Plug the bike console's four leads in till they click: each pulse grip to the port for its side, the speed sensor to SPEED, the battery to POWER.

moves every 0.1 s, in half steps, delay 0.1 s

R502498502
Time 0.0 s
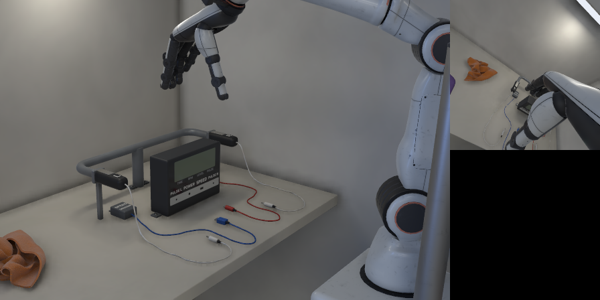C518 R482566568501600500422501563136t521485675i530648677m506649678r482650673l460647646e607537544

Ri499500500m500498500
Ri497500500m500473498r500485502l500497502
Ri494500500m501437479r501441491l502469509
Ri493500499m502422446r502416458l509424494
Rm503443439r503428424l511413455
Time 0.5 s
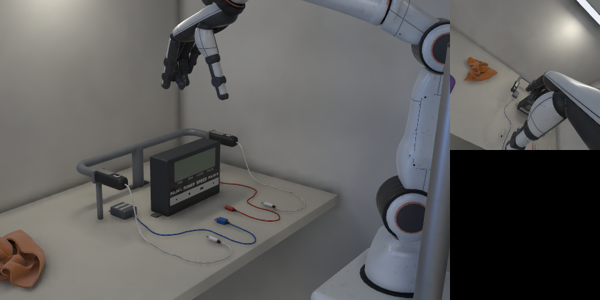C518 R482566568501600500422501563111t521484675i524647677m507586656r483590662l463611655e607537544

Rm502476455r501466433l506444432
Rm501495482r501493464l502483451
Rm500498491r501500491l501501480
Ri499501500m500500494r501501497l501501494
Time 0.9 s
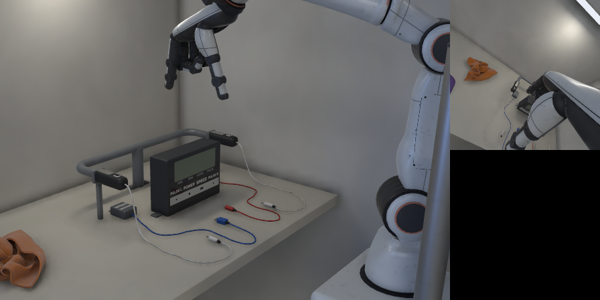C518 R482566568501600501422501563097t521484675i522643678m508562610r485556595l469554590e607537544

R504510507500504502500t500506501i499496500l501501495
R507524515498512502500t500511501i500490500l500501496
R512540524498522502500t500513501i500488500
R516556533499530504500t500513500i500489500
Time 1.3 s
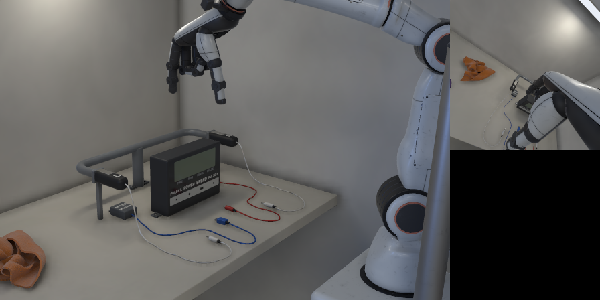C518 R483571571500600500428500570082t522495677i522633678m509562606r486557594l470555585e609537543

R517568539501534506500t500513500i500488500
R517568541501536506500t500513500i500488500
R517568541499536504500t500513500i500489500
R517568541499536504500t500512500i500488495
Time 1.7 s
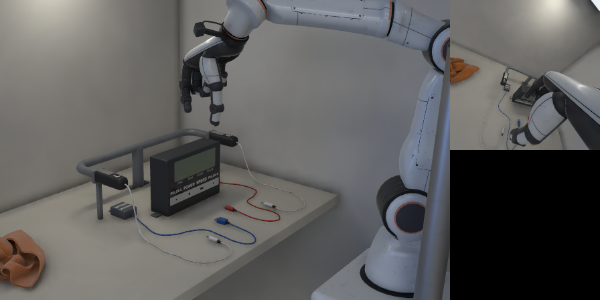C518 R487586579495600500449498586059t522511677i521619678m509562606r486557594l469555585e613537543

R517566541501536504500t500510499i500488489
R519570539501536504500t500509494i501488482
R517568539501536506500t500510486i502489483
R517570539501536506500t500509484i502490490
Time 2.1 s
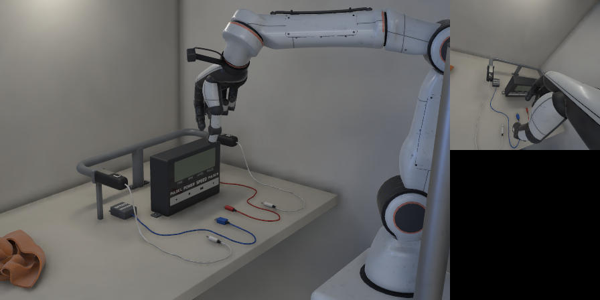C518 R490601588491600501474497597036t522525671i523602660m509562606r486557594l469555585e611537543

R517568539501536504500t500503491i502490496
R517568539501536504500t501505490i501494499
R517568539501536504500t502510494i501495500
R517570539501536504500t502511495i500498500
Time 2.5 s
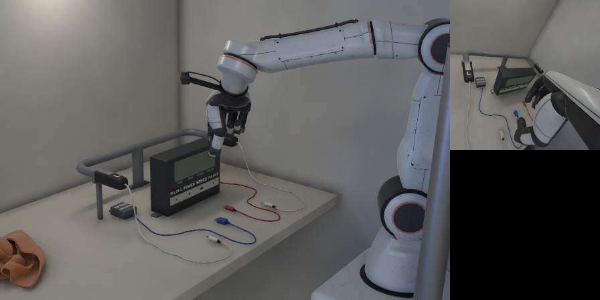C518 R493616597488599504501496600023t523533656i525593656m509562606r486557594l469555585e606537543

R515568538501536504500t501505500i499500500
R517570539501536504500t500502499i501492497m500500498r500500498l501500498
R517568539499536504500i500499500m501500500r500500501l501500500
R516570535499536504500t500502498i500497499m501500500r500500501
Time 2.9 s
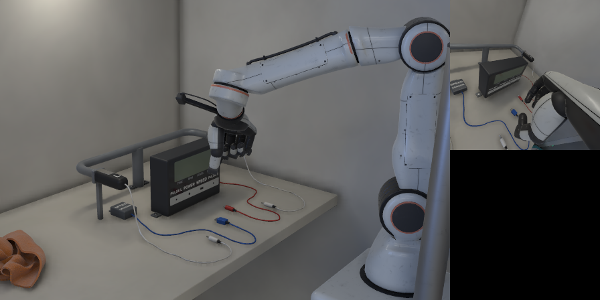C518 R496631605485599507528498596014t524539654i525588655m509562604r486557593l470555584e596537545

R514570534501536504500t501512496i501492497m500500497r500500498l500501498
R513574532501536506500t501502501i500502501m499500501r500500501l500501500
R512574528501536506500m499500501r500500501l500500501
R514576524499534504500r500500502
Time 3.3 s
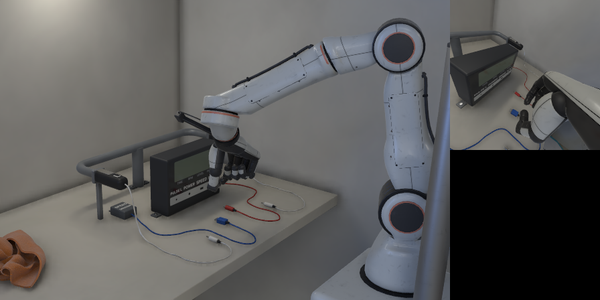C518 R499647612484598511553499585010t525544654i525589656m509562605r486557594l470556584e584538549

R510574518498526502500
R507570515500512502500
R506558509
R505544505
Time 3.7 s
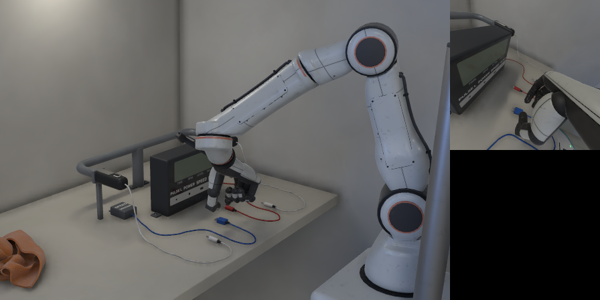C518 R500663615484598513563500578013t525542655i525592657m509562605r486557594l470555585e574541553

R503528503
R502518502
R502510500
hold
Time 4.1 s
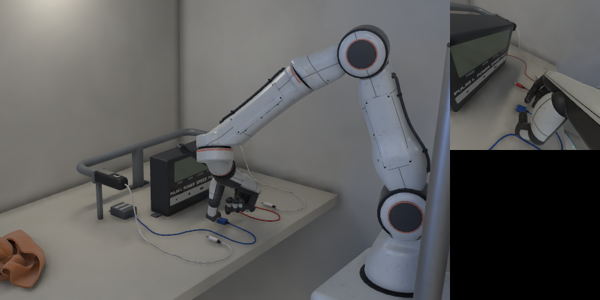C518 R500668616484598513562500578014t525542655i525592657m509562605r486557594l470555585e571542554

R502500500
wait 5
R504498501
hold
hold
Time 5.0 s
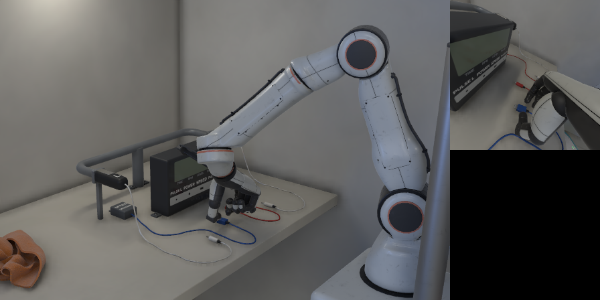C518 R501668616484598513562500578014t525542655i525592657m509562605r486557594l470555585e571542554

R502498500t500501500i500498500
R502500502t499497500i499503500
R505502505500498500500
R506504507
R506506507500498500500
R506508507502498500500
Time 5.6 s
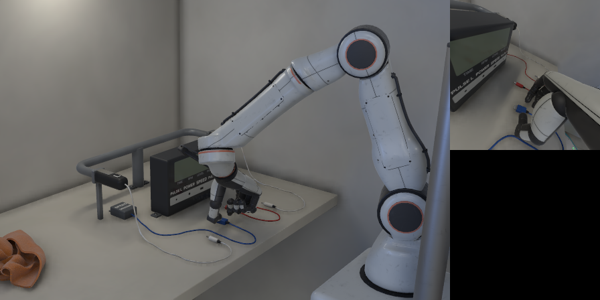C518 R501669617484598513562500579018t524539655i524594657m509562605r486557594l470555585e571542554

R505508505
R504508501
R502508500500500500500
R502506500
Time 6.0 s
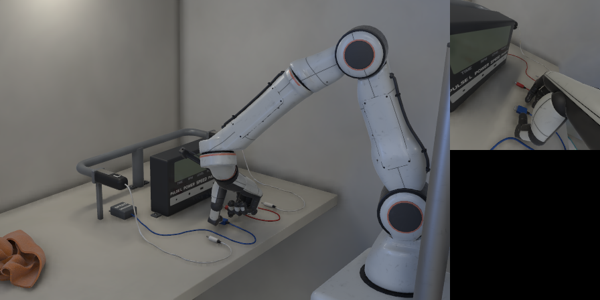C518 R502671618484598513561499579018t524539655i524595657m509562605r486557594l470555585e570543555

R502504500
R502504502
R502504502
R502502500
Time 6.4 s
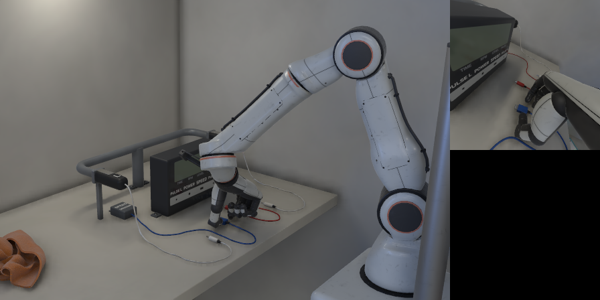C518 R502672618484598513561499579018t524539655i524595657m509562605r486557594l470555585e569543555

R502502500
R502504500
R502504500
R502498500
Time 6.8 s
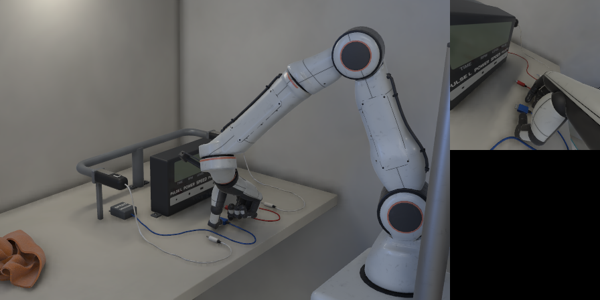C518 R502673618484598513561499579018t524539655i524595657m509562605r486557594l470555585e569543555

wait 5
Rt500503500i500498500
Rt501507500i501494500
hold
Rt501503500i501494500
Rt500501500i501494500
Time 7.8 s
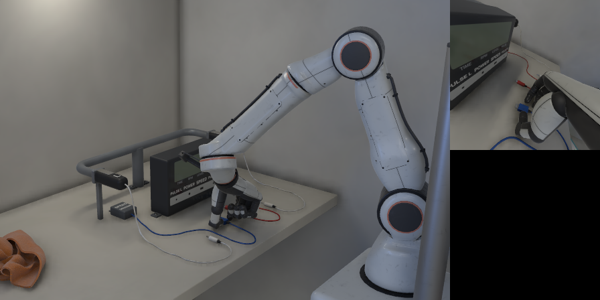C518 R502673618484598513561499579009t525545655i525590657m509562605r486557594l470555585e569543555

Ri500494500
Rt499502500i500494500
Rt499503500i500494500
Rt500504499i501494499
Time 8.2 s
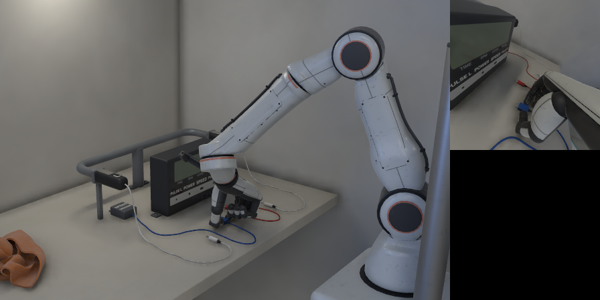C518 R502673618484598513561499579006t525546655i525584657m509562605r486557594l470555585e569543555

Rt501506497i501493496m500500499r500500499l501500499
Rt502517491i503483489m500500496r500500496l501500496
Rt504526486i506475483m500500495
Rt504527486i506474483m500500495r500500496l501501496
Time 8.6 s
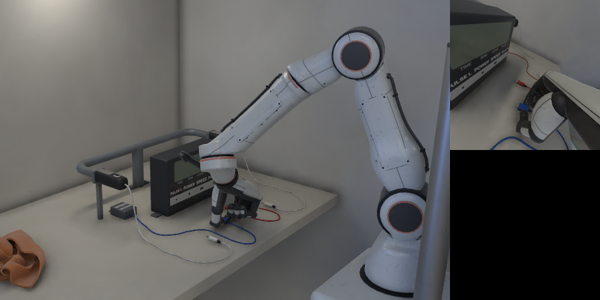C518 R502673618484598513561499579002t524548654i526582657m509562602r486557592l470556583e569543555

R502492500t504528485i506473482m500500495r500500496l501501496
R502482502m500500496r500500496
R504470507m500500496r500501496l500501497
R504462516500504500500m500500496r500501496l500501497
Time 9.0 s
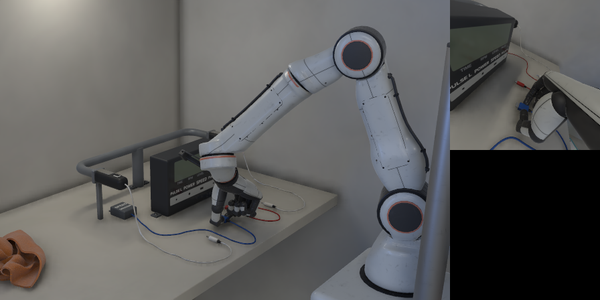C518 R502670618484598513561499579002t525548654i526582657m509562596r486557587l470557578e571542554

R504466534502506500500
R506478556503508497500m500500496r500501496l500501497
R508488574503510497500
R504492581504510499500m500501497r499501497l500501497
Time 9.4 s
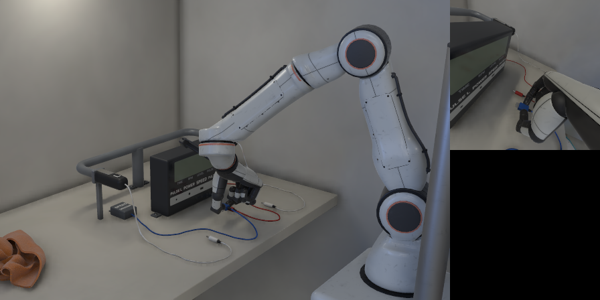C518 R503664627486598515565498576002t525548654i526582657m509562592r486558583l470558575e570543557

R494494575504508501500
R483496559504508499500m500502498r499502498l500501499
R474496541
R476498528
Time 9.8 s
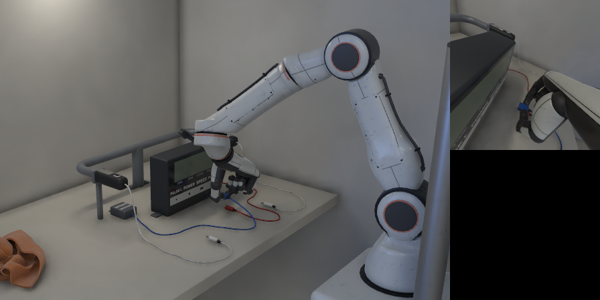C518 R500663642488598517569496572003t525548654i526582657m509563589r486559580l469559573e564547564

R483498516
R490498508502500502500
R493498504
hold
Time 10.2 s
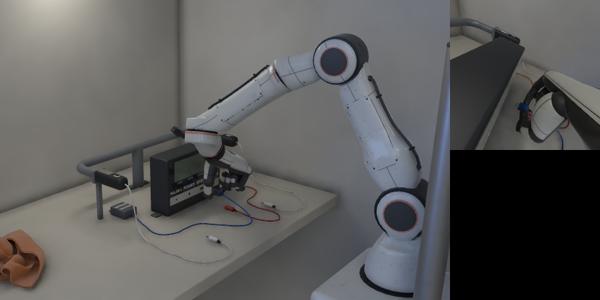C518 R496663645488598518570495572003t525548654i526582657m509564589r486560580l469559572e562548565

R500498500
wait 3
R500498502
R497498505500498500500
R493498506500496500500
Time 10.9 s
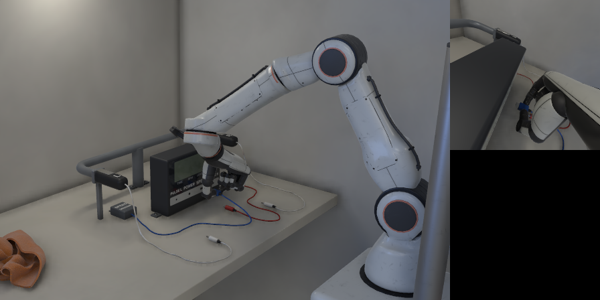C518 R496663646487597518569495572003t525548654i526582657m509564589r486560580l469559572e561549565

R493498506
R493498506500496500500
R493498506
R493498506500498500500
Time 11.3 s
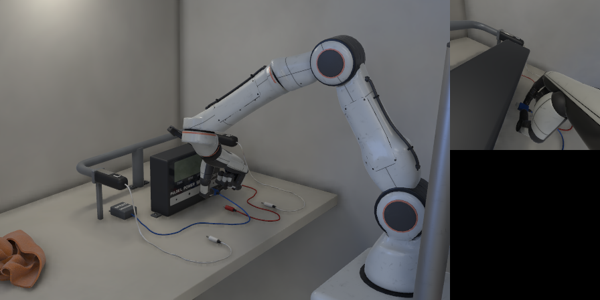C518 R494663647487598518567495574003t525548654i526582657m509564589r486560580l469559572e560549566

R493498506500498500500
R493496506500496500500
R495496505
R495498505500498502500
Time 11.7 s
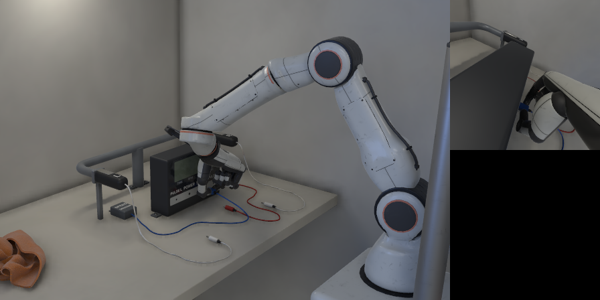C518 R492663648487598517566495575003t525548654i526582657m509564589r486560580l469559572e559550567

R493498506
R493498506
R495498505500500500500
R497498505
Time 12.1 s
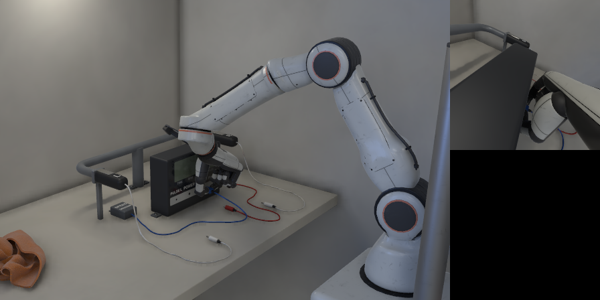C518 R490663650487598517565496576003t525548654i526582657m509564589r486560580l469559573e558551568

R497496505
R495498505
R495498505
R493496506
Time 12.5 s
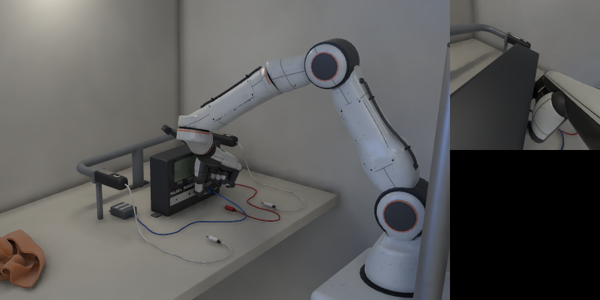C518 R489663650487598517565496575003t524549654i526582657m509564589r486560580l469559573e558551568

R493496506
R491498506
R491498506
R489498507
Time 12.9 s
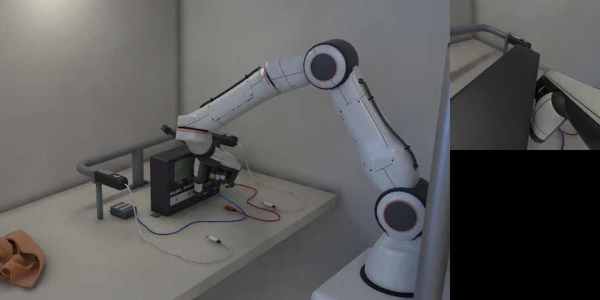C518 R489663651487598517566496575003t522549654i526582657m509564589r486560580l469559572e557552568

R489498507
R490498508
R490498508
R491498506
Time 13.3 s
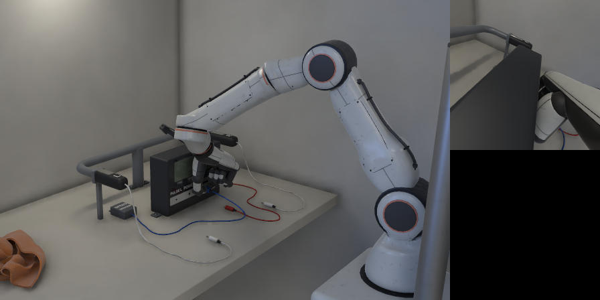C518 R488663651487598517566496575003t521549654i526582657m509564589r486560580l469559573e556552569

R490498508
R488498509
hold
hold
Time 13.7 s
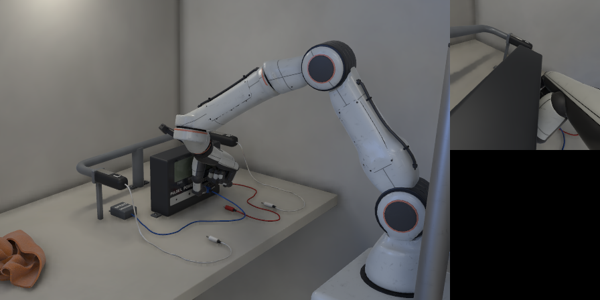C518 R487663652487598517566496575002t520549653i526582657m509564589r486560580l469559573e556553569

R493498506
R497498505
R498498502
R500498502
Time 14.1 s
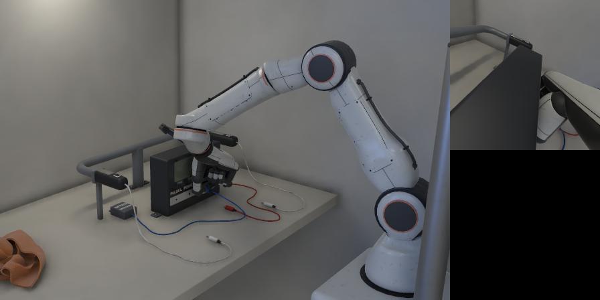C518 R487663652486598517566496575003t520549654i526582657m509564589r486560580l469559573e556552569

R500498502
R500498502
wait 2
R502498500
R504498499
hold
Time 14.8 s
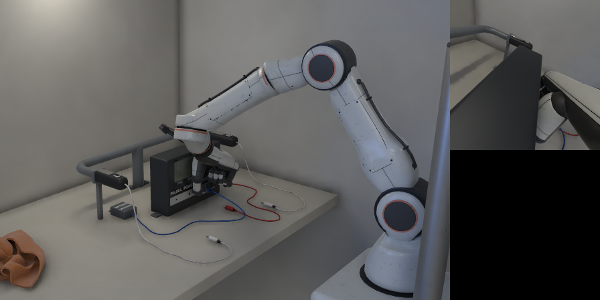C518 R487663652486598517565496575003t521549654i526582657m509564589r486560580l469559573e557552569

R504498499
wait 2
Rt503514494i502485492
Rt499500500i500499500
Rt500499500i500501500
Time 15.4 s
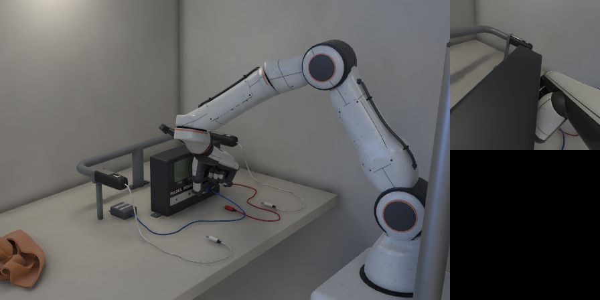C518 R487663651487598517565495576003t521549654i525582657m509564589r486560580l469559573e557552569

Rt500498500i500502500
Rt500498500i500502500
Rt500498500i500503500
Rt501493500i499509499m500499506r500500504l501498503
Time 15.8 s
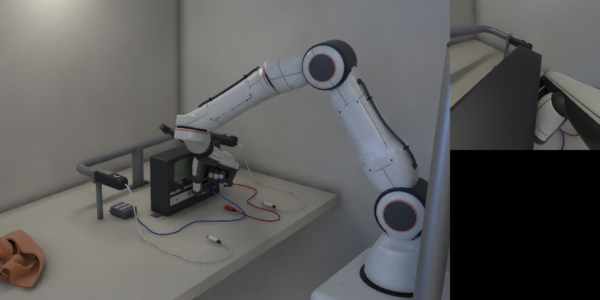C518 R488663651487598517565495576007t521546654i526585658m509564589r486560580l469559573e557552569

Rt502493500i499507499m500499508r500498505l500498504
Rt503497500m500499508r501496507l501497508
Rm500500509r500498508l501499504
R504494499m500500508l501500502
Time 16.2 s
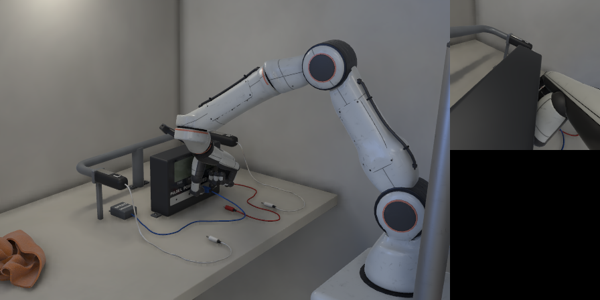C518 R488663651487598517565496576015t524541654i525592657m509562598r486556588l469556580e557552569

R508486500m500499507r500501505l500500502
R514474499m500500503r500500503
R522462497498500500500m500500502r500500503l500500502
R537462502496500501500l501500502
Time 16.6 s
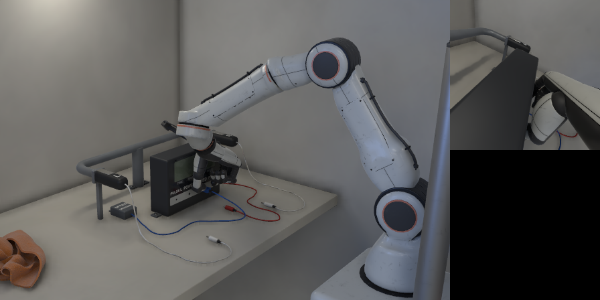C518 R490660651487598517565496576014t524541654i525592657m509562605r486557592l469556581e559551568

R558472514497500503500l501500502
R573492525497500503500
R579514531497500503500l500499502
R566538528
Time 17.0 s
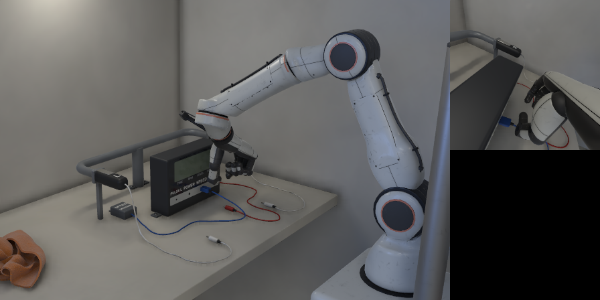C518 R504657656484598514565500576014t524541654i525592657m509562605r486557594l470556584e570545566

R541556519498502500500
R516558507
R500548490l501500500
R484528473
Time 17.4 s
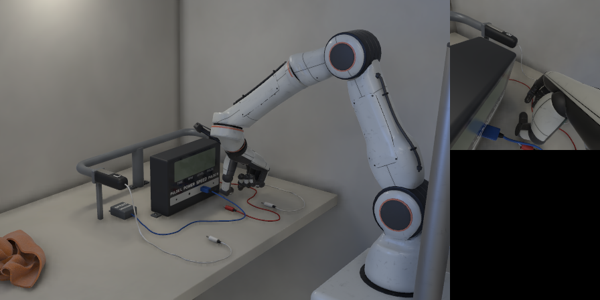C518 R509668657484598513565501576014t524541654i525592657m509562605r486557594l469555585e568547569

R472510457
R463500447
R461498443t500500501
R471492455
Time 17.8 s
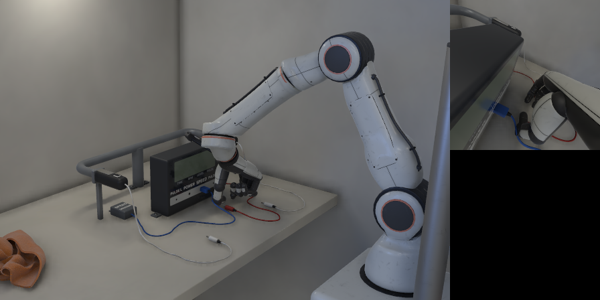C518 R501670647484598514566500575014t524542654i525592657m509562605r486557594l470555584e564547566

R491480471
R510474479498502500500
R519482477498504500500
R521494477500504500500
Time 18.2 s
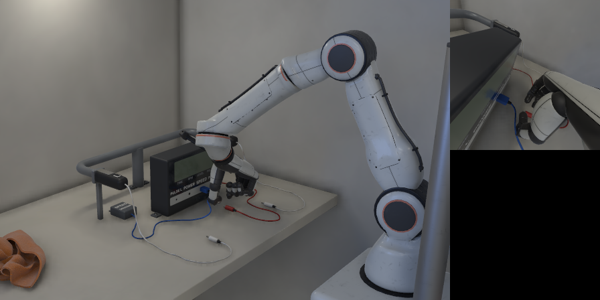C518 R502666641485598514567500574014t524542655i525592657m509562605r486557594l470555584e567545563

R520498479500504500500t501500500
R517500484500504498500
R510500490
R505500493500502500500t499500500
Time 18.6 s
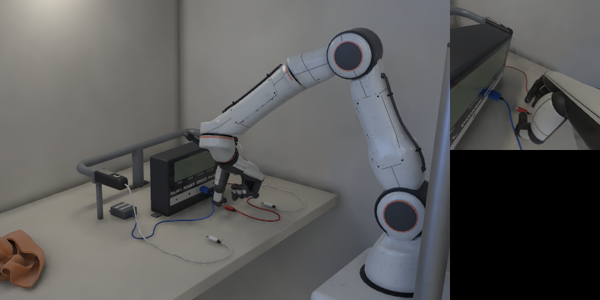C518 R505666638486598515569499573014t525542655i525592657m509562605r486557594l470555584e569544561

hold
hold
hold
hold
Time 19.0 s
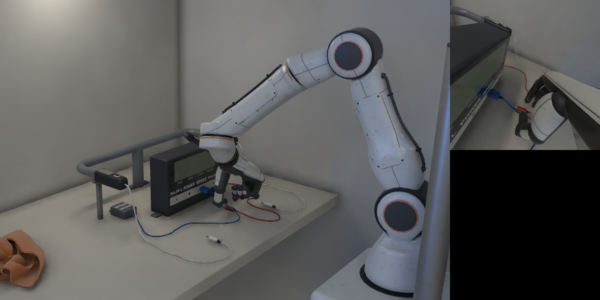C518 R505666637486598515569499572014t524542655i525592657m509562605r486557594l470555584e569544561

R505502503
R507506505
R509512504
R507514505
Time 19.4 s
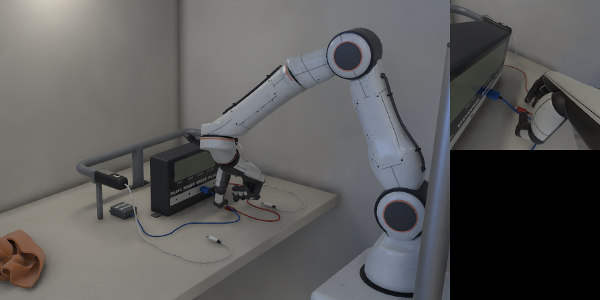C518 R506668638486598514569500572014t524542655i525592657m509562605r486557594l470555584e568545562

R505518503
R502516502
R502514500
R502510500
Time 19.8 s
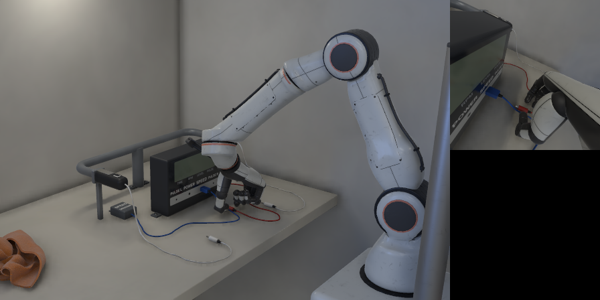C518 R506672639486598515569499572014t524542655i525592657m509562605r486557594l470555584e566546563

R502508500
R502504500
hold
Rt501500500i500499500
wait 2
R502500500t500504500i500495500
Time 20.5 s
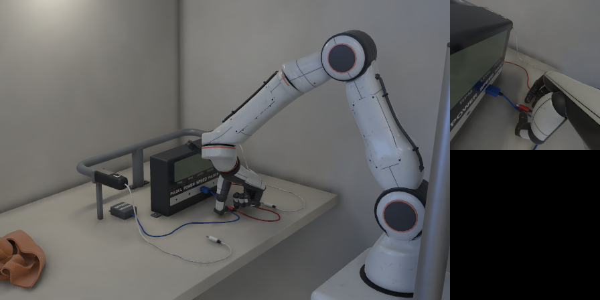C518 R506673639486598515569499572014t525542655i525591657m509562605r486557594l470555584e566546563

hold
Rt500504500i501495500
Rt500503500i501495500
Ri501495500
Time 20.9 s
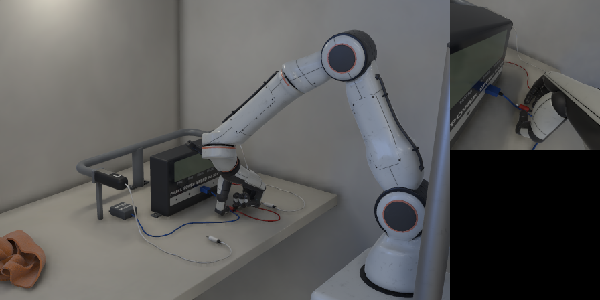C518 R506673639486598515569499572007t525546655i526586657m509562605r486557594l470555584e566546563

Rt499502500i500495500
Rt500503500i500495500
Rt500504500i500495500
Rt500504500i500500499
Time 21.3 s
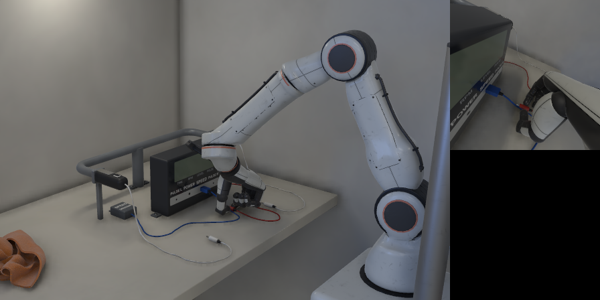C518 R506673639486598515569499572002t525548655i526581657m509562605r486557594l470555584e566546563

Rt500505500
Rt500500499i500499499
Rt501510495i502488495m500500498r500500498l500500498
Rt502520489i504478488m500499495r500500496l500500496
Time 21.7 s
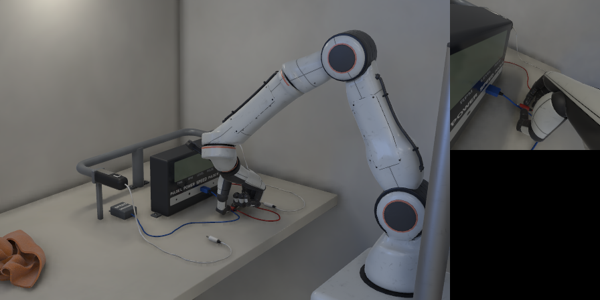C518 R506673639486598515569499572000t525550654i526581656m509562605r486557594l470555584e566546563

Rt504528484i506473483r500500496l501501496
Rm500500495r500500496l501501496
Rt504525487i504474483m500500495r500500496l501501496
R502496500t505525487r500500496
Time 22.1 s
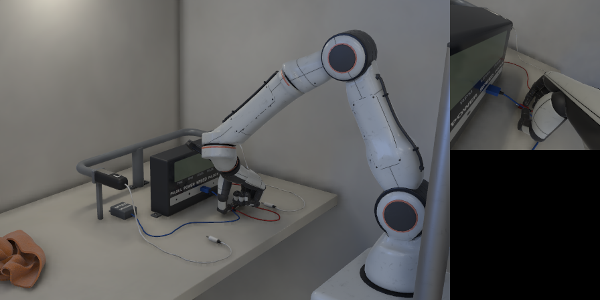C518 R506673639485598515569499572000t523553652i526579657m509562599r486557588l470557579e566546563

R504486499i506473482m500500496r500501496l500501497
R502470500t505525487i506474482m500500496r500501496l500501497
R502456500502500498500t505521490i505477485m500500496r500501496l500501497
R498442498503500495500t504518492i504480488m500500496r499501496l500501497
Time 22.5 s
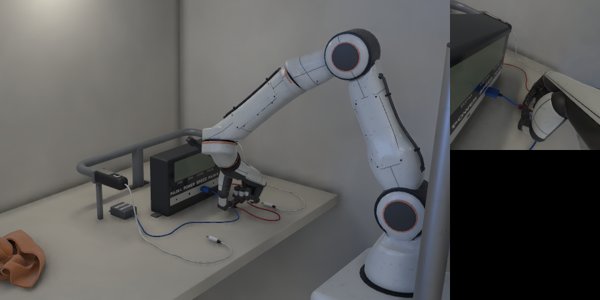C518 R506667638486598515569499572000t523553653i526579658m509562593r486558583l470558575e569544562

R492432494503502495500t504517493i504481489m500501496r499501496l500501497
R476444477503502495500t504520490i505478486
R453472455505500493500t505523488i505475483m500502498r500502498l500501499
R440500454505500493500t505525486i506472481
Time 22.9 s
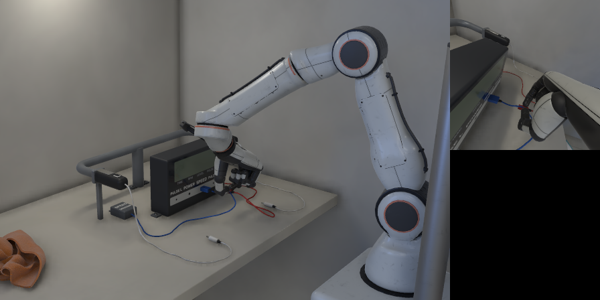C518 R501657634490598518570494572000t523553654i526579659m509563589r486559579l469559572e569544559

R441520474503500495500t506528484i507470478r500502500
R454528494502500498500r499502500
R469524509
R482516512
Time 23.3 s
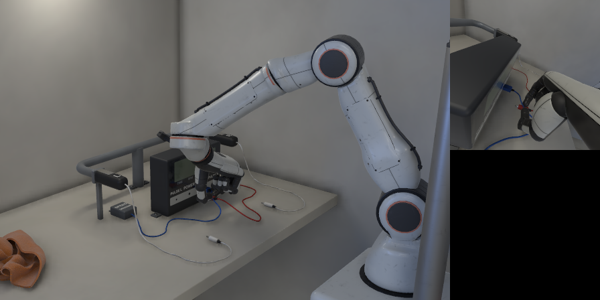C518 R491661631494598520570490571000t523553654i526579659m509564589r485561579l469560572e558549560

R490510510
R495504505t505527485i506471479
R498500502t504523488i505475483m500501498r500501498l500501499
Rt503519491i504478486m500501497r500501497l500501498
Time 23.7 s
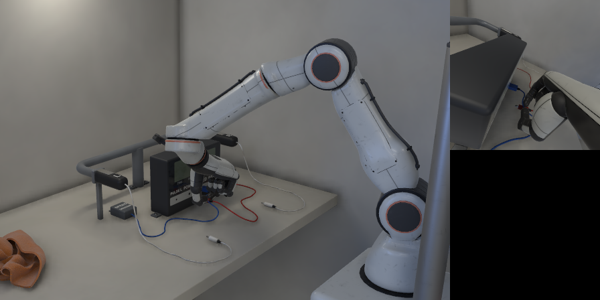C518 R489663633493598520570491571000t523554654i526579659m509564589r485561579l468560572e556550562

Rt503515493i503482489r500502498
R502500500t503513494i503483490m499500500r500501500l501500500
Rm500500501r500500501l501499501
Rt502514494m500499502
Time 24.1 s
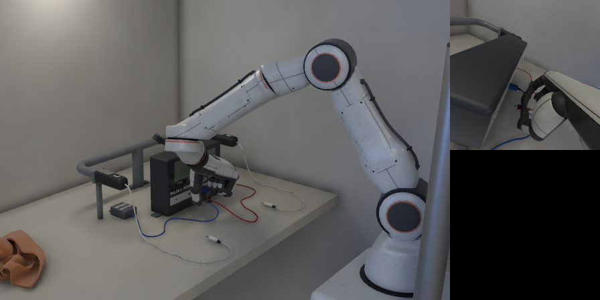C518 R489663633493598520570491571000t524553655i534578659m509565587r486562578l468560571e556551562

Rt502516493i496483489l501499501
Rt502519490i495481487r500500501
R504500499t504523487i499476483m500500501
R506506499
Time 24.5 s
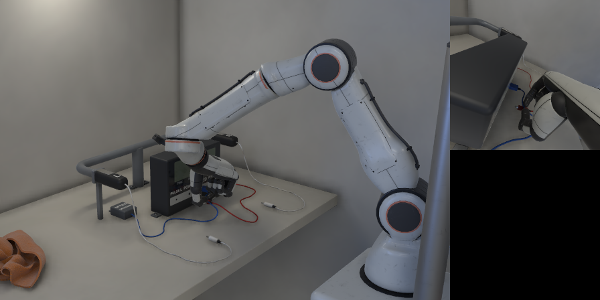C518 R489664633493598520570491571000t522553655i527579660m509564588r486562579l469559572e556551562

R508514498498498502500t505519490i504478485m500501499r499501498l500501499
R507520496495494507500t504515493i503482488
R505520497494494510500m500500499r500500499
R506518499495496507500t505518491i504479486m500499501l501499501
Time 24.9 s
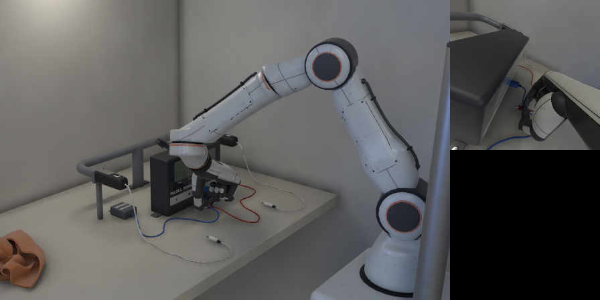C518 R489668632489598517568495573000t521553655i525579660m509565587r485562578l468560571e557550562

R504516499497496507500t506521489i505476484r500499501
R504512499497496505500i505477484
R504506499t504516492i502480487m500501499r499500500
Ri503481487
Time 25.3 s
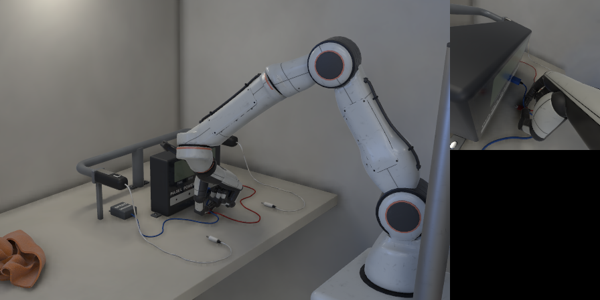C518 R490671632485598515566499575000t522553655i526579660m509564588r486561579l468559572e558549562

R502502500t505515493i504482488m500501500
Rt504515493m500500501
hold
Rt505516492i505480487m500499501
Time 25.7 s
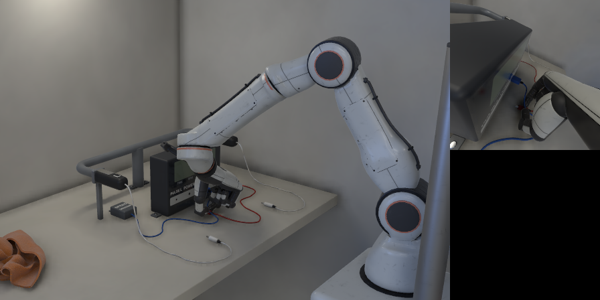C518 R490671632485598515566499575000t522553655i525579660m509564589r485561579l468559572e558549562

Rt505515493i504482488
Rt504512494i503485490m500499502r500500501l500500501
R502498500t503498499i501500495m500497505r500500504l501498505
Rt501483504i498517498m500497508r501497511l502497510
Rt501478503i498523499m500499514r500497508l501498506
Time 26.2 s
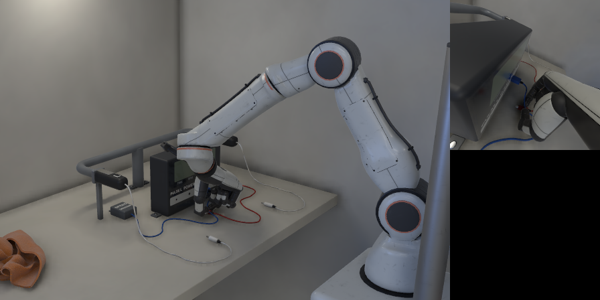C518 R490671632485598515566499575001t524550655i526582657m509561594r486560584l469557576e558549562

Rt499479502i497522501
Rt500490499i499510500m500501508r500500503l500500502
Rt500498499i499502500r500500503
hold
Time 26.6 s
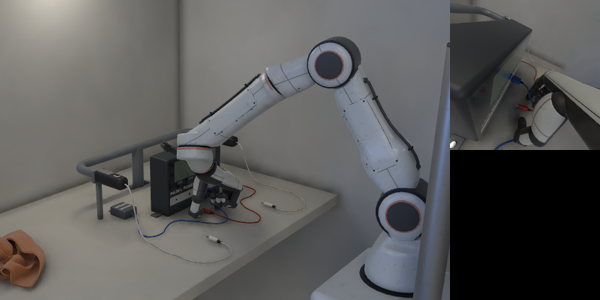C518 R489671632485598515566499575031t523530657i523603658m509562605r486558590l469556581e558549562

Ri500499500r500500503l501500502
Rr500499502l501500502
R502496500r500499502
R502494500r500499501l500499501
R502492500l500499501
R502492500
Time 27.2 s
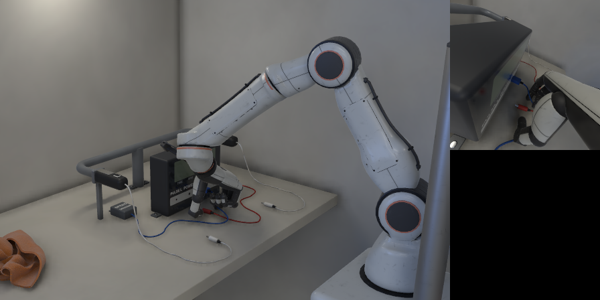C518 R489671632485598515566499575030t523531656i523602658m509562606r486557594l469556584e558549562

R502490500
R502488500
R502484500
R502482500
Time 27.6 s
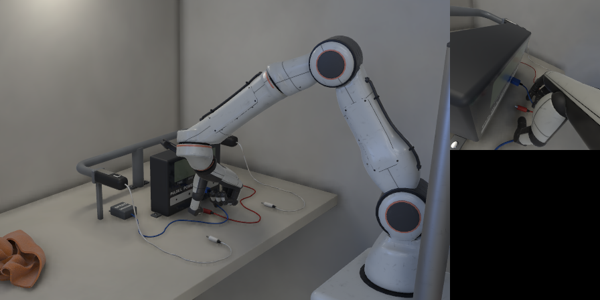C518 R489669632485598515566499575030t523531656i523602658m509562606r486557594l469555584e559549561

R502478498
R502476498
R500474498
R499476496
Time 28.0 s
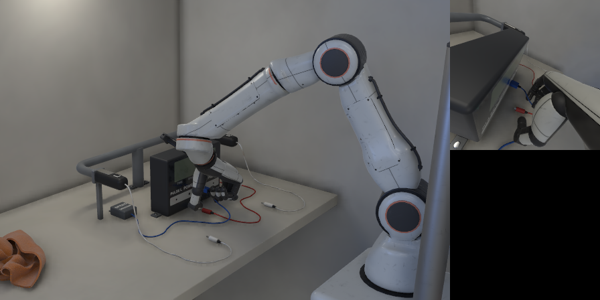C518 R489664632485598515566499575030t523531656i523602658m509562606r486557594l469555584e561547560

R499480496
R502484498
R500488498
hold
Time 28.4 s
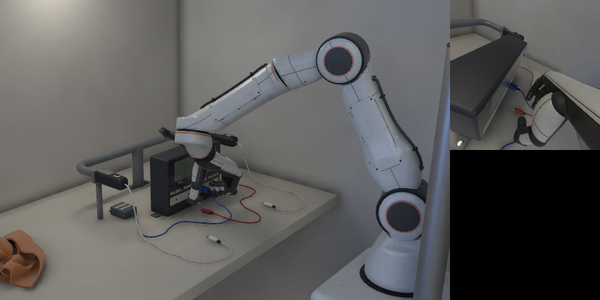C518 R489660631485598515566499575030t523531656i523602658m509562606r486557594l469555584e563547560

R502498500
hold
hold
R504502501t501506498i501494498
R502506502500498500500t502511498i502489498
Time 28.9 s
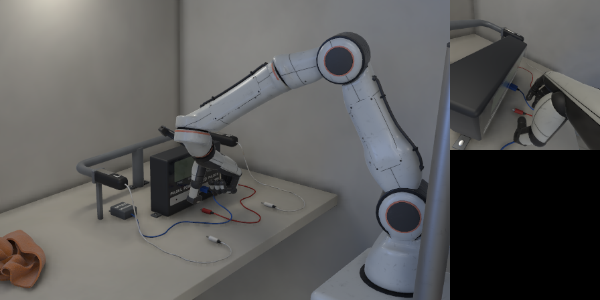C518 R488660631485598515566499575030t523531656i523602658m509562606r486557594l469555584e562547560

R502510502t500506498i501494498m500500498r500500499l501500499
R502512500500496500500t500497500i500499500m499500500r500501500l501500500
R502514500t500499500i500498500r500500501
R502516502498496502500t501503500m500500501r500500501
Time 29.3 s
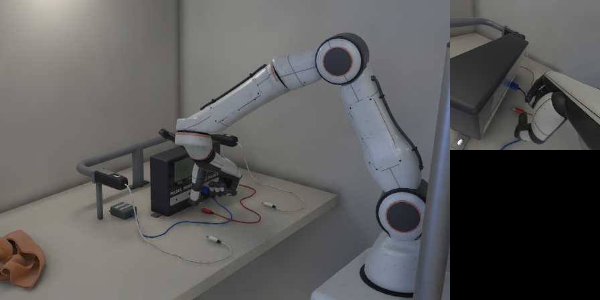C518 R489663631485598514564499577021t524536655i524595656m509562605r486557593l470555584e562547560

R500516502498494502500
R502512502t501508498i501493498m500500499r500500498l500500499
R502506500500498500500t502516494i503484493m500500496r500500496l500501497
Rt499500500i500499500m500501500r500500499l500500501
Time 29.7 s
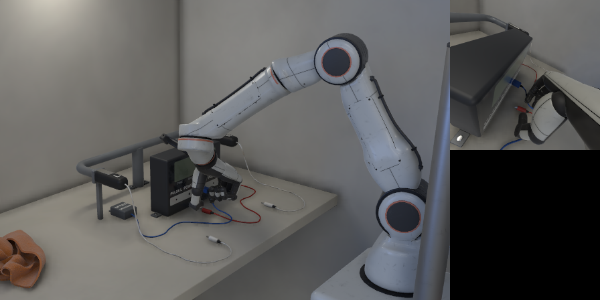C518 R488666631484598513562500578011t525543654i525589655m509561605r486557593l470555584e561547561

Rt499496502i499505503r500500501l500500501
Rm500500503
Rr500500501
Ri499502500
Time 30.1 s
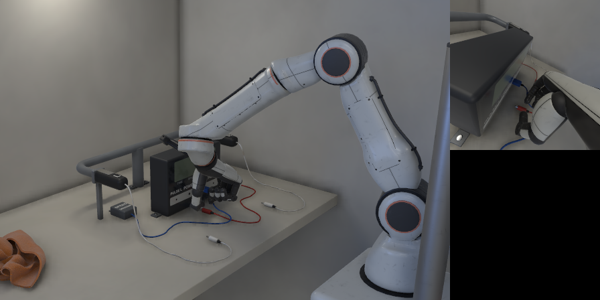C518 R488666631484598513562500579013t524542655i525591657m509562605r486557593l469555584e561547561

R504500501
R507504503
R508508506
R508512508502500500500
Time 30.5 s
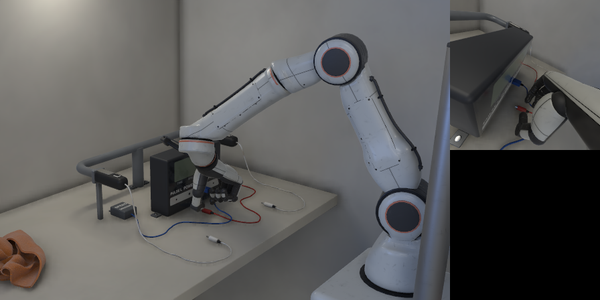C518 R489667632484598513562500579014t524541655i524592657m509562606r486557593l469555584e561548561

R510514506
R507516503
R504516501
R502514502
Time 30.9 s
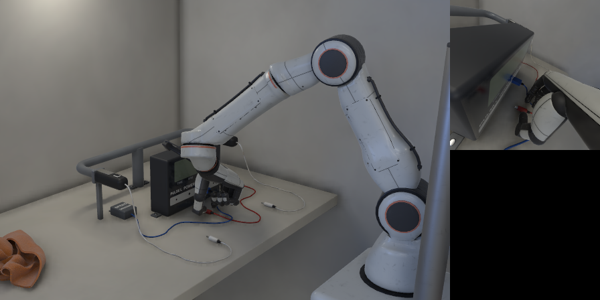C518 R490671633484598514562499579014t524541655i524592656m509562606r486557593l469555584e560549562

R502510500
R502506500i500499500
R502504500
hold
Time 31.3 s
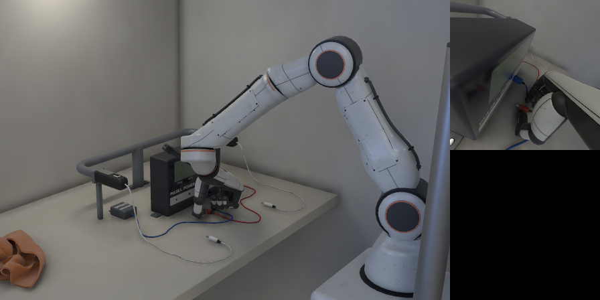C518 R490673633484598514562499579014t524541655i524591656m509561605r486557593l469555584e559549562

hold
R504500499t500501500i500499500
Rt500505500i500495500
hold
R502500500i500495500
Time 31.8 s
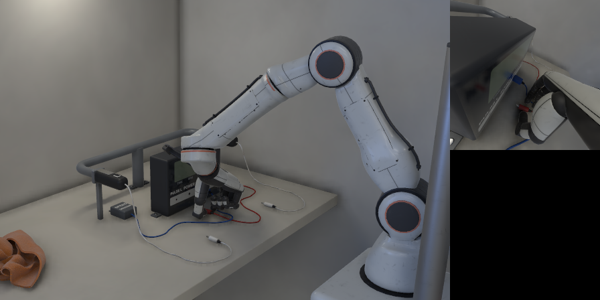C518 R490673633484598514562499579008t524545654i525588657m509561605r486557593l469555584e559549562

Rt500502500i500495500
Rt500502500
Rt500502500i500495500
Rt500503500i501495500
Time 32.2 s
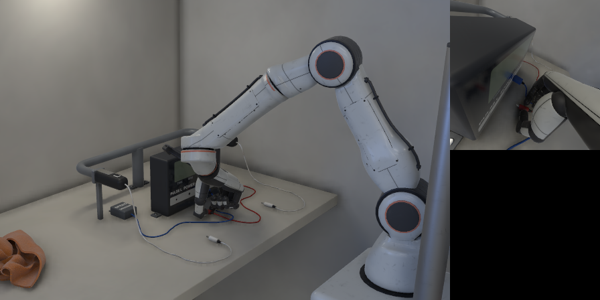C518 R490673633484598514562499579004t524548654i525584657m509561605r486557593l469555584e559549562

Rt500503500i501495500
Rt500504500i501495500
Rt500504500i500495500
Rt501506497i501493496m500500499r500500499
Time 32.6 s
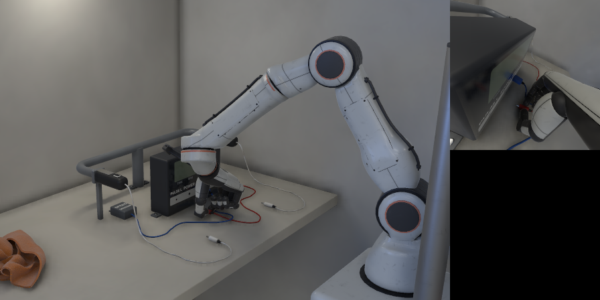C518 R490673633484598514562499579000t524550655i526580657m509561605r486557593l469555584e559549562

Rt502518491i503482489m500500496r500501496l501501497
Rt504527484i506473482m500499495r500500496l501501496
Rt504528484i504473482m500500495r500500496
R502490500m500500495r500500496l501501496
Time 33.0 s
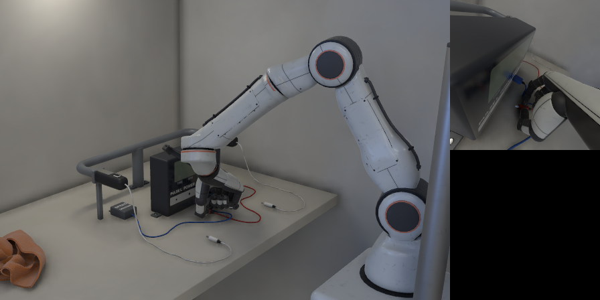C518 R490673633484598514562499579000t523552654i528577656m509561600r486557589l470556581e559549562

R502480500t505525486i503476485m500500495r500500496
R502470500503506497500t505521489i504480488m500500496r500501496l501501497
R500466500506512492500t504518492i503483491m500500496r500501496l500501497
R498468498506514492500t503515493i502485492m500500496r500501496l500501497
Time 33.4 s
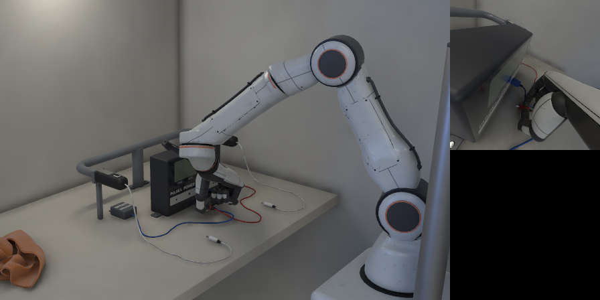C518 R490668633487598517565496576000t523552654i527577656m509561595r486558585l470558577e559549562

R497474497506512492500t504519491i503483490m500500496r499501496l500501497
R498482498505508495500t504522488i504480487m500501496r499501496l500501497
R494488499t505524486i505477485
R496494501t505525486m500502498r500502498l500501498
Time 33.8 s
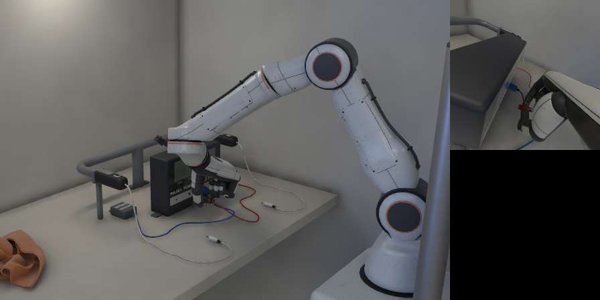C518 R489664633492598520569491571000t523552655i527577657m509562590r486559580l469559573e556550561

R498496500m500502499
R500498502r500502499
hold
hold
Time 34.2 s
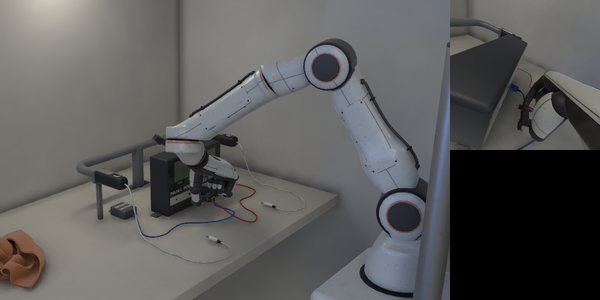C518 R488663633492598520569491571000t523552655i526577657m509564589r486561579l469560572e556550561

hold
R500498500
R497498503500502498500
R495498505
R494498508
R495498505
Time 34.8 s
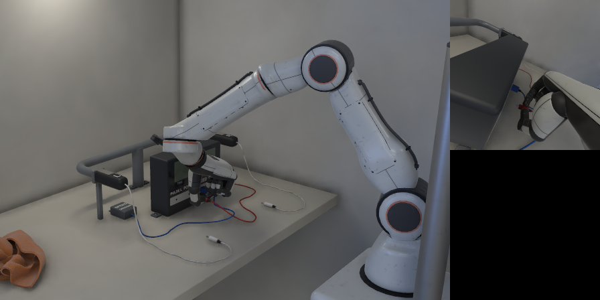C518 R487663634493598520570490571000t523552655i526577657m509564589r486561579l469560572e554552562

R495498505500502500500
R493498506
R493498506
R495496505500502500500
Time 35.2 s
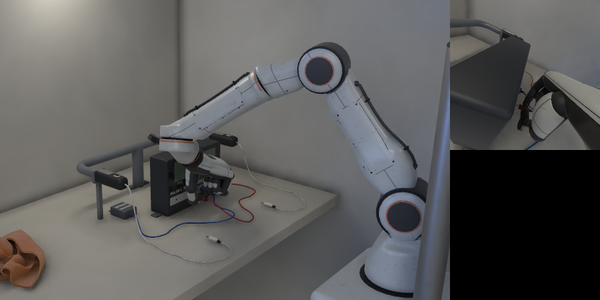C518 R485664635494598520571490570000t523552655i526577657m509564589r486561579l469560572e552553563

R495496505
R494498508
R494500508
R493498506500502500500
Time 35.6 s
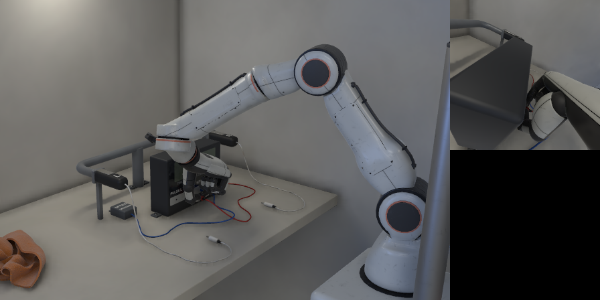C518 R484663637494598520571490569000t523552655i526577657m509564589r486561579l469560572e551554564

R495498505
R495498505
R495498507
R495498505
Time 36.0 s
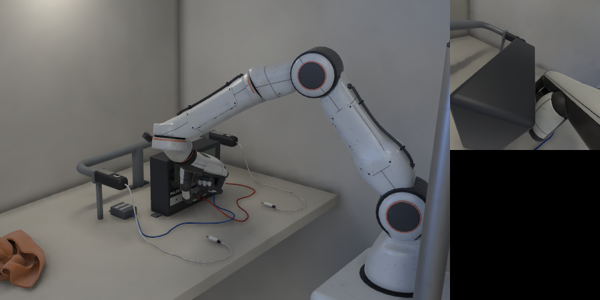C518 R482663638495598520572490569000t523552655i526577657m509564589r486561579l469560572e549556565

R495498505
R495498505
R497498505i505476484
R497498505t506528484i506474482
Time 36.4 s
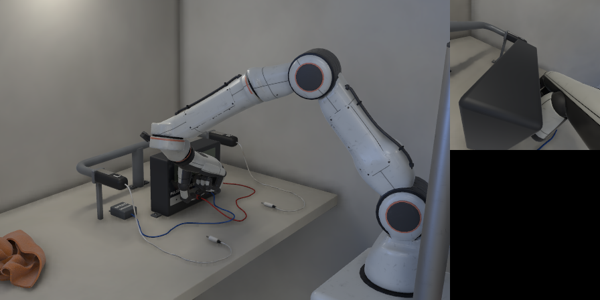C518 R481663639495598520572490569000t523552654i526577657m509564589r486561579l469560572e548557565

R495498505
R493498506
R494498508
R494498508
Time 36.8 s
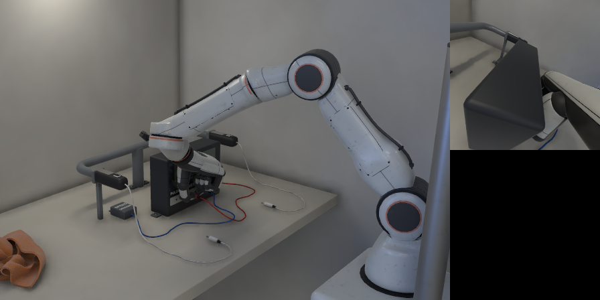C518 R480663639495598520572490569000t522553654i526577657m509564589r486561579l469560572e548557566

R492498508
R490498508
R490498510
R488498511
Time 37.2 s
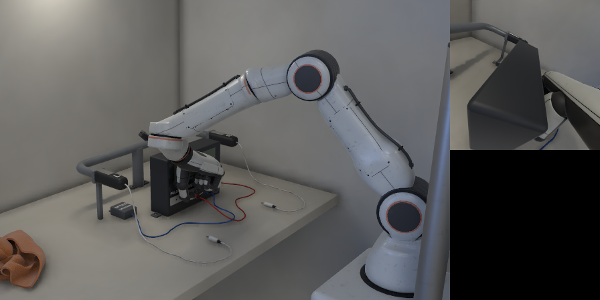C518 R479663640495598520572490569000t522553654i526577657m509564589r486561579l469560572e547558566

R492498508500500500500
R490498508
R488498509
R488498509
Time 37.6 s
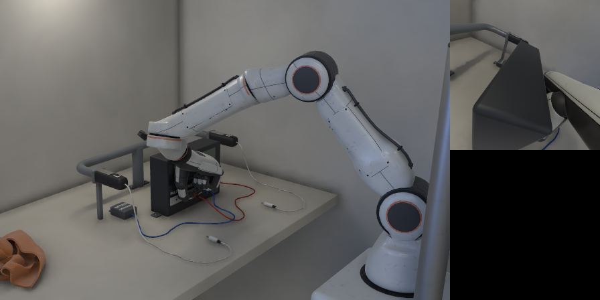C518 R479663640495598520572490568000t521553654i526578657m509564589r486561579l469560572e547558566

R500500502500500500500
R500498500
hold
hold
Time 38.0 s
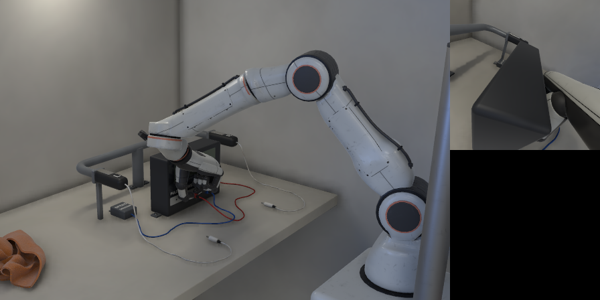C518 R479663640494598521572490568000t521553654i526578657m509564589r486561579l469560572e547558566

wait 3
R502498500
R503498497
hold
Rt506526485i505475483r499501500
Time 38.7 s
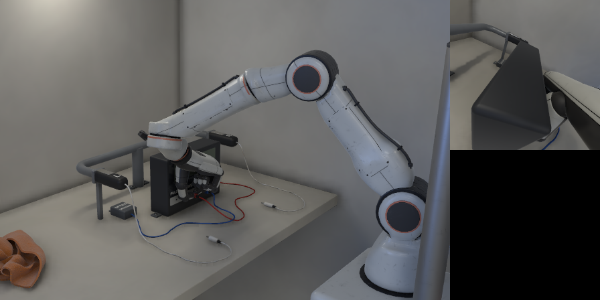C518 R479663640494598521572490568000t522553654i526577657m509564589r486561579l469560572e547558566

Rt506522488i505478486m500501498r499502499l500500499
Rt505518490i504482489m500501497r499502498l499501498
Rt504516492i503484491m500501498
R504498499i503485491l501500500
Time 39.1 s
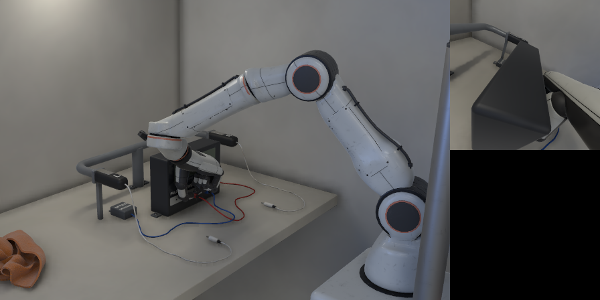C518 R479663640495598520572490568000t522552654i526577657m509565586r485562577l467561570e547558566

Rt504515493i503486492m500500501r500500501
R504500499t504518491i504483490m500499502
Rt504520489i504480488r500499501l501499501
Rt505523487i505478485l501499501
Rt505526485i505476483m500500501
Rt504521489i504480487
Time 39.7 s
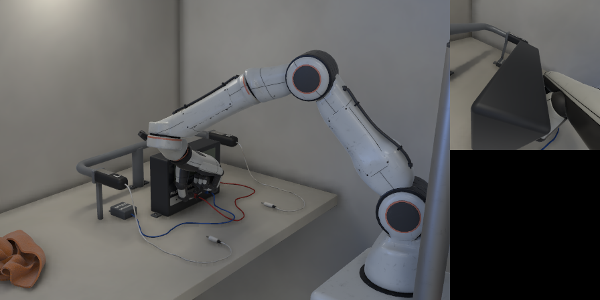C518 R479663640495598520572490568000t522553654i526577657m509564588r486561579l469559572e547558566

Rt501507497i501493497
Rt500499500i499500500m500500499l500501500
Rt500498500i499501500
Rt500498500i500502500
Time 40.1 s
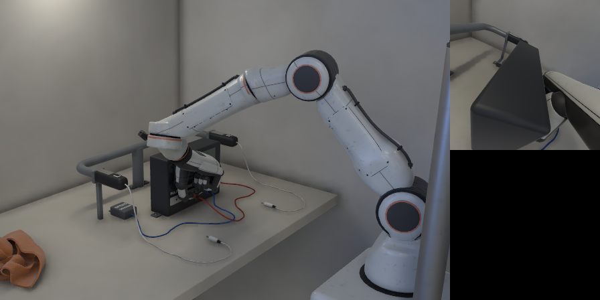C518 R479663640495598520572490568000t522550655i526579657m509564588r485561579l468560571e547558566

Rt500498500i500502500
Rt500495500i499507500m500499503r500499502l501499501
R502498500t501487502i498514499m500498509r501496505l501498504
Rt502491500i499512499m500497511r500497508l501498506
Rt502497499i499506499m500498511r500499505l501497509
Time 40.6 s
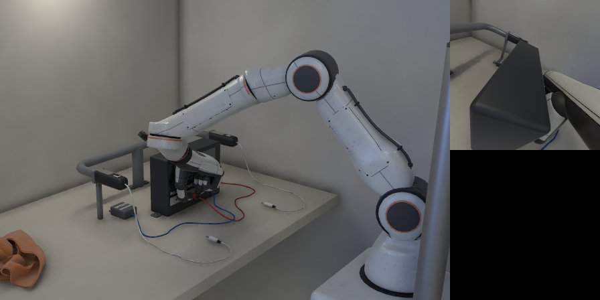C518 R479663640495598520572490568013t522542656i525589657m509562594r486558582l468558574e547558566

Rt501502499m500500508r499502507l501499505
Ri500499500m500501506r500499507l500500504
R504496499i500499500l501500502
R508488498r500498504l501500502
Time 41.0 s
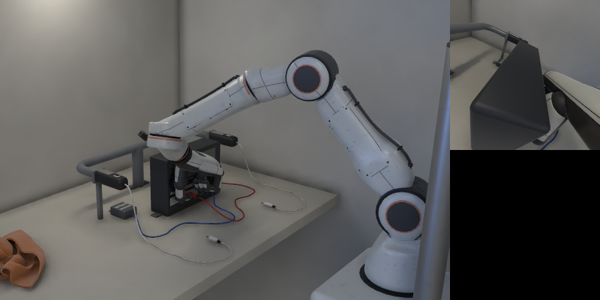C518 R479663640495598520572490568014t524542655i524592656m509562604r486558591l469557581e548557566

R512476497l501500502
R518464488r500500501l500499502
R523458474
R525468449498500502500l501499501
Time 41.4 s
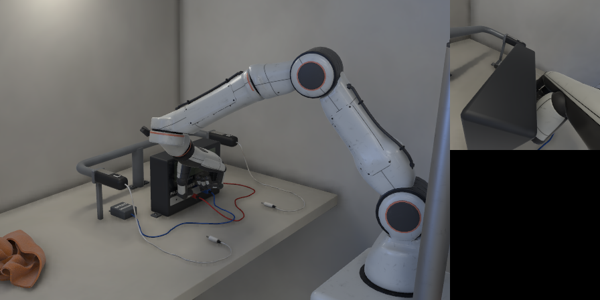C518 R482658638494598520572490568014t524542655i524592656m509562605r486557594l469556584e552553563

R525484429497500503500
R525498410497500503500
R527502400497502505500
R526504398497502505500
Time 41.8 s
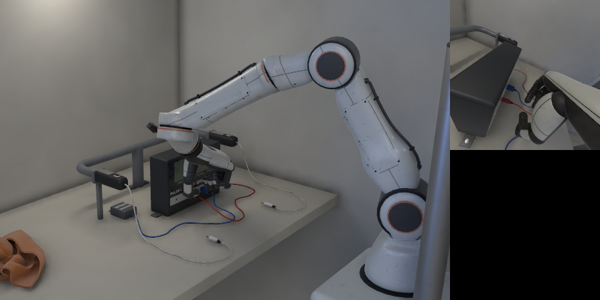C518 R487655621491598519572493569014t524542655i524592656m509562605r486557594l470556584e561547555

R526504398495500503500
R526504398495500503500
R525508400495502503500
R520520418495502503500
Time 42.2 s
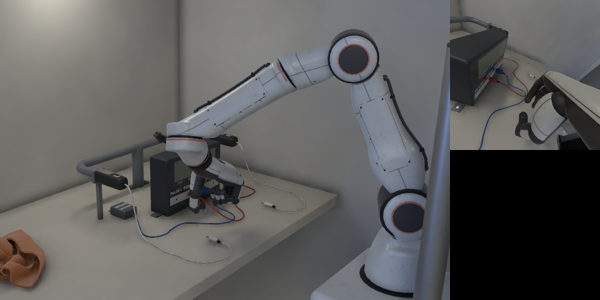C518 R492656599488598518573497568014t524542655i524592656m509562605r486557594l470556584e568543548

R515532439
R511538467
R505536487
R503528495
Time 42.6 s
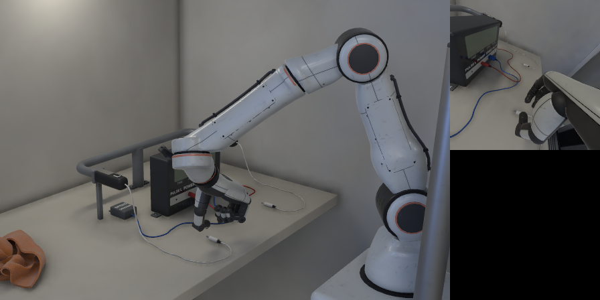C518 R494663588487598517574498568014t524542655i524592656m509562605r486557594l470556584e566543546

R502516500
R502508502
R502504502
hold
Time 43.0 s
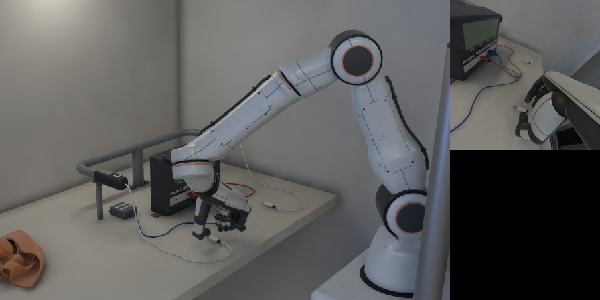C518 R494666588487598516573499568014t524542655i524592656m509562605r486557594l470556584e565544546

hold
hold
R505502505498502502500
R508506506
R510512508498504500500
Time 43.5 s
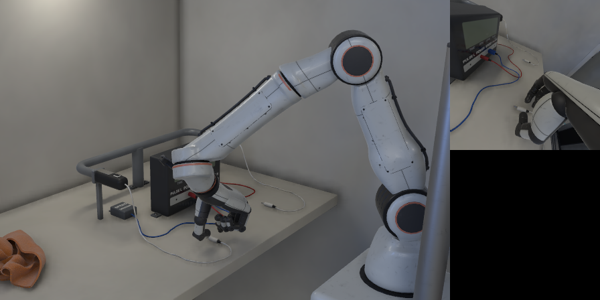C518 R495667588486598516574500567014t524542655i524592656m509562605r486557594l470556584e565544547

R510514508500504500500
R508518506
R505516503
R502514500
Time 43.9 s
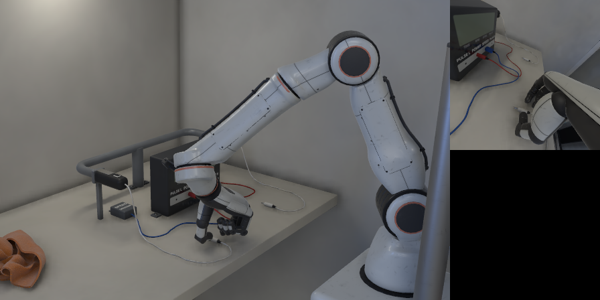C518 R496671589487598516575500566014t524542655i524592656m509562605r486557594l470556584e563545547

R502510500
R502508500
R502504502
hold
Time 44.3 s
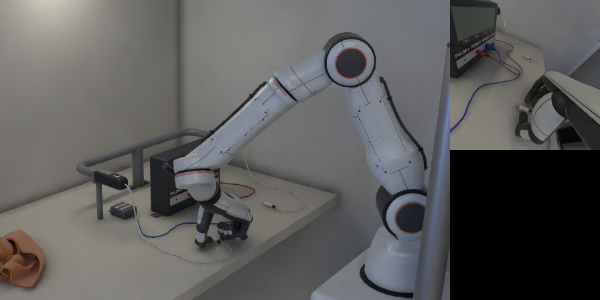C518 R496673589486598516575500566014t524542654i524592656m509562605r486557594l470556584e562545547

Rt501500500
hold
Ri500499501
Rt500502501i500498501
Rt500504501i501496501
R502502500t500504500i501495500
Rt500503500i501495500
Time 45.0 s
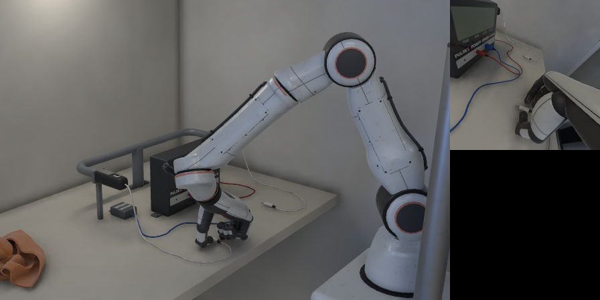C518 R496673589486598516575500566008t525545655i525588657m509562605r486557594l470556584e562545547

Rt499502500i500495500
Ri500496500
Rt499502500i500496500
Rt500503500i501495500
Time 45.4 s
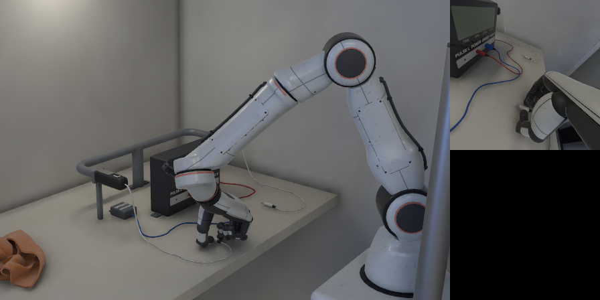C518 R496673589486598516575500566004t524548654i526583656m509562605r486557594l470556584e562545547

Rt500503500
Rt500503501i500496501
Rt500503499i500497498r500500499
Rt501514493i502487492m500500497r500501496l500500497
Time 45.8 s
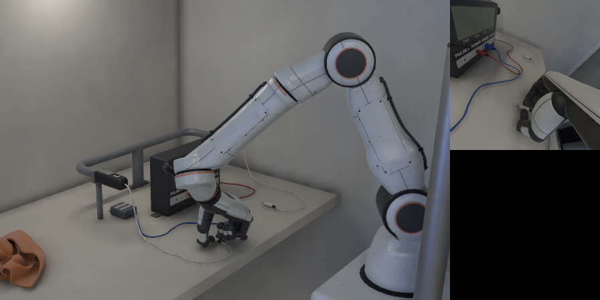C518 R496673589486598516575500566000t524550655i526580657m509562605r486557594l470556584e562545547

Rt503523487i505478485m500500495r500500496l501500496
Rt504526486i506476484r500500496
R502498502t504525487i505477486m500500495r500500496l501501496
R502486502t503521490i504481489m500500496r500500496
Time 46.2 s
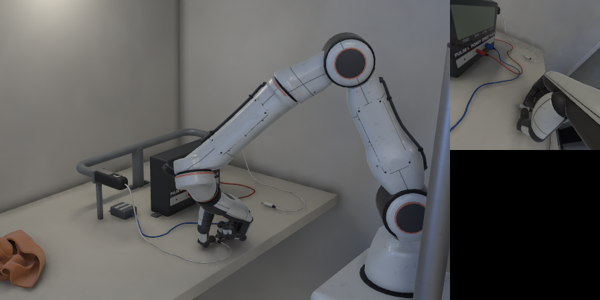C518 R496673589487598516575500566000t525552653i526578655m509562599r486557589l470556580e562545547

R501474504t502516493i503484492m500500496r500501496l501501497
R499462513500498500500t501512495i502488494m500500496r500501496l500501497
R494458528502496498500t501511495i501489494m500500496r500501496l500501497
R485468553503496495500t502513493i501488493m500500496r500501496l500501497
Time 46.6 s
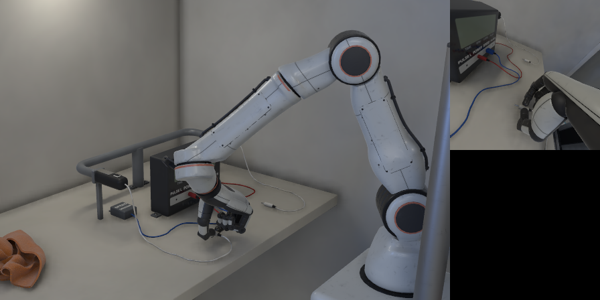C518 R495666592487598516574499567000t524552654i526578656m510562594r486558584l470558576e565544548

R478484575505496495500m500500496r499501496l500501497
R473494590505494493500t502516492i503485491m500501497r499501497
R470494593505492495500t502519490i502482489r499502498l500501498
R465496584505494497500t503521488i503480487m500502498
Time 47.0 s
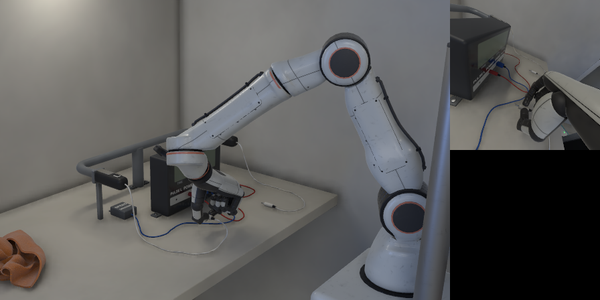C518 R489664610491598517571494570000t524552654i526578656m510563590r486559580l469559573e559547553

R463496564505496497500t504524487i505478486r500502499
R467498544t504526485i504475484r500502499
R472498529
R480498519
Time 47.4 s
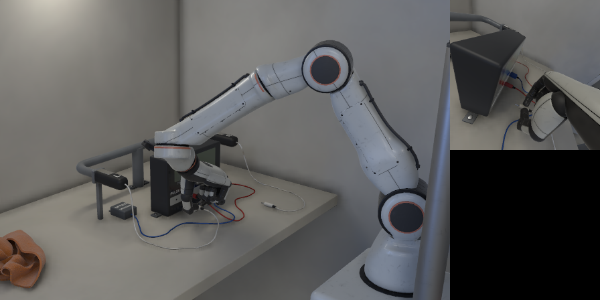C518 R482664621493598519570491571000t525552654i526577656m510564588r486561579l469559572e553552558

R488498511t503523487i504479486
R495500505t502519490i503483489m500501498r499502498l500501498
Rt502514493i502486492m500501497r499501497
Rt501511494i501489494m500500498r500501498l500501499
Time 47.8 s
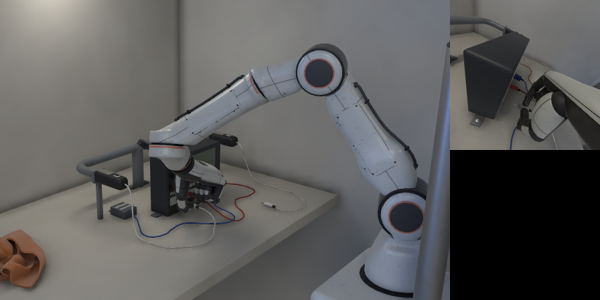C518 R480664622493598519570491571000t524552654i527577656m510565587r485562578l468560570e551553558

Rt502511494m500499501r500500501l500500501
hold
hold
R500496502
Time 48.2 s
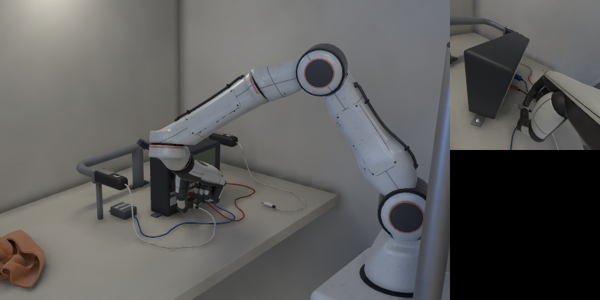C518 R480664622492598519570491571000t525551654i526577656m510564588r486562579l468560571e551553558

R497496505
R493496506m500500501r500499500l501499501
R493498506
R493498506502500500500
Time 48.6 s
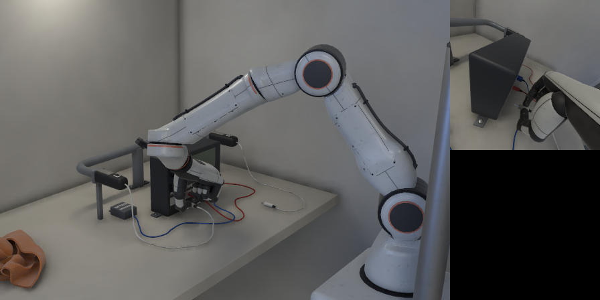C518 R478663623493598519570491571000t525551654i526577656m510564588r486561579l468560572e550554559

R494498508
R491496506
R493496506
R493496506
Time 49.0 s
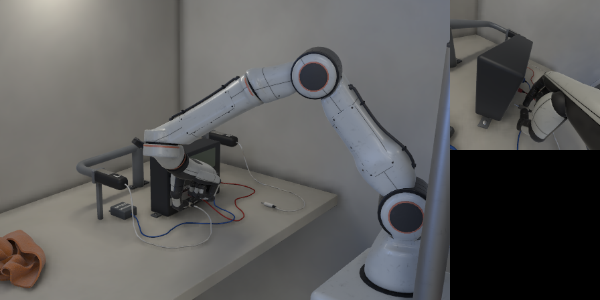C518 R476663625493598520570490571000t525551654i526577656m510564588r486561579l468559572e548555559

R494498508500502500500
R494498508
R494498508
R495496505
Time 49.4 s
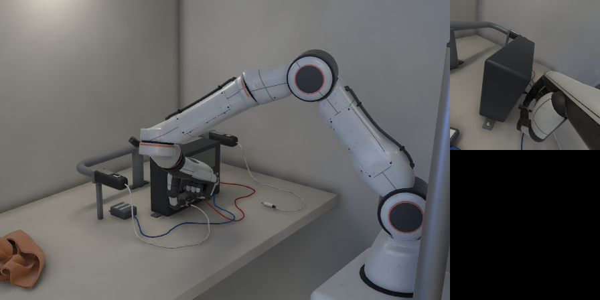C518 R474663626493598520570490570000t525551654i526577656m510564588r486561579l468559572e547557560

R497498505
R497498505
R497498505
R497498505
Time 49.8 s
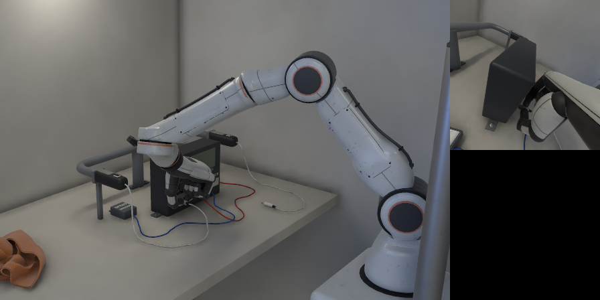C518 R473663627493598520570490570000t525551654i526577656m510564588r486561579l468559572e546557561

R497498505
R497498505t502515493i503487492
R495496505t503518491i504484490
R495496505t503520489i504482488
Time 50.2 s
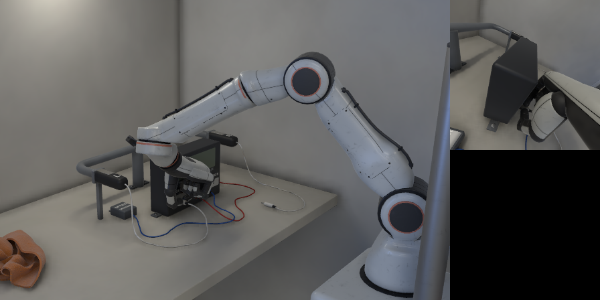C518 R472663628493598520570490570000t524552654i526577656m510564589r486561579l468559572e545558561

R495498503t504523487i505479486
R495496505t504525486i505477485
R493496506t505526485i506476484
R492496508
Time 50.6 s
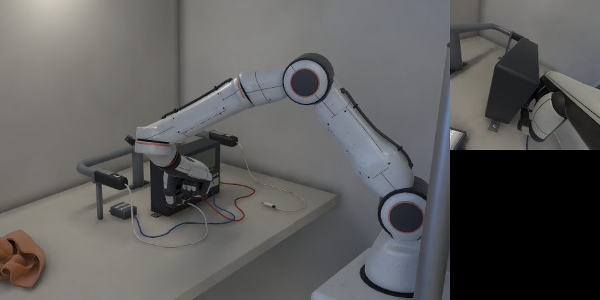C518 R471663628493598520570490570000t523552654i526578656m510564589r486561579l468559572e544559561

R492496508
R490496508
R488496509
R488496511
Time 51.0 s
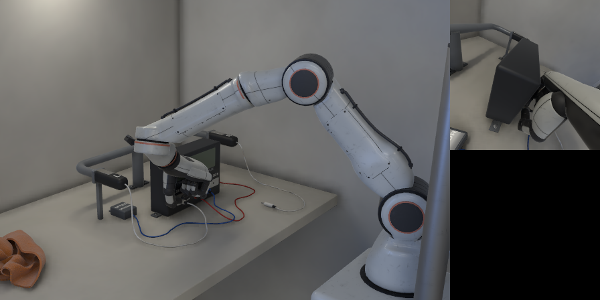C518 R471663628493598520571490570000t522553653i526578656m510564589r486561579l468559572e544559562

R486496511
R486496511
R486496511
hold
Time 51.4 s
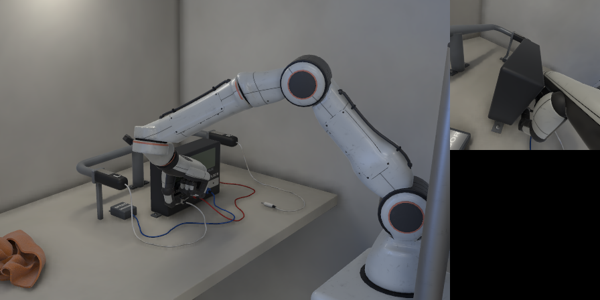C518 R470663629493598520571490570000t522553653i526578656m510564589r486561579l468559572e543560562

hold
R493496506
R495496503
R498496502
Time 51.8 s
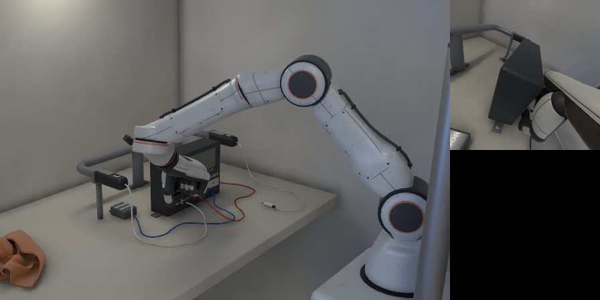C518 R470663629493598520570490570000t522553653i526578656m510564589r486561579l468559572e543560562

R500498500
R500498500
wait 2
R502498500
R503498497
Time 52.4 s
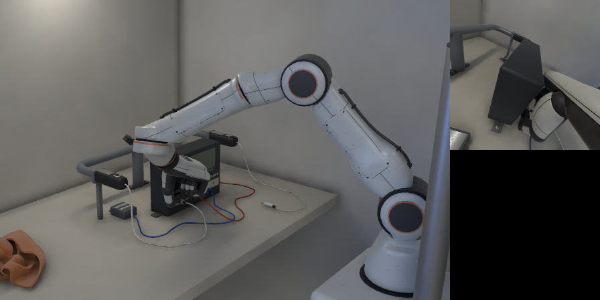C518 R470663629493598520570490571000t522553654i526578656m510564589r486561579l468559572e544559562

hold
hold
R504498499t504520490i504481488
Rt501507497i501493497
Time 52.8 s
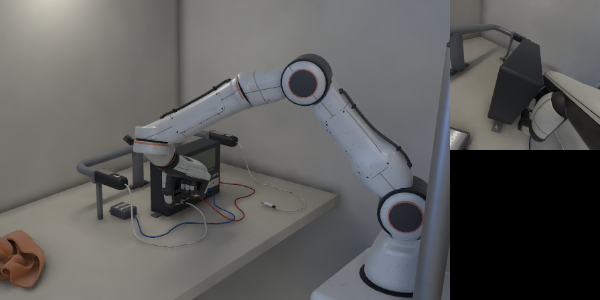C518 R470663629493598520570490571000t523552654i526577656m510564589r486561579l468559572e544559562

Rt500499500i500501500
Rt500499500
Rt500498500i500502500
Rt500498500i500502500
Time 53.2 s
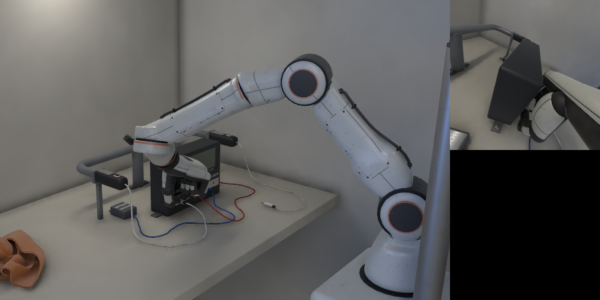C518 R470663629493598520570490571000t523551654i526580657m510564589r486561579l468559572e544559562

Rt500494500i499507500m500499503r500499502l500499502
Rt501489500i498513499m500499508
Rt501492500m499499508r500497509l501497507
Rt501497501i499505500m499500509r500498506l501499504
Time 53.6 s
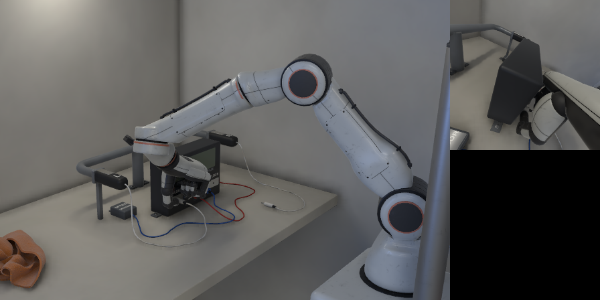C518 R470663629493598520570490571015t523541654i524591656m509563595r486559583l468558575e544559562

Rm499500508r500496506l502498508
Rm500499507r500498505l501499506
R504496499m500499505
R508486498r500500503
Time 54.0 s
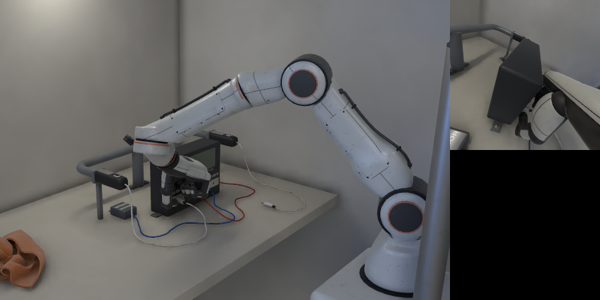C518 R471663629493598520570490571014t524542655i524592657m509562604r486556591l469556583e544559562

R514474497r500501502l501500502
R523462495r500501502l501500501
R536458496r500501502
R559468505498502502500
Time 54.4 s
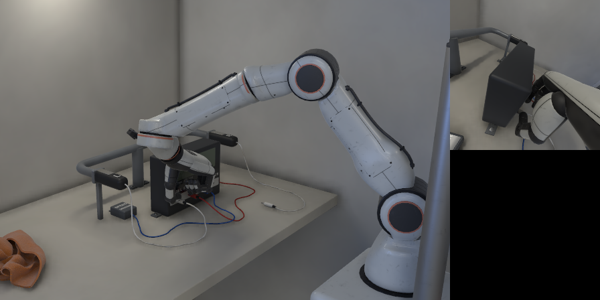C518 R475656628493598520570491571014t524542655i524592657m509561605r486557593l470556585e550554560

R580482517497504503500
R594492528497504503500
R602494533498504502500
R606498532498504502500
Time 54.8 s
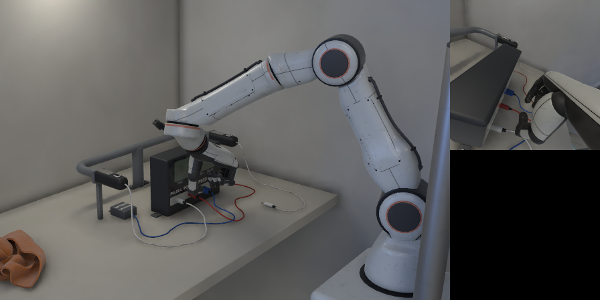C518 R494654633490598518572494569014t524542655i524592657m509561605r486557594l470556585e564546559

R606498532498506502500
R608496533498506502500
R606496534498504502500
R606500532498504500500
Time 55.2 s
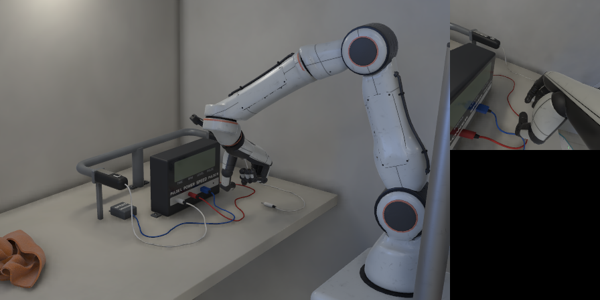C518 R516654640488598517574498567014t524542655i524592657m509561605r486557594l470556585e579540557

R601506531498506500500
R577524524
R553542517500504500500
R526546508
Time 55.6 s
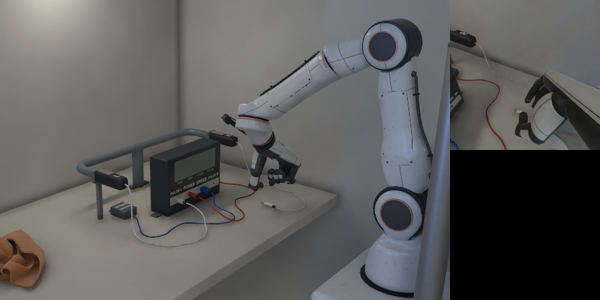C518 R533659645486598515576500565014t524542655i524592657m509561605r486557594l470556585e586539556

R509538504
R500526500
R500516498
R502508498
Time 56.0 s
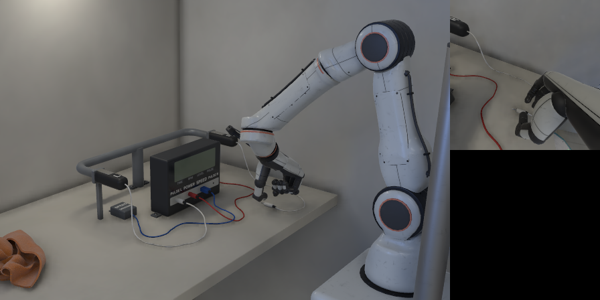C518 R534666645487598516576500565014t524542655i524592657m509561605r486557594l470556585e583540559

R502504500
hold
hold
hold
R503504503500494500500
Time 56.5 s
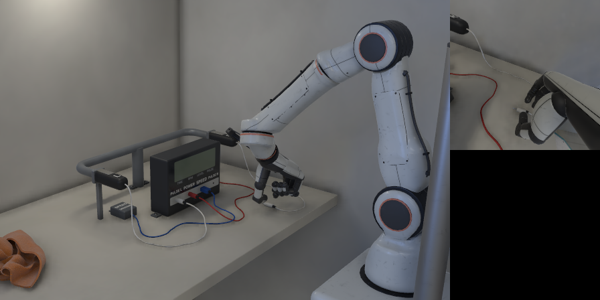C518 R534666645487598516576499565014t524542655i524592657m509561605r486557594l470556585e582540559

R505508505502488500500
R508512506502488500500
R507516505500490502500
R505518503500492502500
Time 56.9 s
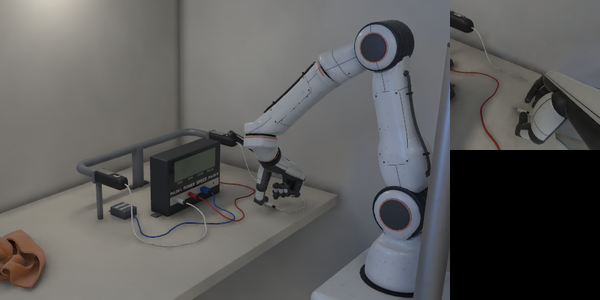C518 R535669646486598515571499570014t524542655i524592657m509561605r486557594l470556585e583540559

R502518500
R500514498
R500510500
R502506500
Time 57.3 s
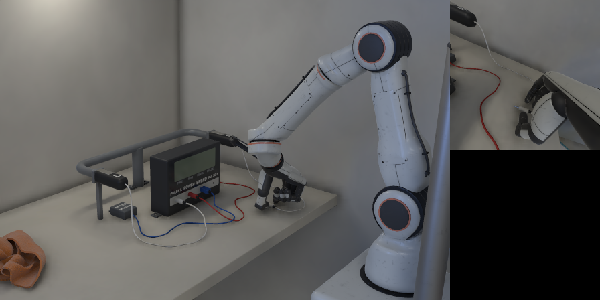C518 R535672647485598515569499572014t524542655i524592657m509561605r486557594l470556585e582540560

R502506500
hold
Ri500499500
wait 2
Rt500504500i500495500
hold
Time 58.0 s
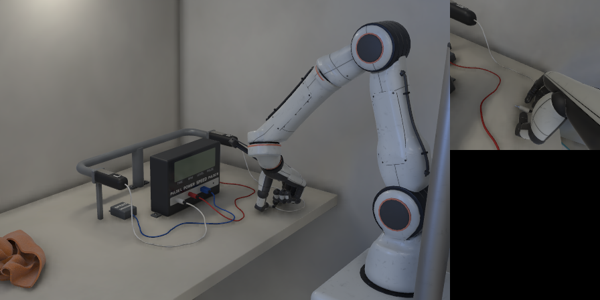C518 R535673647485598515569499572013t524542654i524592656m509561605r486557594l470556585e582540561

hold
Rt500502500i500495500
hold
Rt500502500i501495500
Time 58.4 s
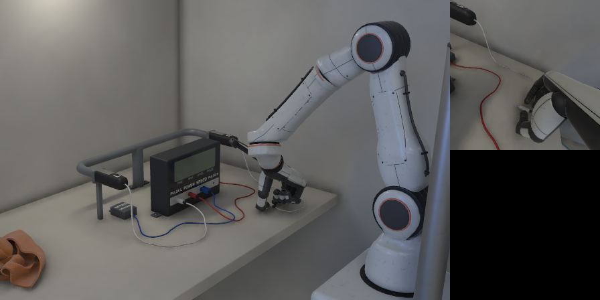C518 R535673647485598515569499572006t524546654i525586656m509561605r486557594l470556585e581540561

Rt500503500i501495500
hold
Rt500503501i500496501
Rt500503501i500496501
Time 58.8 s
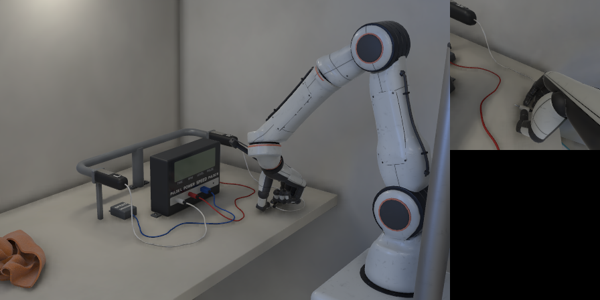C518 R535673647485598515569499572001t525549654i526581656m509562605r486557594l470556585e581540561

Rt500499500i500499500
Rt501508496i502491495m500500498r500500498l500500498
Rt503519490i504482488m500500496r500500496l500500496
Rt504527485i505475483m500500495r500500496l501500496
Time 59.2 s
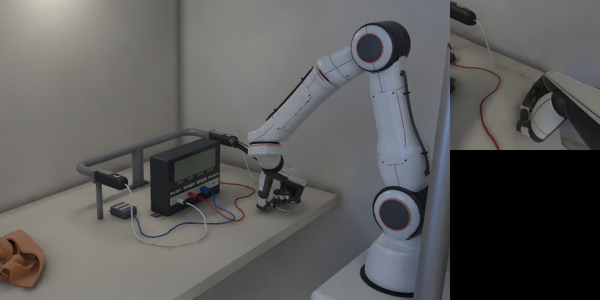C518 R535673647485598515569499572000t525551653i527579656m509562604r486557593l470556584e581540561

R502494500t503525486m500500495r500500496l501501496
R502484500t503523489i505479488m500500495r500500496l501501496
R496470499t502519491i504483490m500500496r500501496
R488460501496500501500t502514494i503486493m500500496r500501496l500501497
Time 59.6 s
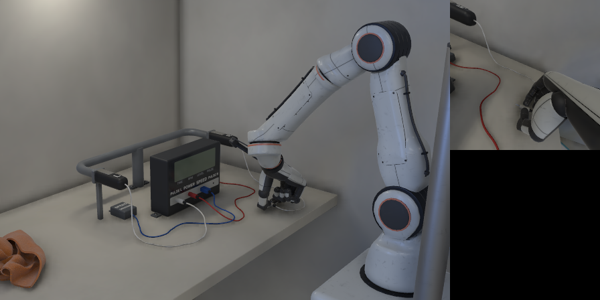C518 R535671647485598515569499572000t525552653i526578655m509562597r486557587l470557578e583540559

R470460505495500503500t501511495i502489494m500500496r500501496l500501497
R446474508495500503500t502514493i503486492m500500496r500501496l500501497
R426486510493502504500t502517491i502483490m500500496r499501496l500501497
R415492513491502504500t503520489i504481488m500501496l500501497
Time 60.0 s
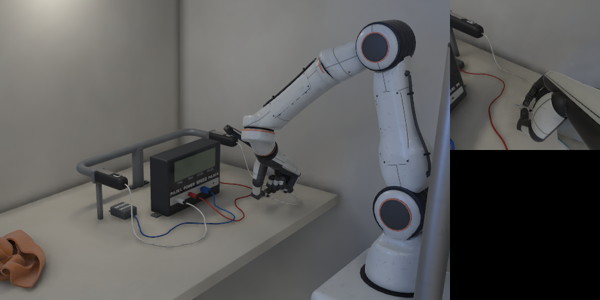C518 R526664647483598512569503572000t525552654i527578656m509562592r486558582l470558575e580541561

R420494518493500504500t503523487i503479486r499502498l500501498
R433496523495498503500t504525485i502477484m500502498l500501499
R450496524495498505500t504526485i505475484r500502499
R466498522r500502499
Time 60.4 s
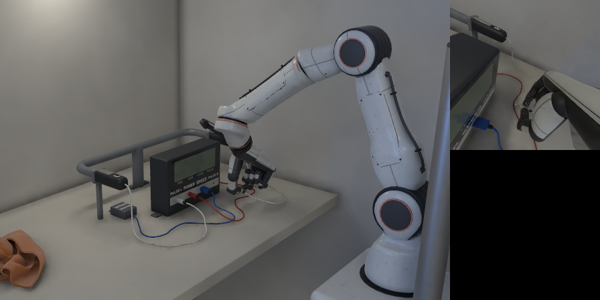C518 R510664652482598507570508571000t525552653i526578656m509563589r486560580l469559572e571545567

R477496517500500502500
R486498511
R494498508t504525486i505477484
Rt503521489i504481488m500501499r500501498l500501499
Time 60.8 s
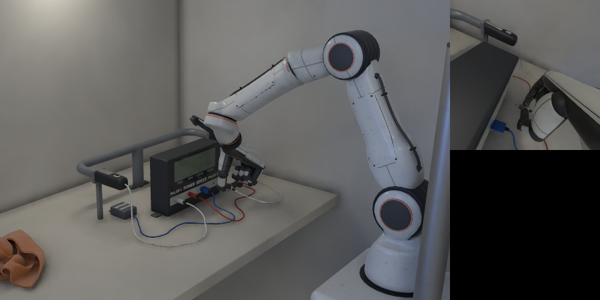C518 R505664655481598506570509571000t524552654i526577656m509564588r486561579l469560572e568547569

R500496500t502517491i503484490m500501497r499501497l500501498
R500496500500500502500t502512494i502488493r499502497
Rt502511495i501489494m500500499r500501500l501500500
Rt502512494m500500502r500500501l501499501
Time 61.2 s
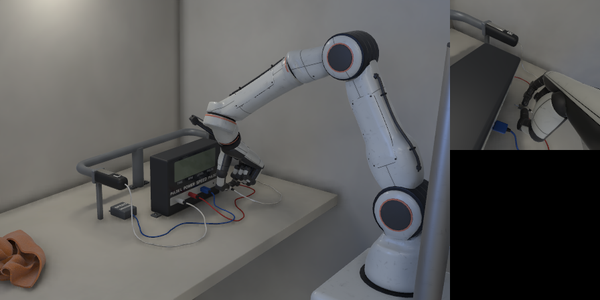C518 R504663655481598506570509571000t524552654i528578656m509565586r485562577l468561570e568547569

hold
hold
R500498500
R497498503
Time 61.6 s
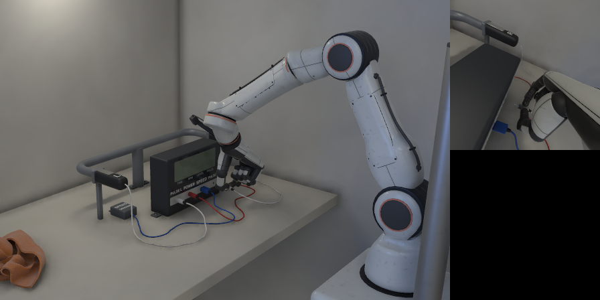C518 R504663655480598506570509571000t525552654i528578657m509565588r486562578l468560571e568547570

R495498503
R495498503500502498500
R495498503
R493498506
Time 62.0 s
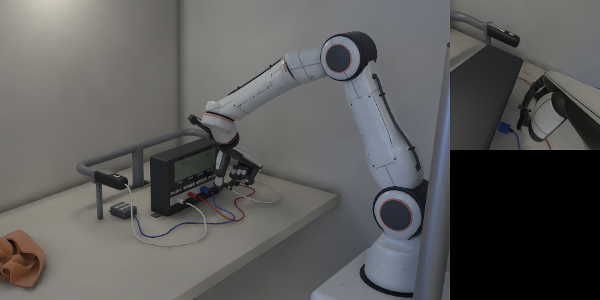C518 R503663656481598506570509570000t525552654i528578657m509565588r486562578l468560571e566548571

R493498506
R495498503500502500500
R495498503
R493496506
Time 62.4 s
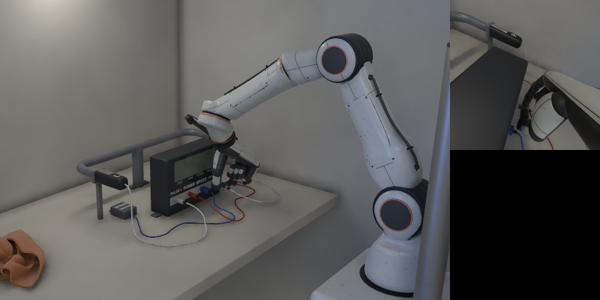C518 R501663657482598506571509570000t525552654i528578657m509565588r486562578l468560571e565549572

R493498506
R495498505
R495498503
R495496505
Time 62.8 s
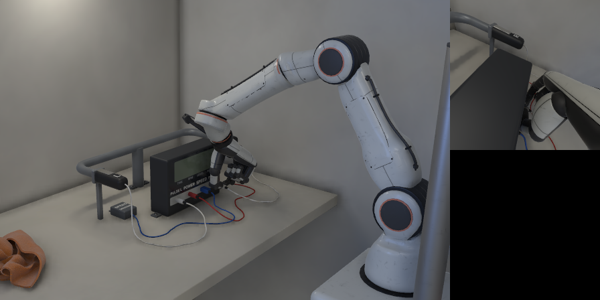C518 R500663659482598506571509570000t525552654i528578657m509565588r486562578l468560571e563550573

R495498503
R497498503
R497500503
R497498503
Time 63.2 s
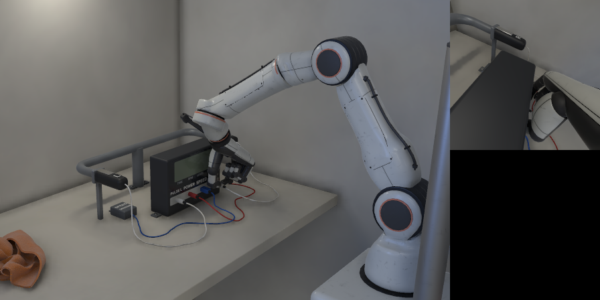C518 R498663659482598506571509570000t525552654i528578657m509565588r486562578l468560571e562551573

R497498503
R497496505t504515493i501486492m500499501r500500501l501500501
R495496505t504517491i502484490
R495496505t505520489i503481488
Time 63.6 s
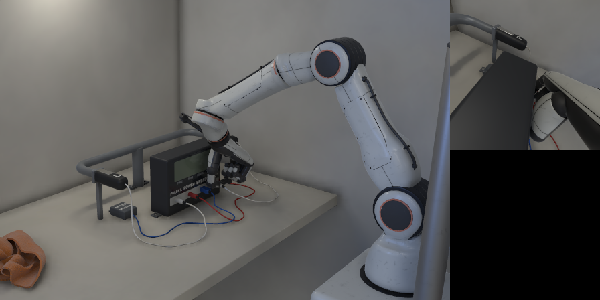C518 R498663660482598506571509570000t524552654i527578657m509564588r486562579l468560572e562551574

R495498505t506523487i505479486
R495498505t506526485i506477484
Rt506527484i506476483
R494496508
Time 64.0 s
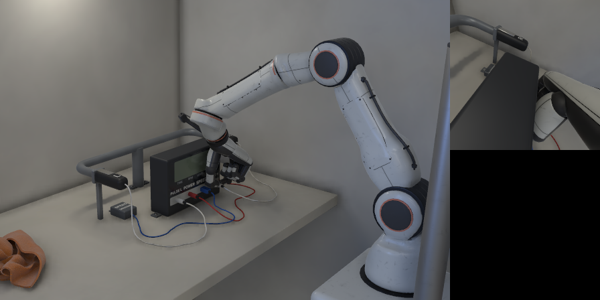C518 R497663660482598506571509570000t524552654i526578657m509564589r486562579l469560572e561551574

R492496508
R490496508
R488496511
R488498511
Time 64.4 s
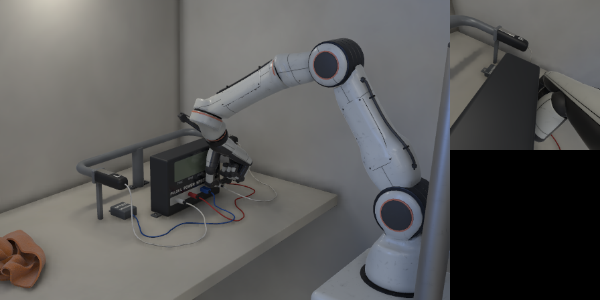C518 R496663661482598506571509570000t523553654i526578656m509564589r486562579l469560572e561552575

R486498511t506526485i506475482
R486496511500500500500
R500500500
hold
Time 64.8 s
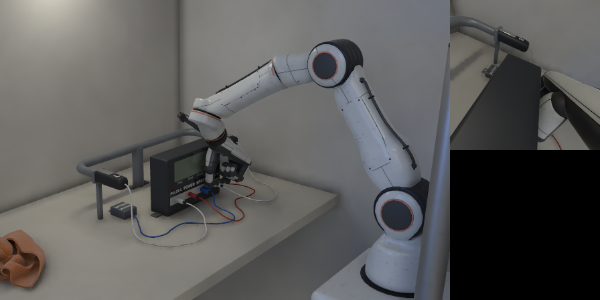C518 R496663662482598506571509569000t522553654i526578657m509564589r486562579l469560572e561552575

R502498498
hold
hold
hold
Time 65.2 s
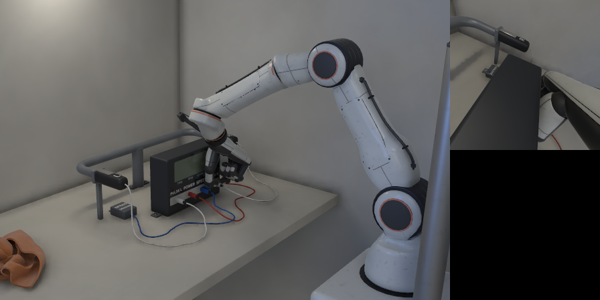C518 R496663661482598506571509570000t522553654i526578657m509564589r486562579l469560572e561552575

R502498498t504520489i504480487
Rt501507497i501493496
Rt500499500i499500500
Rt500499500i499501500
R503498497t500498500i500502500
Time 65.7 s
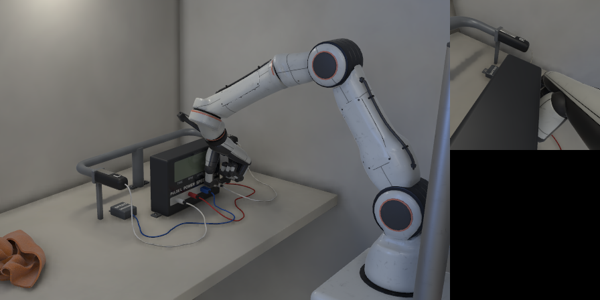C518 R496663661482598506571509570000t522552654i526580657m509564589r486562579l469560572e561552575

Rt500497500i500502499
R505500497500498502500t500494500i499507499m500499503r500499502l500499502
R505500497501496504500t501494500i499510499m500499508r500500505
R508500498503496503500t502496501i499508500m500497511r500499506l500498506
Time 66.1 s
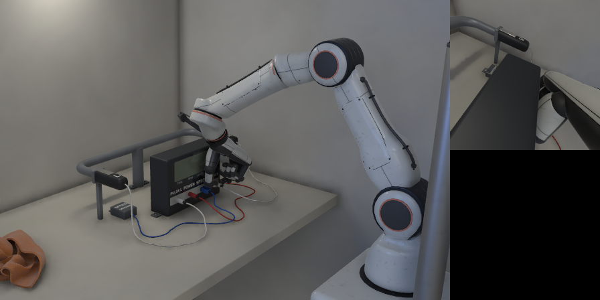C518 R496663661480598506570510571007t522546654i525586656m509563592r486561581l468559574e562551574

R508500500503496503500i500503501m500498510r500497510l501497508
R506500501503496503500i500499501m500500508
R504498499m500501505r500499503l501500504
R502498500500500500500r500500503l501500502
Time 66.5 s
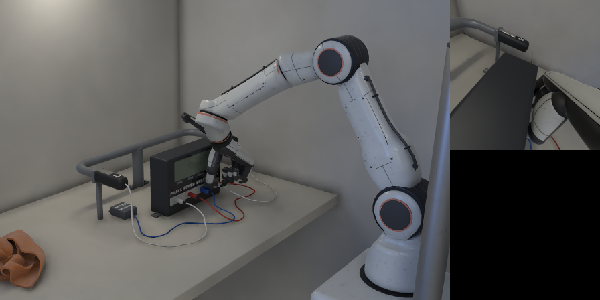C518 R497664661478597507568510573010t524545655i525589657m509562604r486558591l469556581e564550573

Rm500500502l501500502
R502498500
Rt500503500i500497500r500499502l501499502
Rt500505500i500494500r500499501
hold
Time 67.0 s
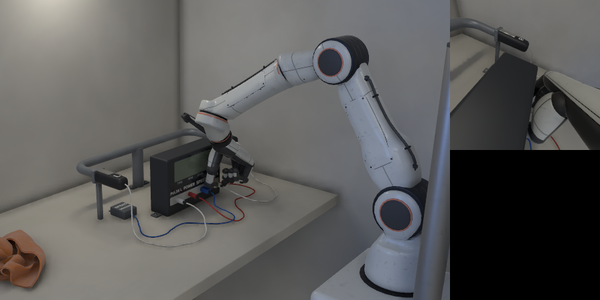C518 R497663661479597507568510572007t524546655i525588657m509561605r486558594l470556584e564550573

Rt500503500i501494500
Rt500499500i501494500
Rt500497500i501494500
Ri500494500
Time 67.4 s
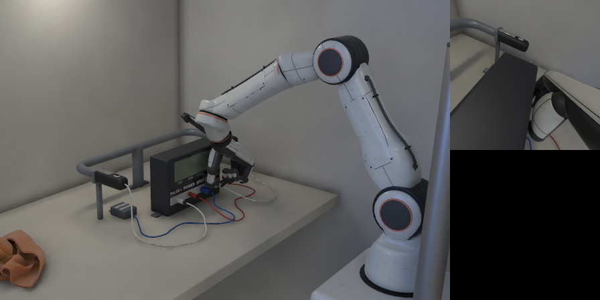C518 R497663661479597507568510572001t524549655i526580658m509561605r486557594l470555585e564550573

Rt501505498i501495497r500500499
Rt502517492i503486490m500500496r500500496l500501497
Rt503527486i505477483m500499495l501500496
Rt504527485i505476483r500500496l501501496
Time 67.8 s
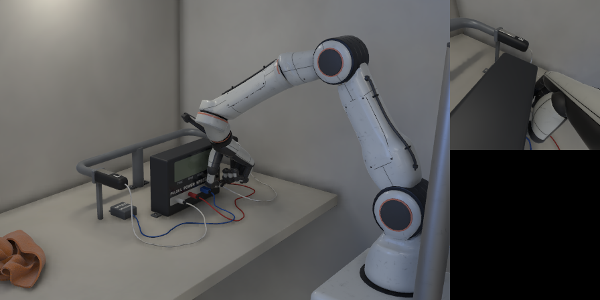C518 R497663661479597507568510572000t524550654i527577656m509562603r486557592l470556583e564550573

Rt504527486i505475484m500500495r500500496l501501496
Rm500500495r500500496
Rt504527485r500501496l500501497
Ri505475483m500500496r500501496l500501497
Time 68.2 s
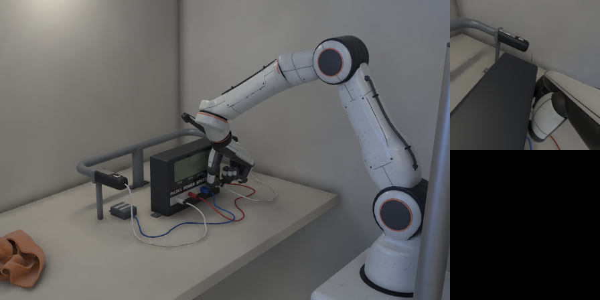C518 R497663661479597507568510573000t524551654i527577656m509561597r486557587l470557578e564550573

Rm500500496r500501496l500501497
R500498500
R497498503m500501496r499501497l500501497
R495498503
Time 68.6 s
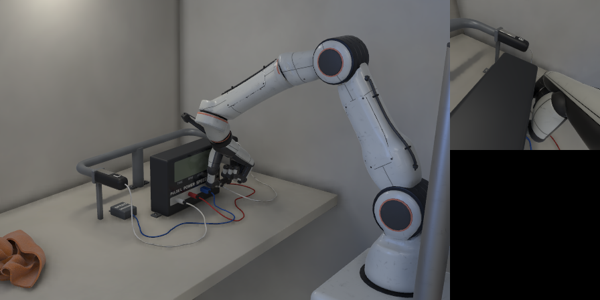C518 R497663661479597507568510572000t524551654i527577656m509561593r486558583l470558575e563550573

R495498505
R493498506m500502498r500502498l500501499
R491496506
R491496506
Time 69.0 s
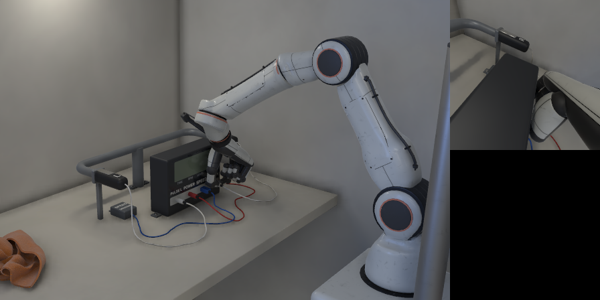C518 R496663662479597507568510572000t524552654i527577656m509563589r486560580l469559573e563550574

R489496507
R490496508
R488496509
R486498509
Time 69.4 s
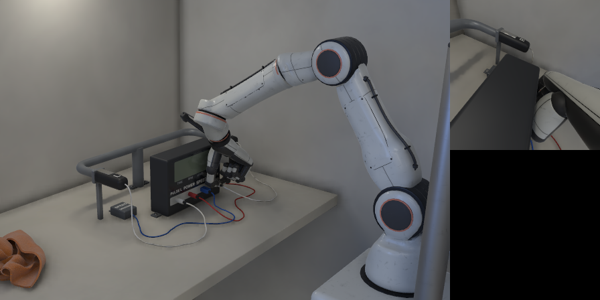C518 R496663662479597507568510572000t522552654i527577657m509564589r486560580l469560572e563551574

R484498510
R500500500500500500500
R500498500
hold
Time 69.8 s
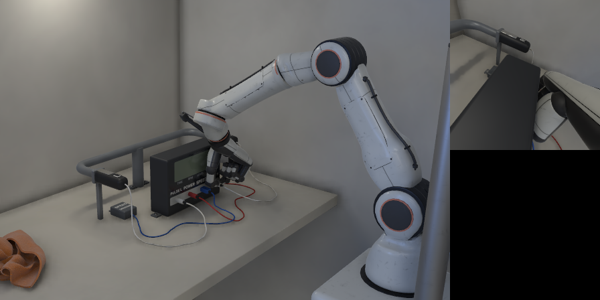C518 R496663662478597507569510572000t521552654i527577657m509564589r486560580l469560572e563551574

R498498500
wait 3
R500498498
R502498498
R503498497
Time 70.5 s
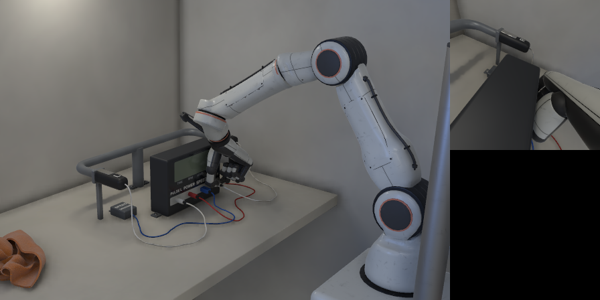C518 R496663662479597507569510572000t522552654i527577657m509564589r486560580l469560572e563551574

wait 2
Rt505521489i504480487
Rt501507497i501493496
Rt500499500i500501500
Rt500499500
Rt500498500i500502500
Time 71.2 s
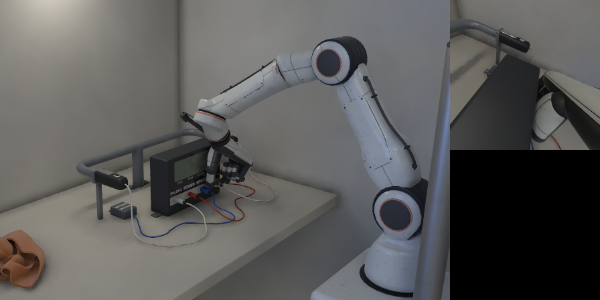C518 R496663662479597507569510572000t522551654i526578657m509564589r486560580l469560572e563550574

Rt500497500i500502500
Rt500494500i499507500m500499503r500499502l500499502
Rt501488500i498514499m500499508r500496504l500500504
Rt502492500i498512499m500499508r500498508l500498505
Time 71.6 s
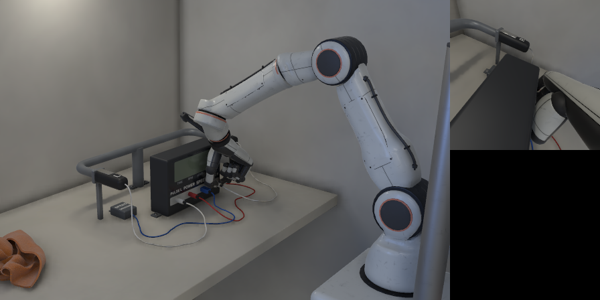C518 R496663662479597507569510572009t522544654i526586657m509563592r486559582l468559574e563550574

Rt502497501i499506500m499500509r500499506l501497508
R502496500m499500508r500500504
R505486497m500499507r500500503l501500504
R509476494i500499500m500499505r500500503l501500502
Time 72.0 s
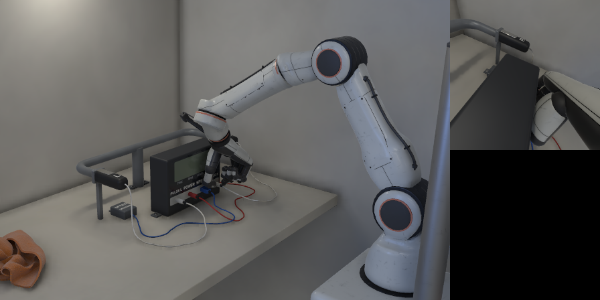C518 R496662661479597507569510572015t524541655i525592657m509562603r486557588l469556582e563550573

R518464488r500500503l501500502
R525456482r500500503
R539450471r500500503l500499502
R551450462
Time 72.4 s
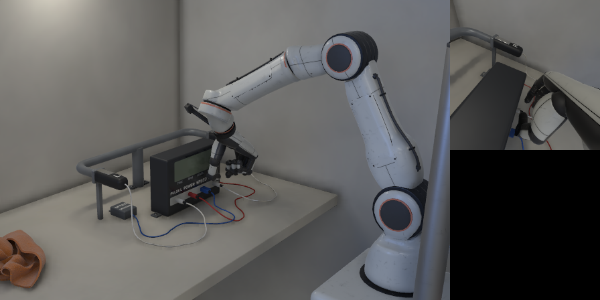C518 R502654657478597507568510572014t524541655i525592657m509561605r486557592l470556584e570545568

R561448453
R569450450
R572450447
R570452447
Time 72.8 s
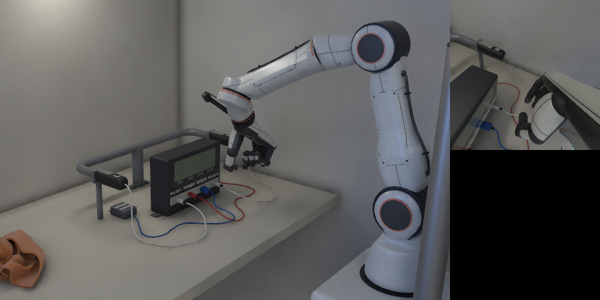C518 R516643647478597508568510572014t524541655i525592657m509561605r486557593l469555585e586539556

R558460456
R544468468
R529480481
R516490488
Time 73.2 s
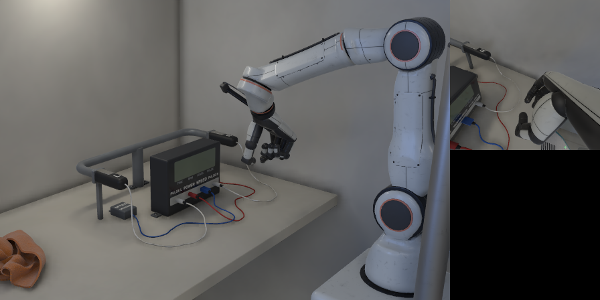C518 R525636639478597508568510572014t524541655i525592657m509561605r486557593l469555585e597537547

R507496494
hold
hold
R500500502500498500500
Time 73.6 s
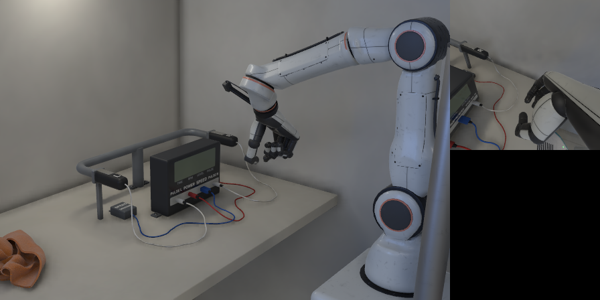C518 R526636639479597507569510572014t524541655i525592657m509561605r486557593l469555585e597537547

hold
R502498500500500500500
hold
hold
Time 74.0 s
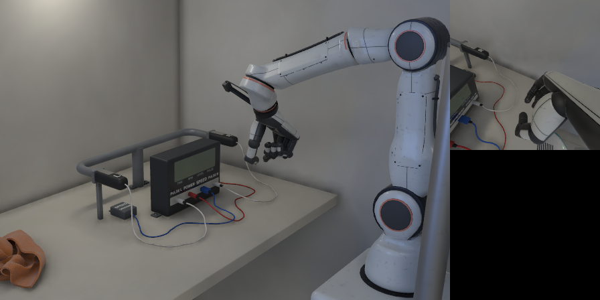C518 R526636639479597507568510572014t524541655i525592657m509561605r486557593l469555585e597537547

hold
hold
hold
hold
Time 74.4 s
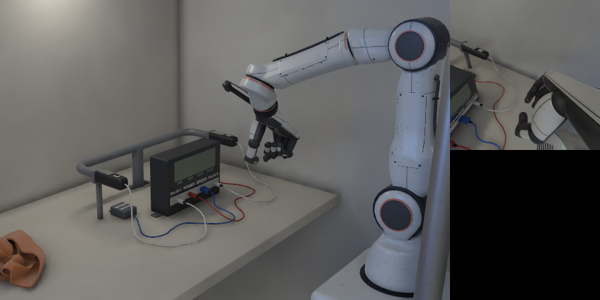C518 R526636639479597507568510572014t524541655i525592657m509561605r486557593l469555585e597537547

hold
hold
hold
hold
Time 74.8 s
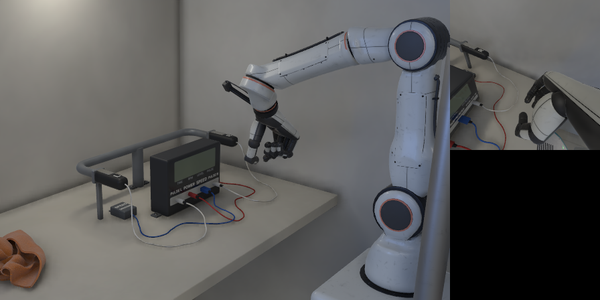C518 R526636639479597507568510572014t524541655i525592657m509561605r486557593l469555585e597537547

done
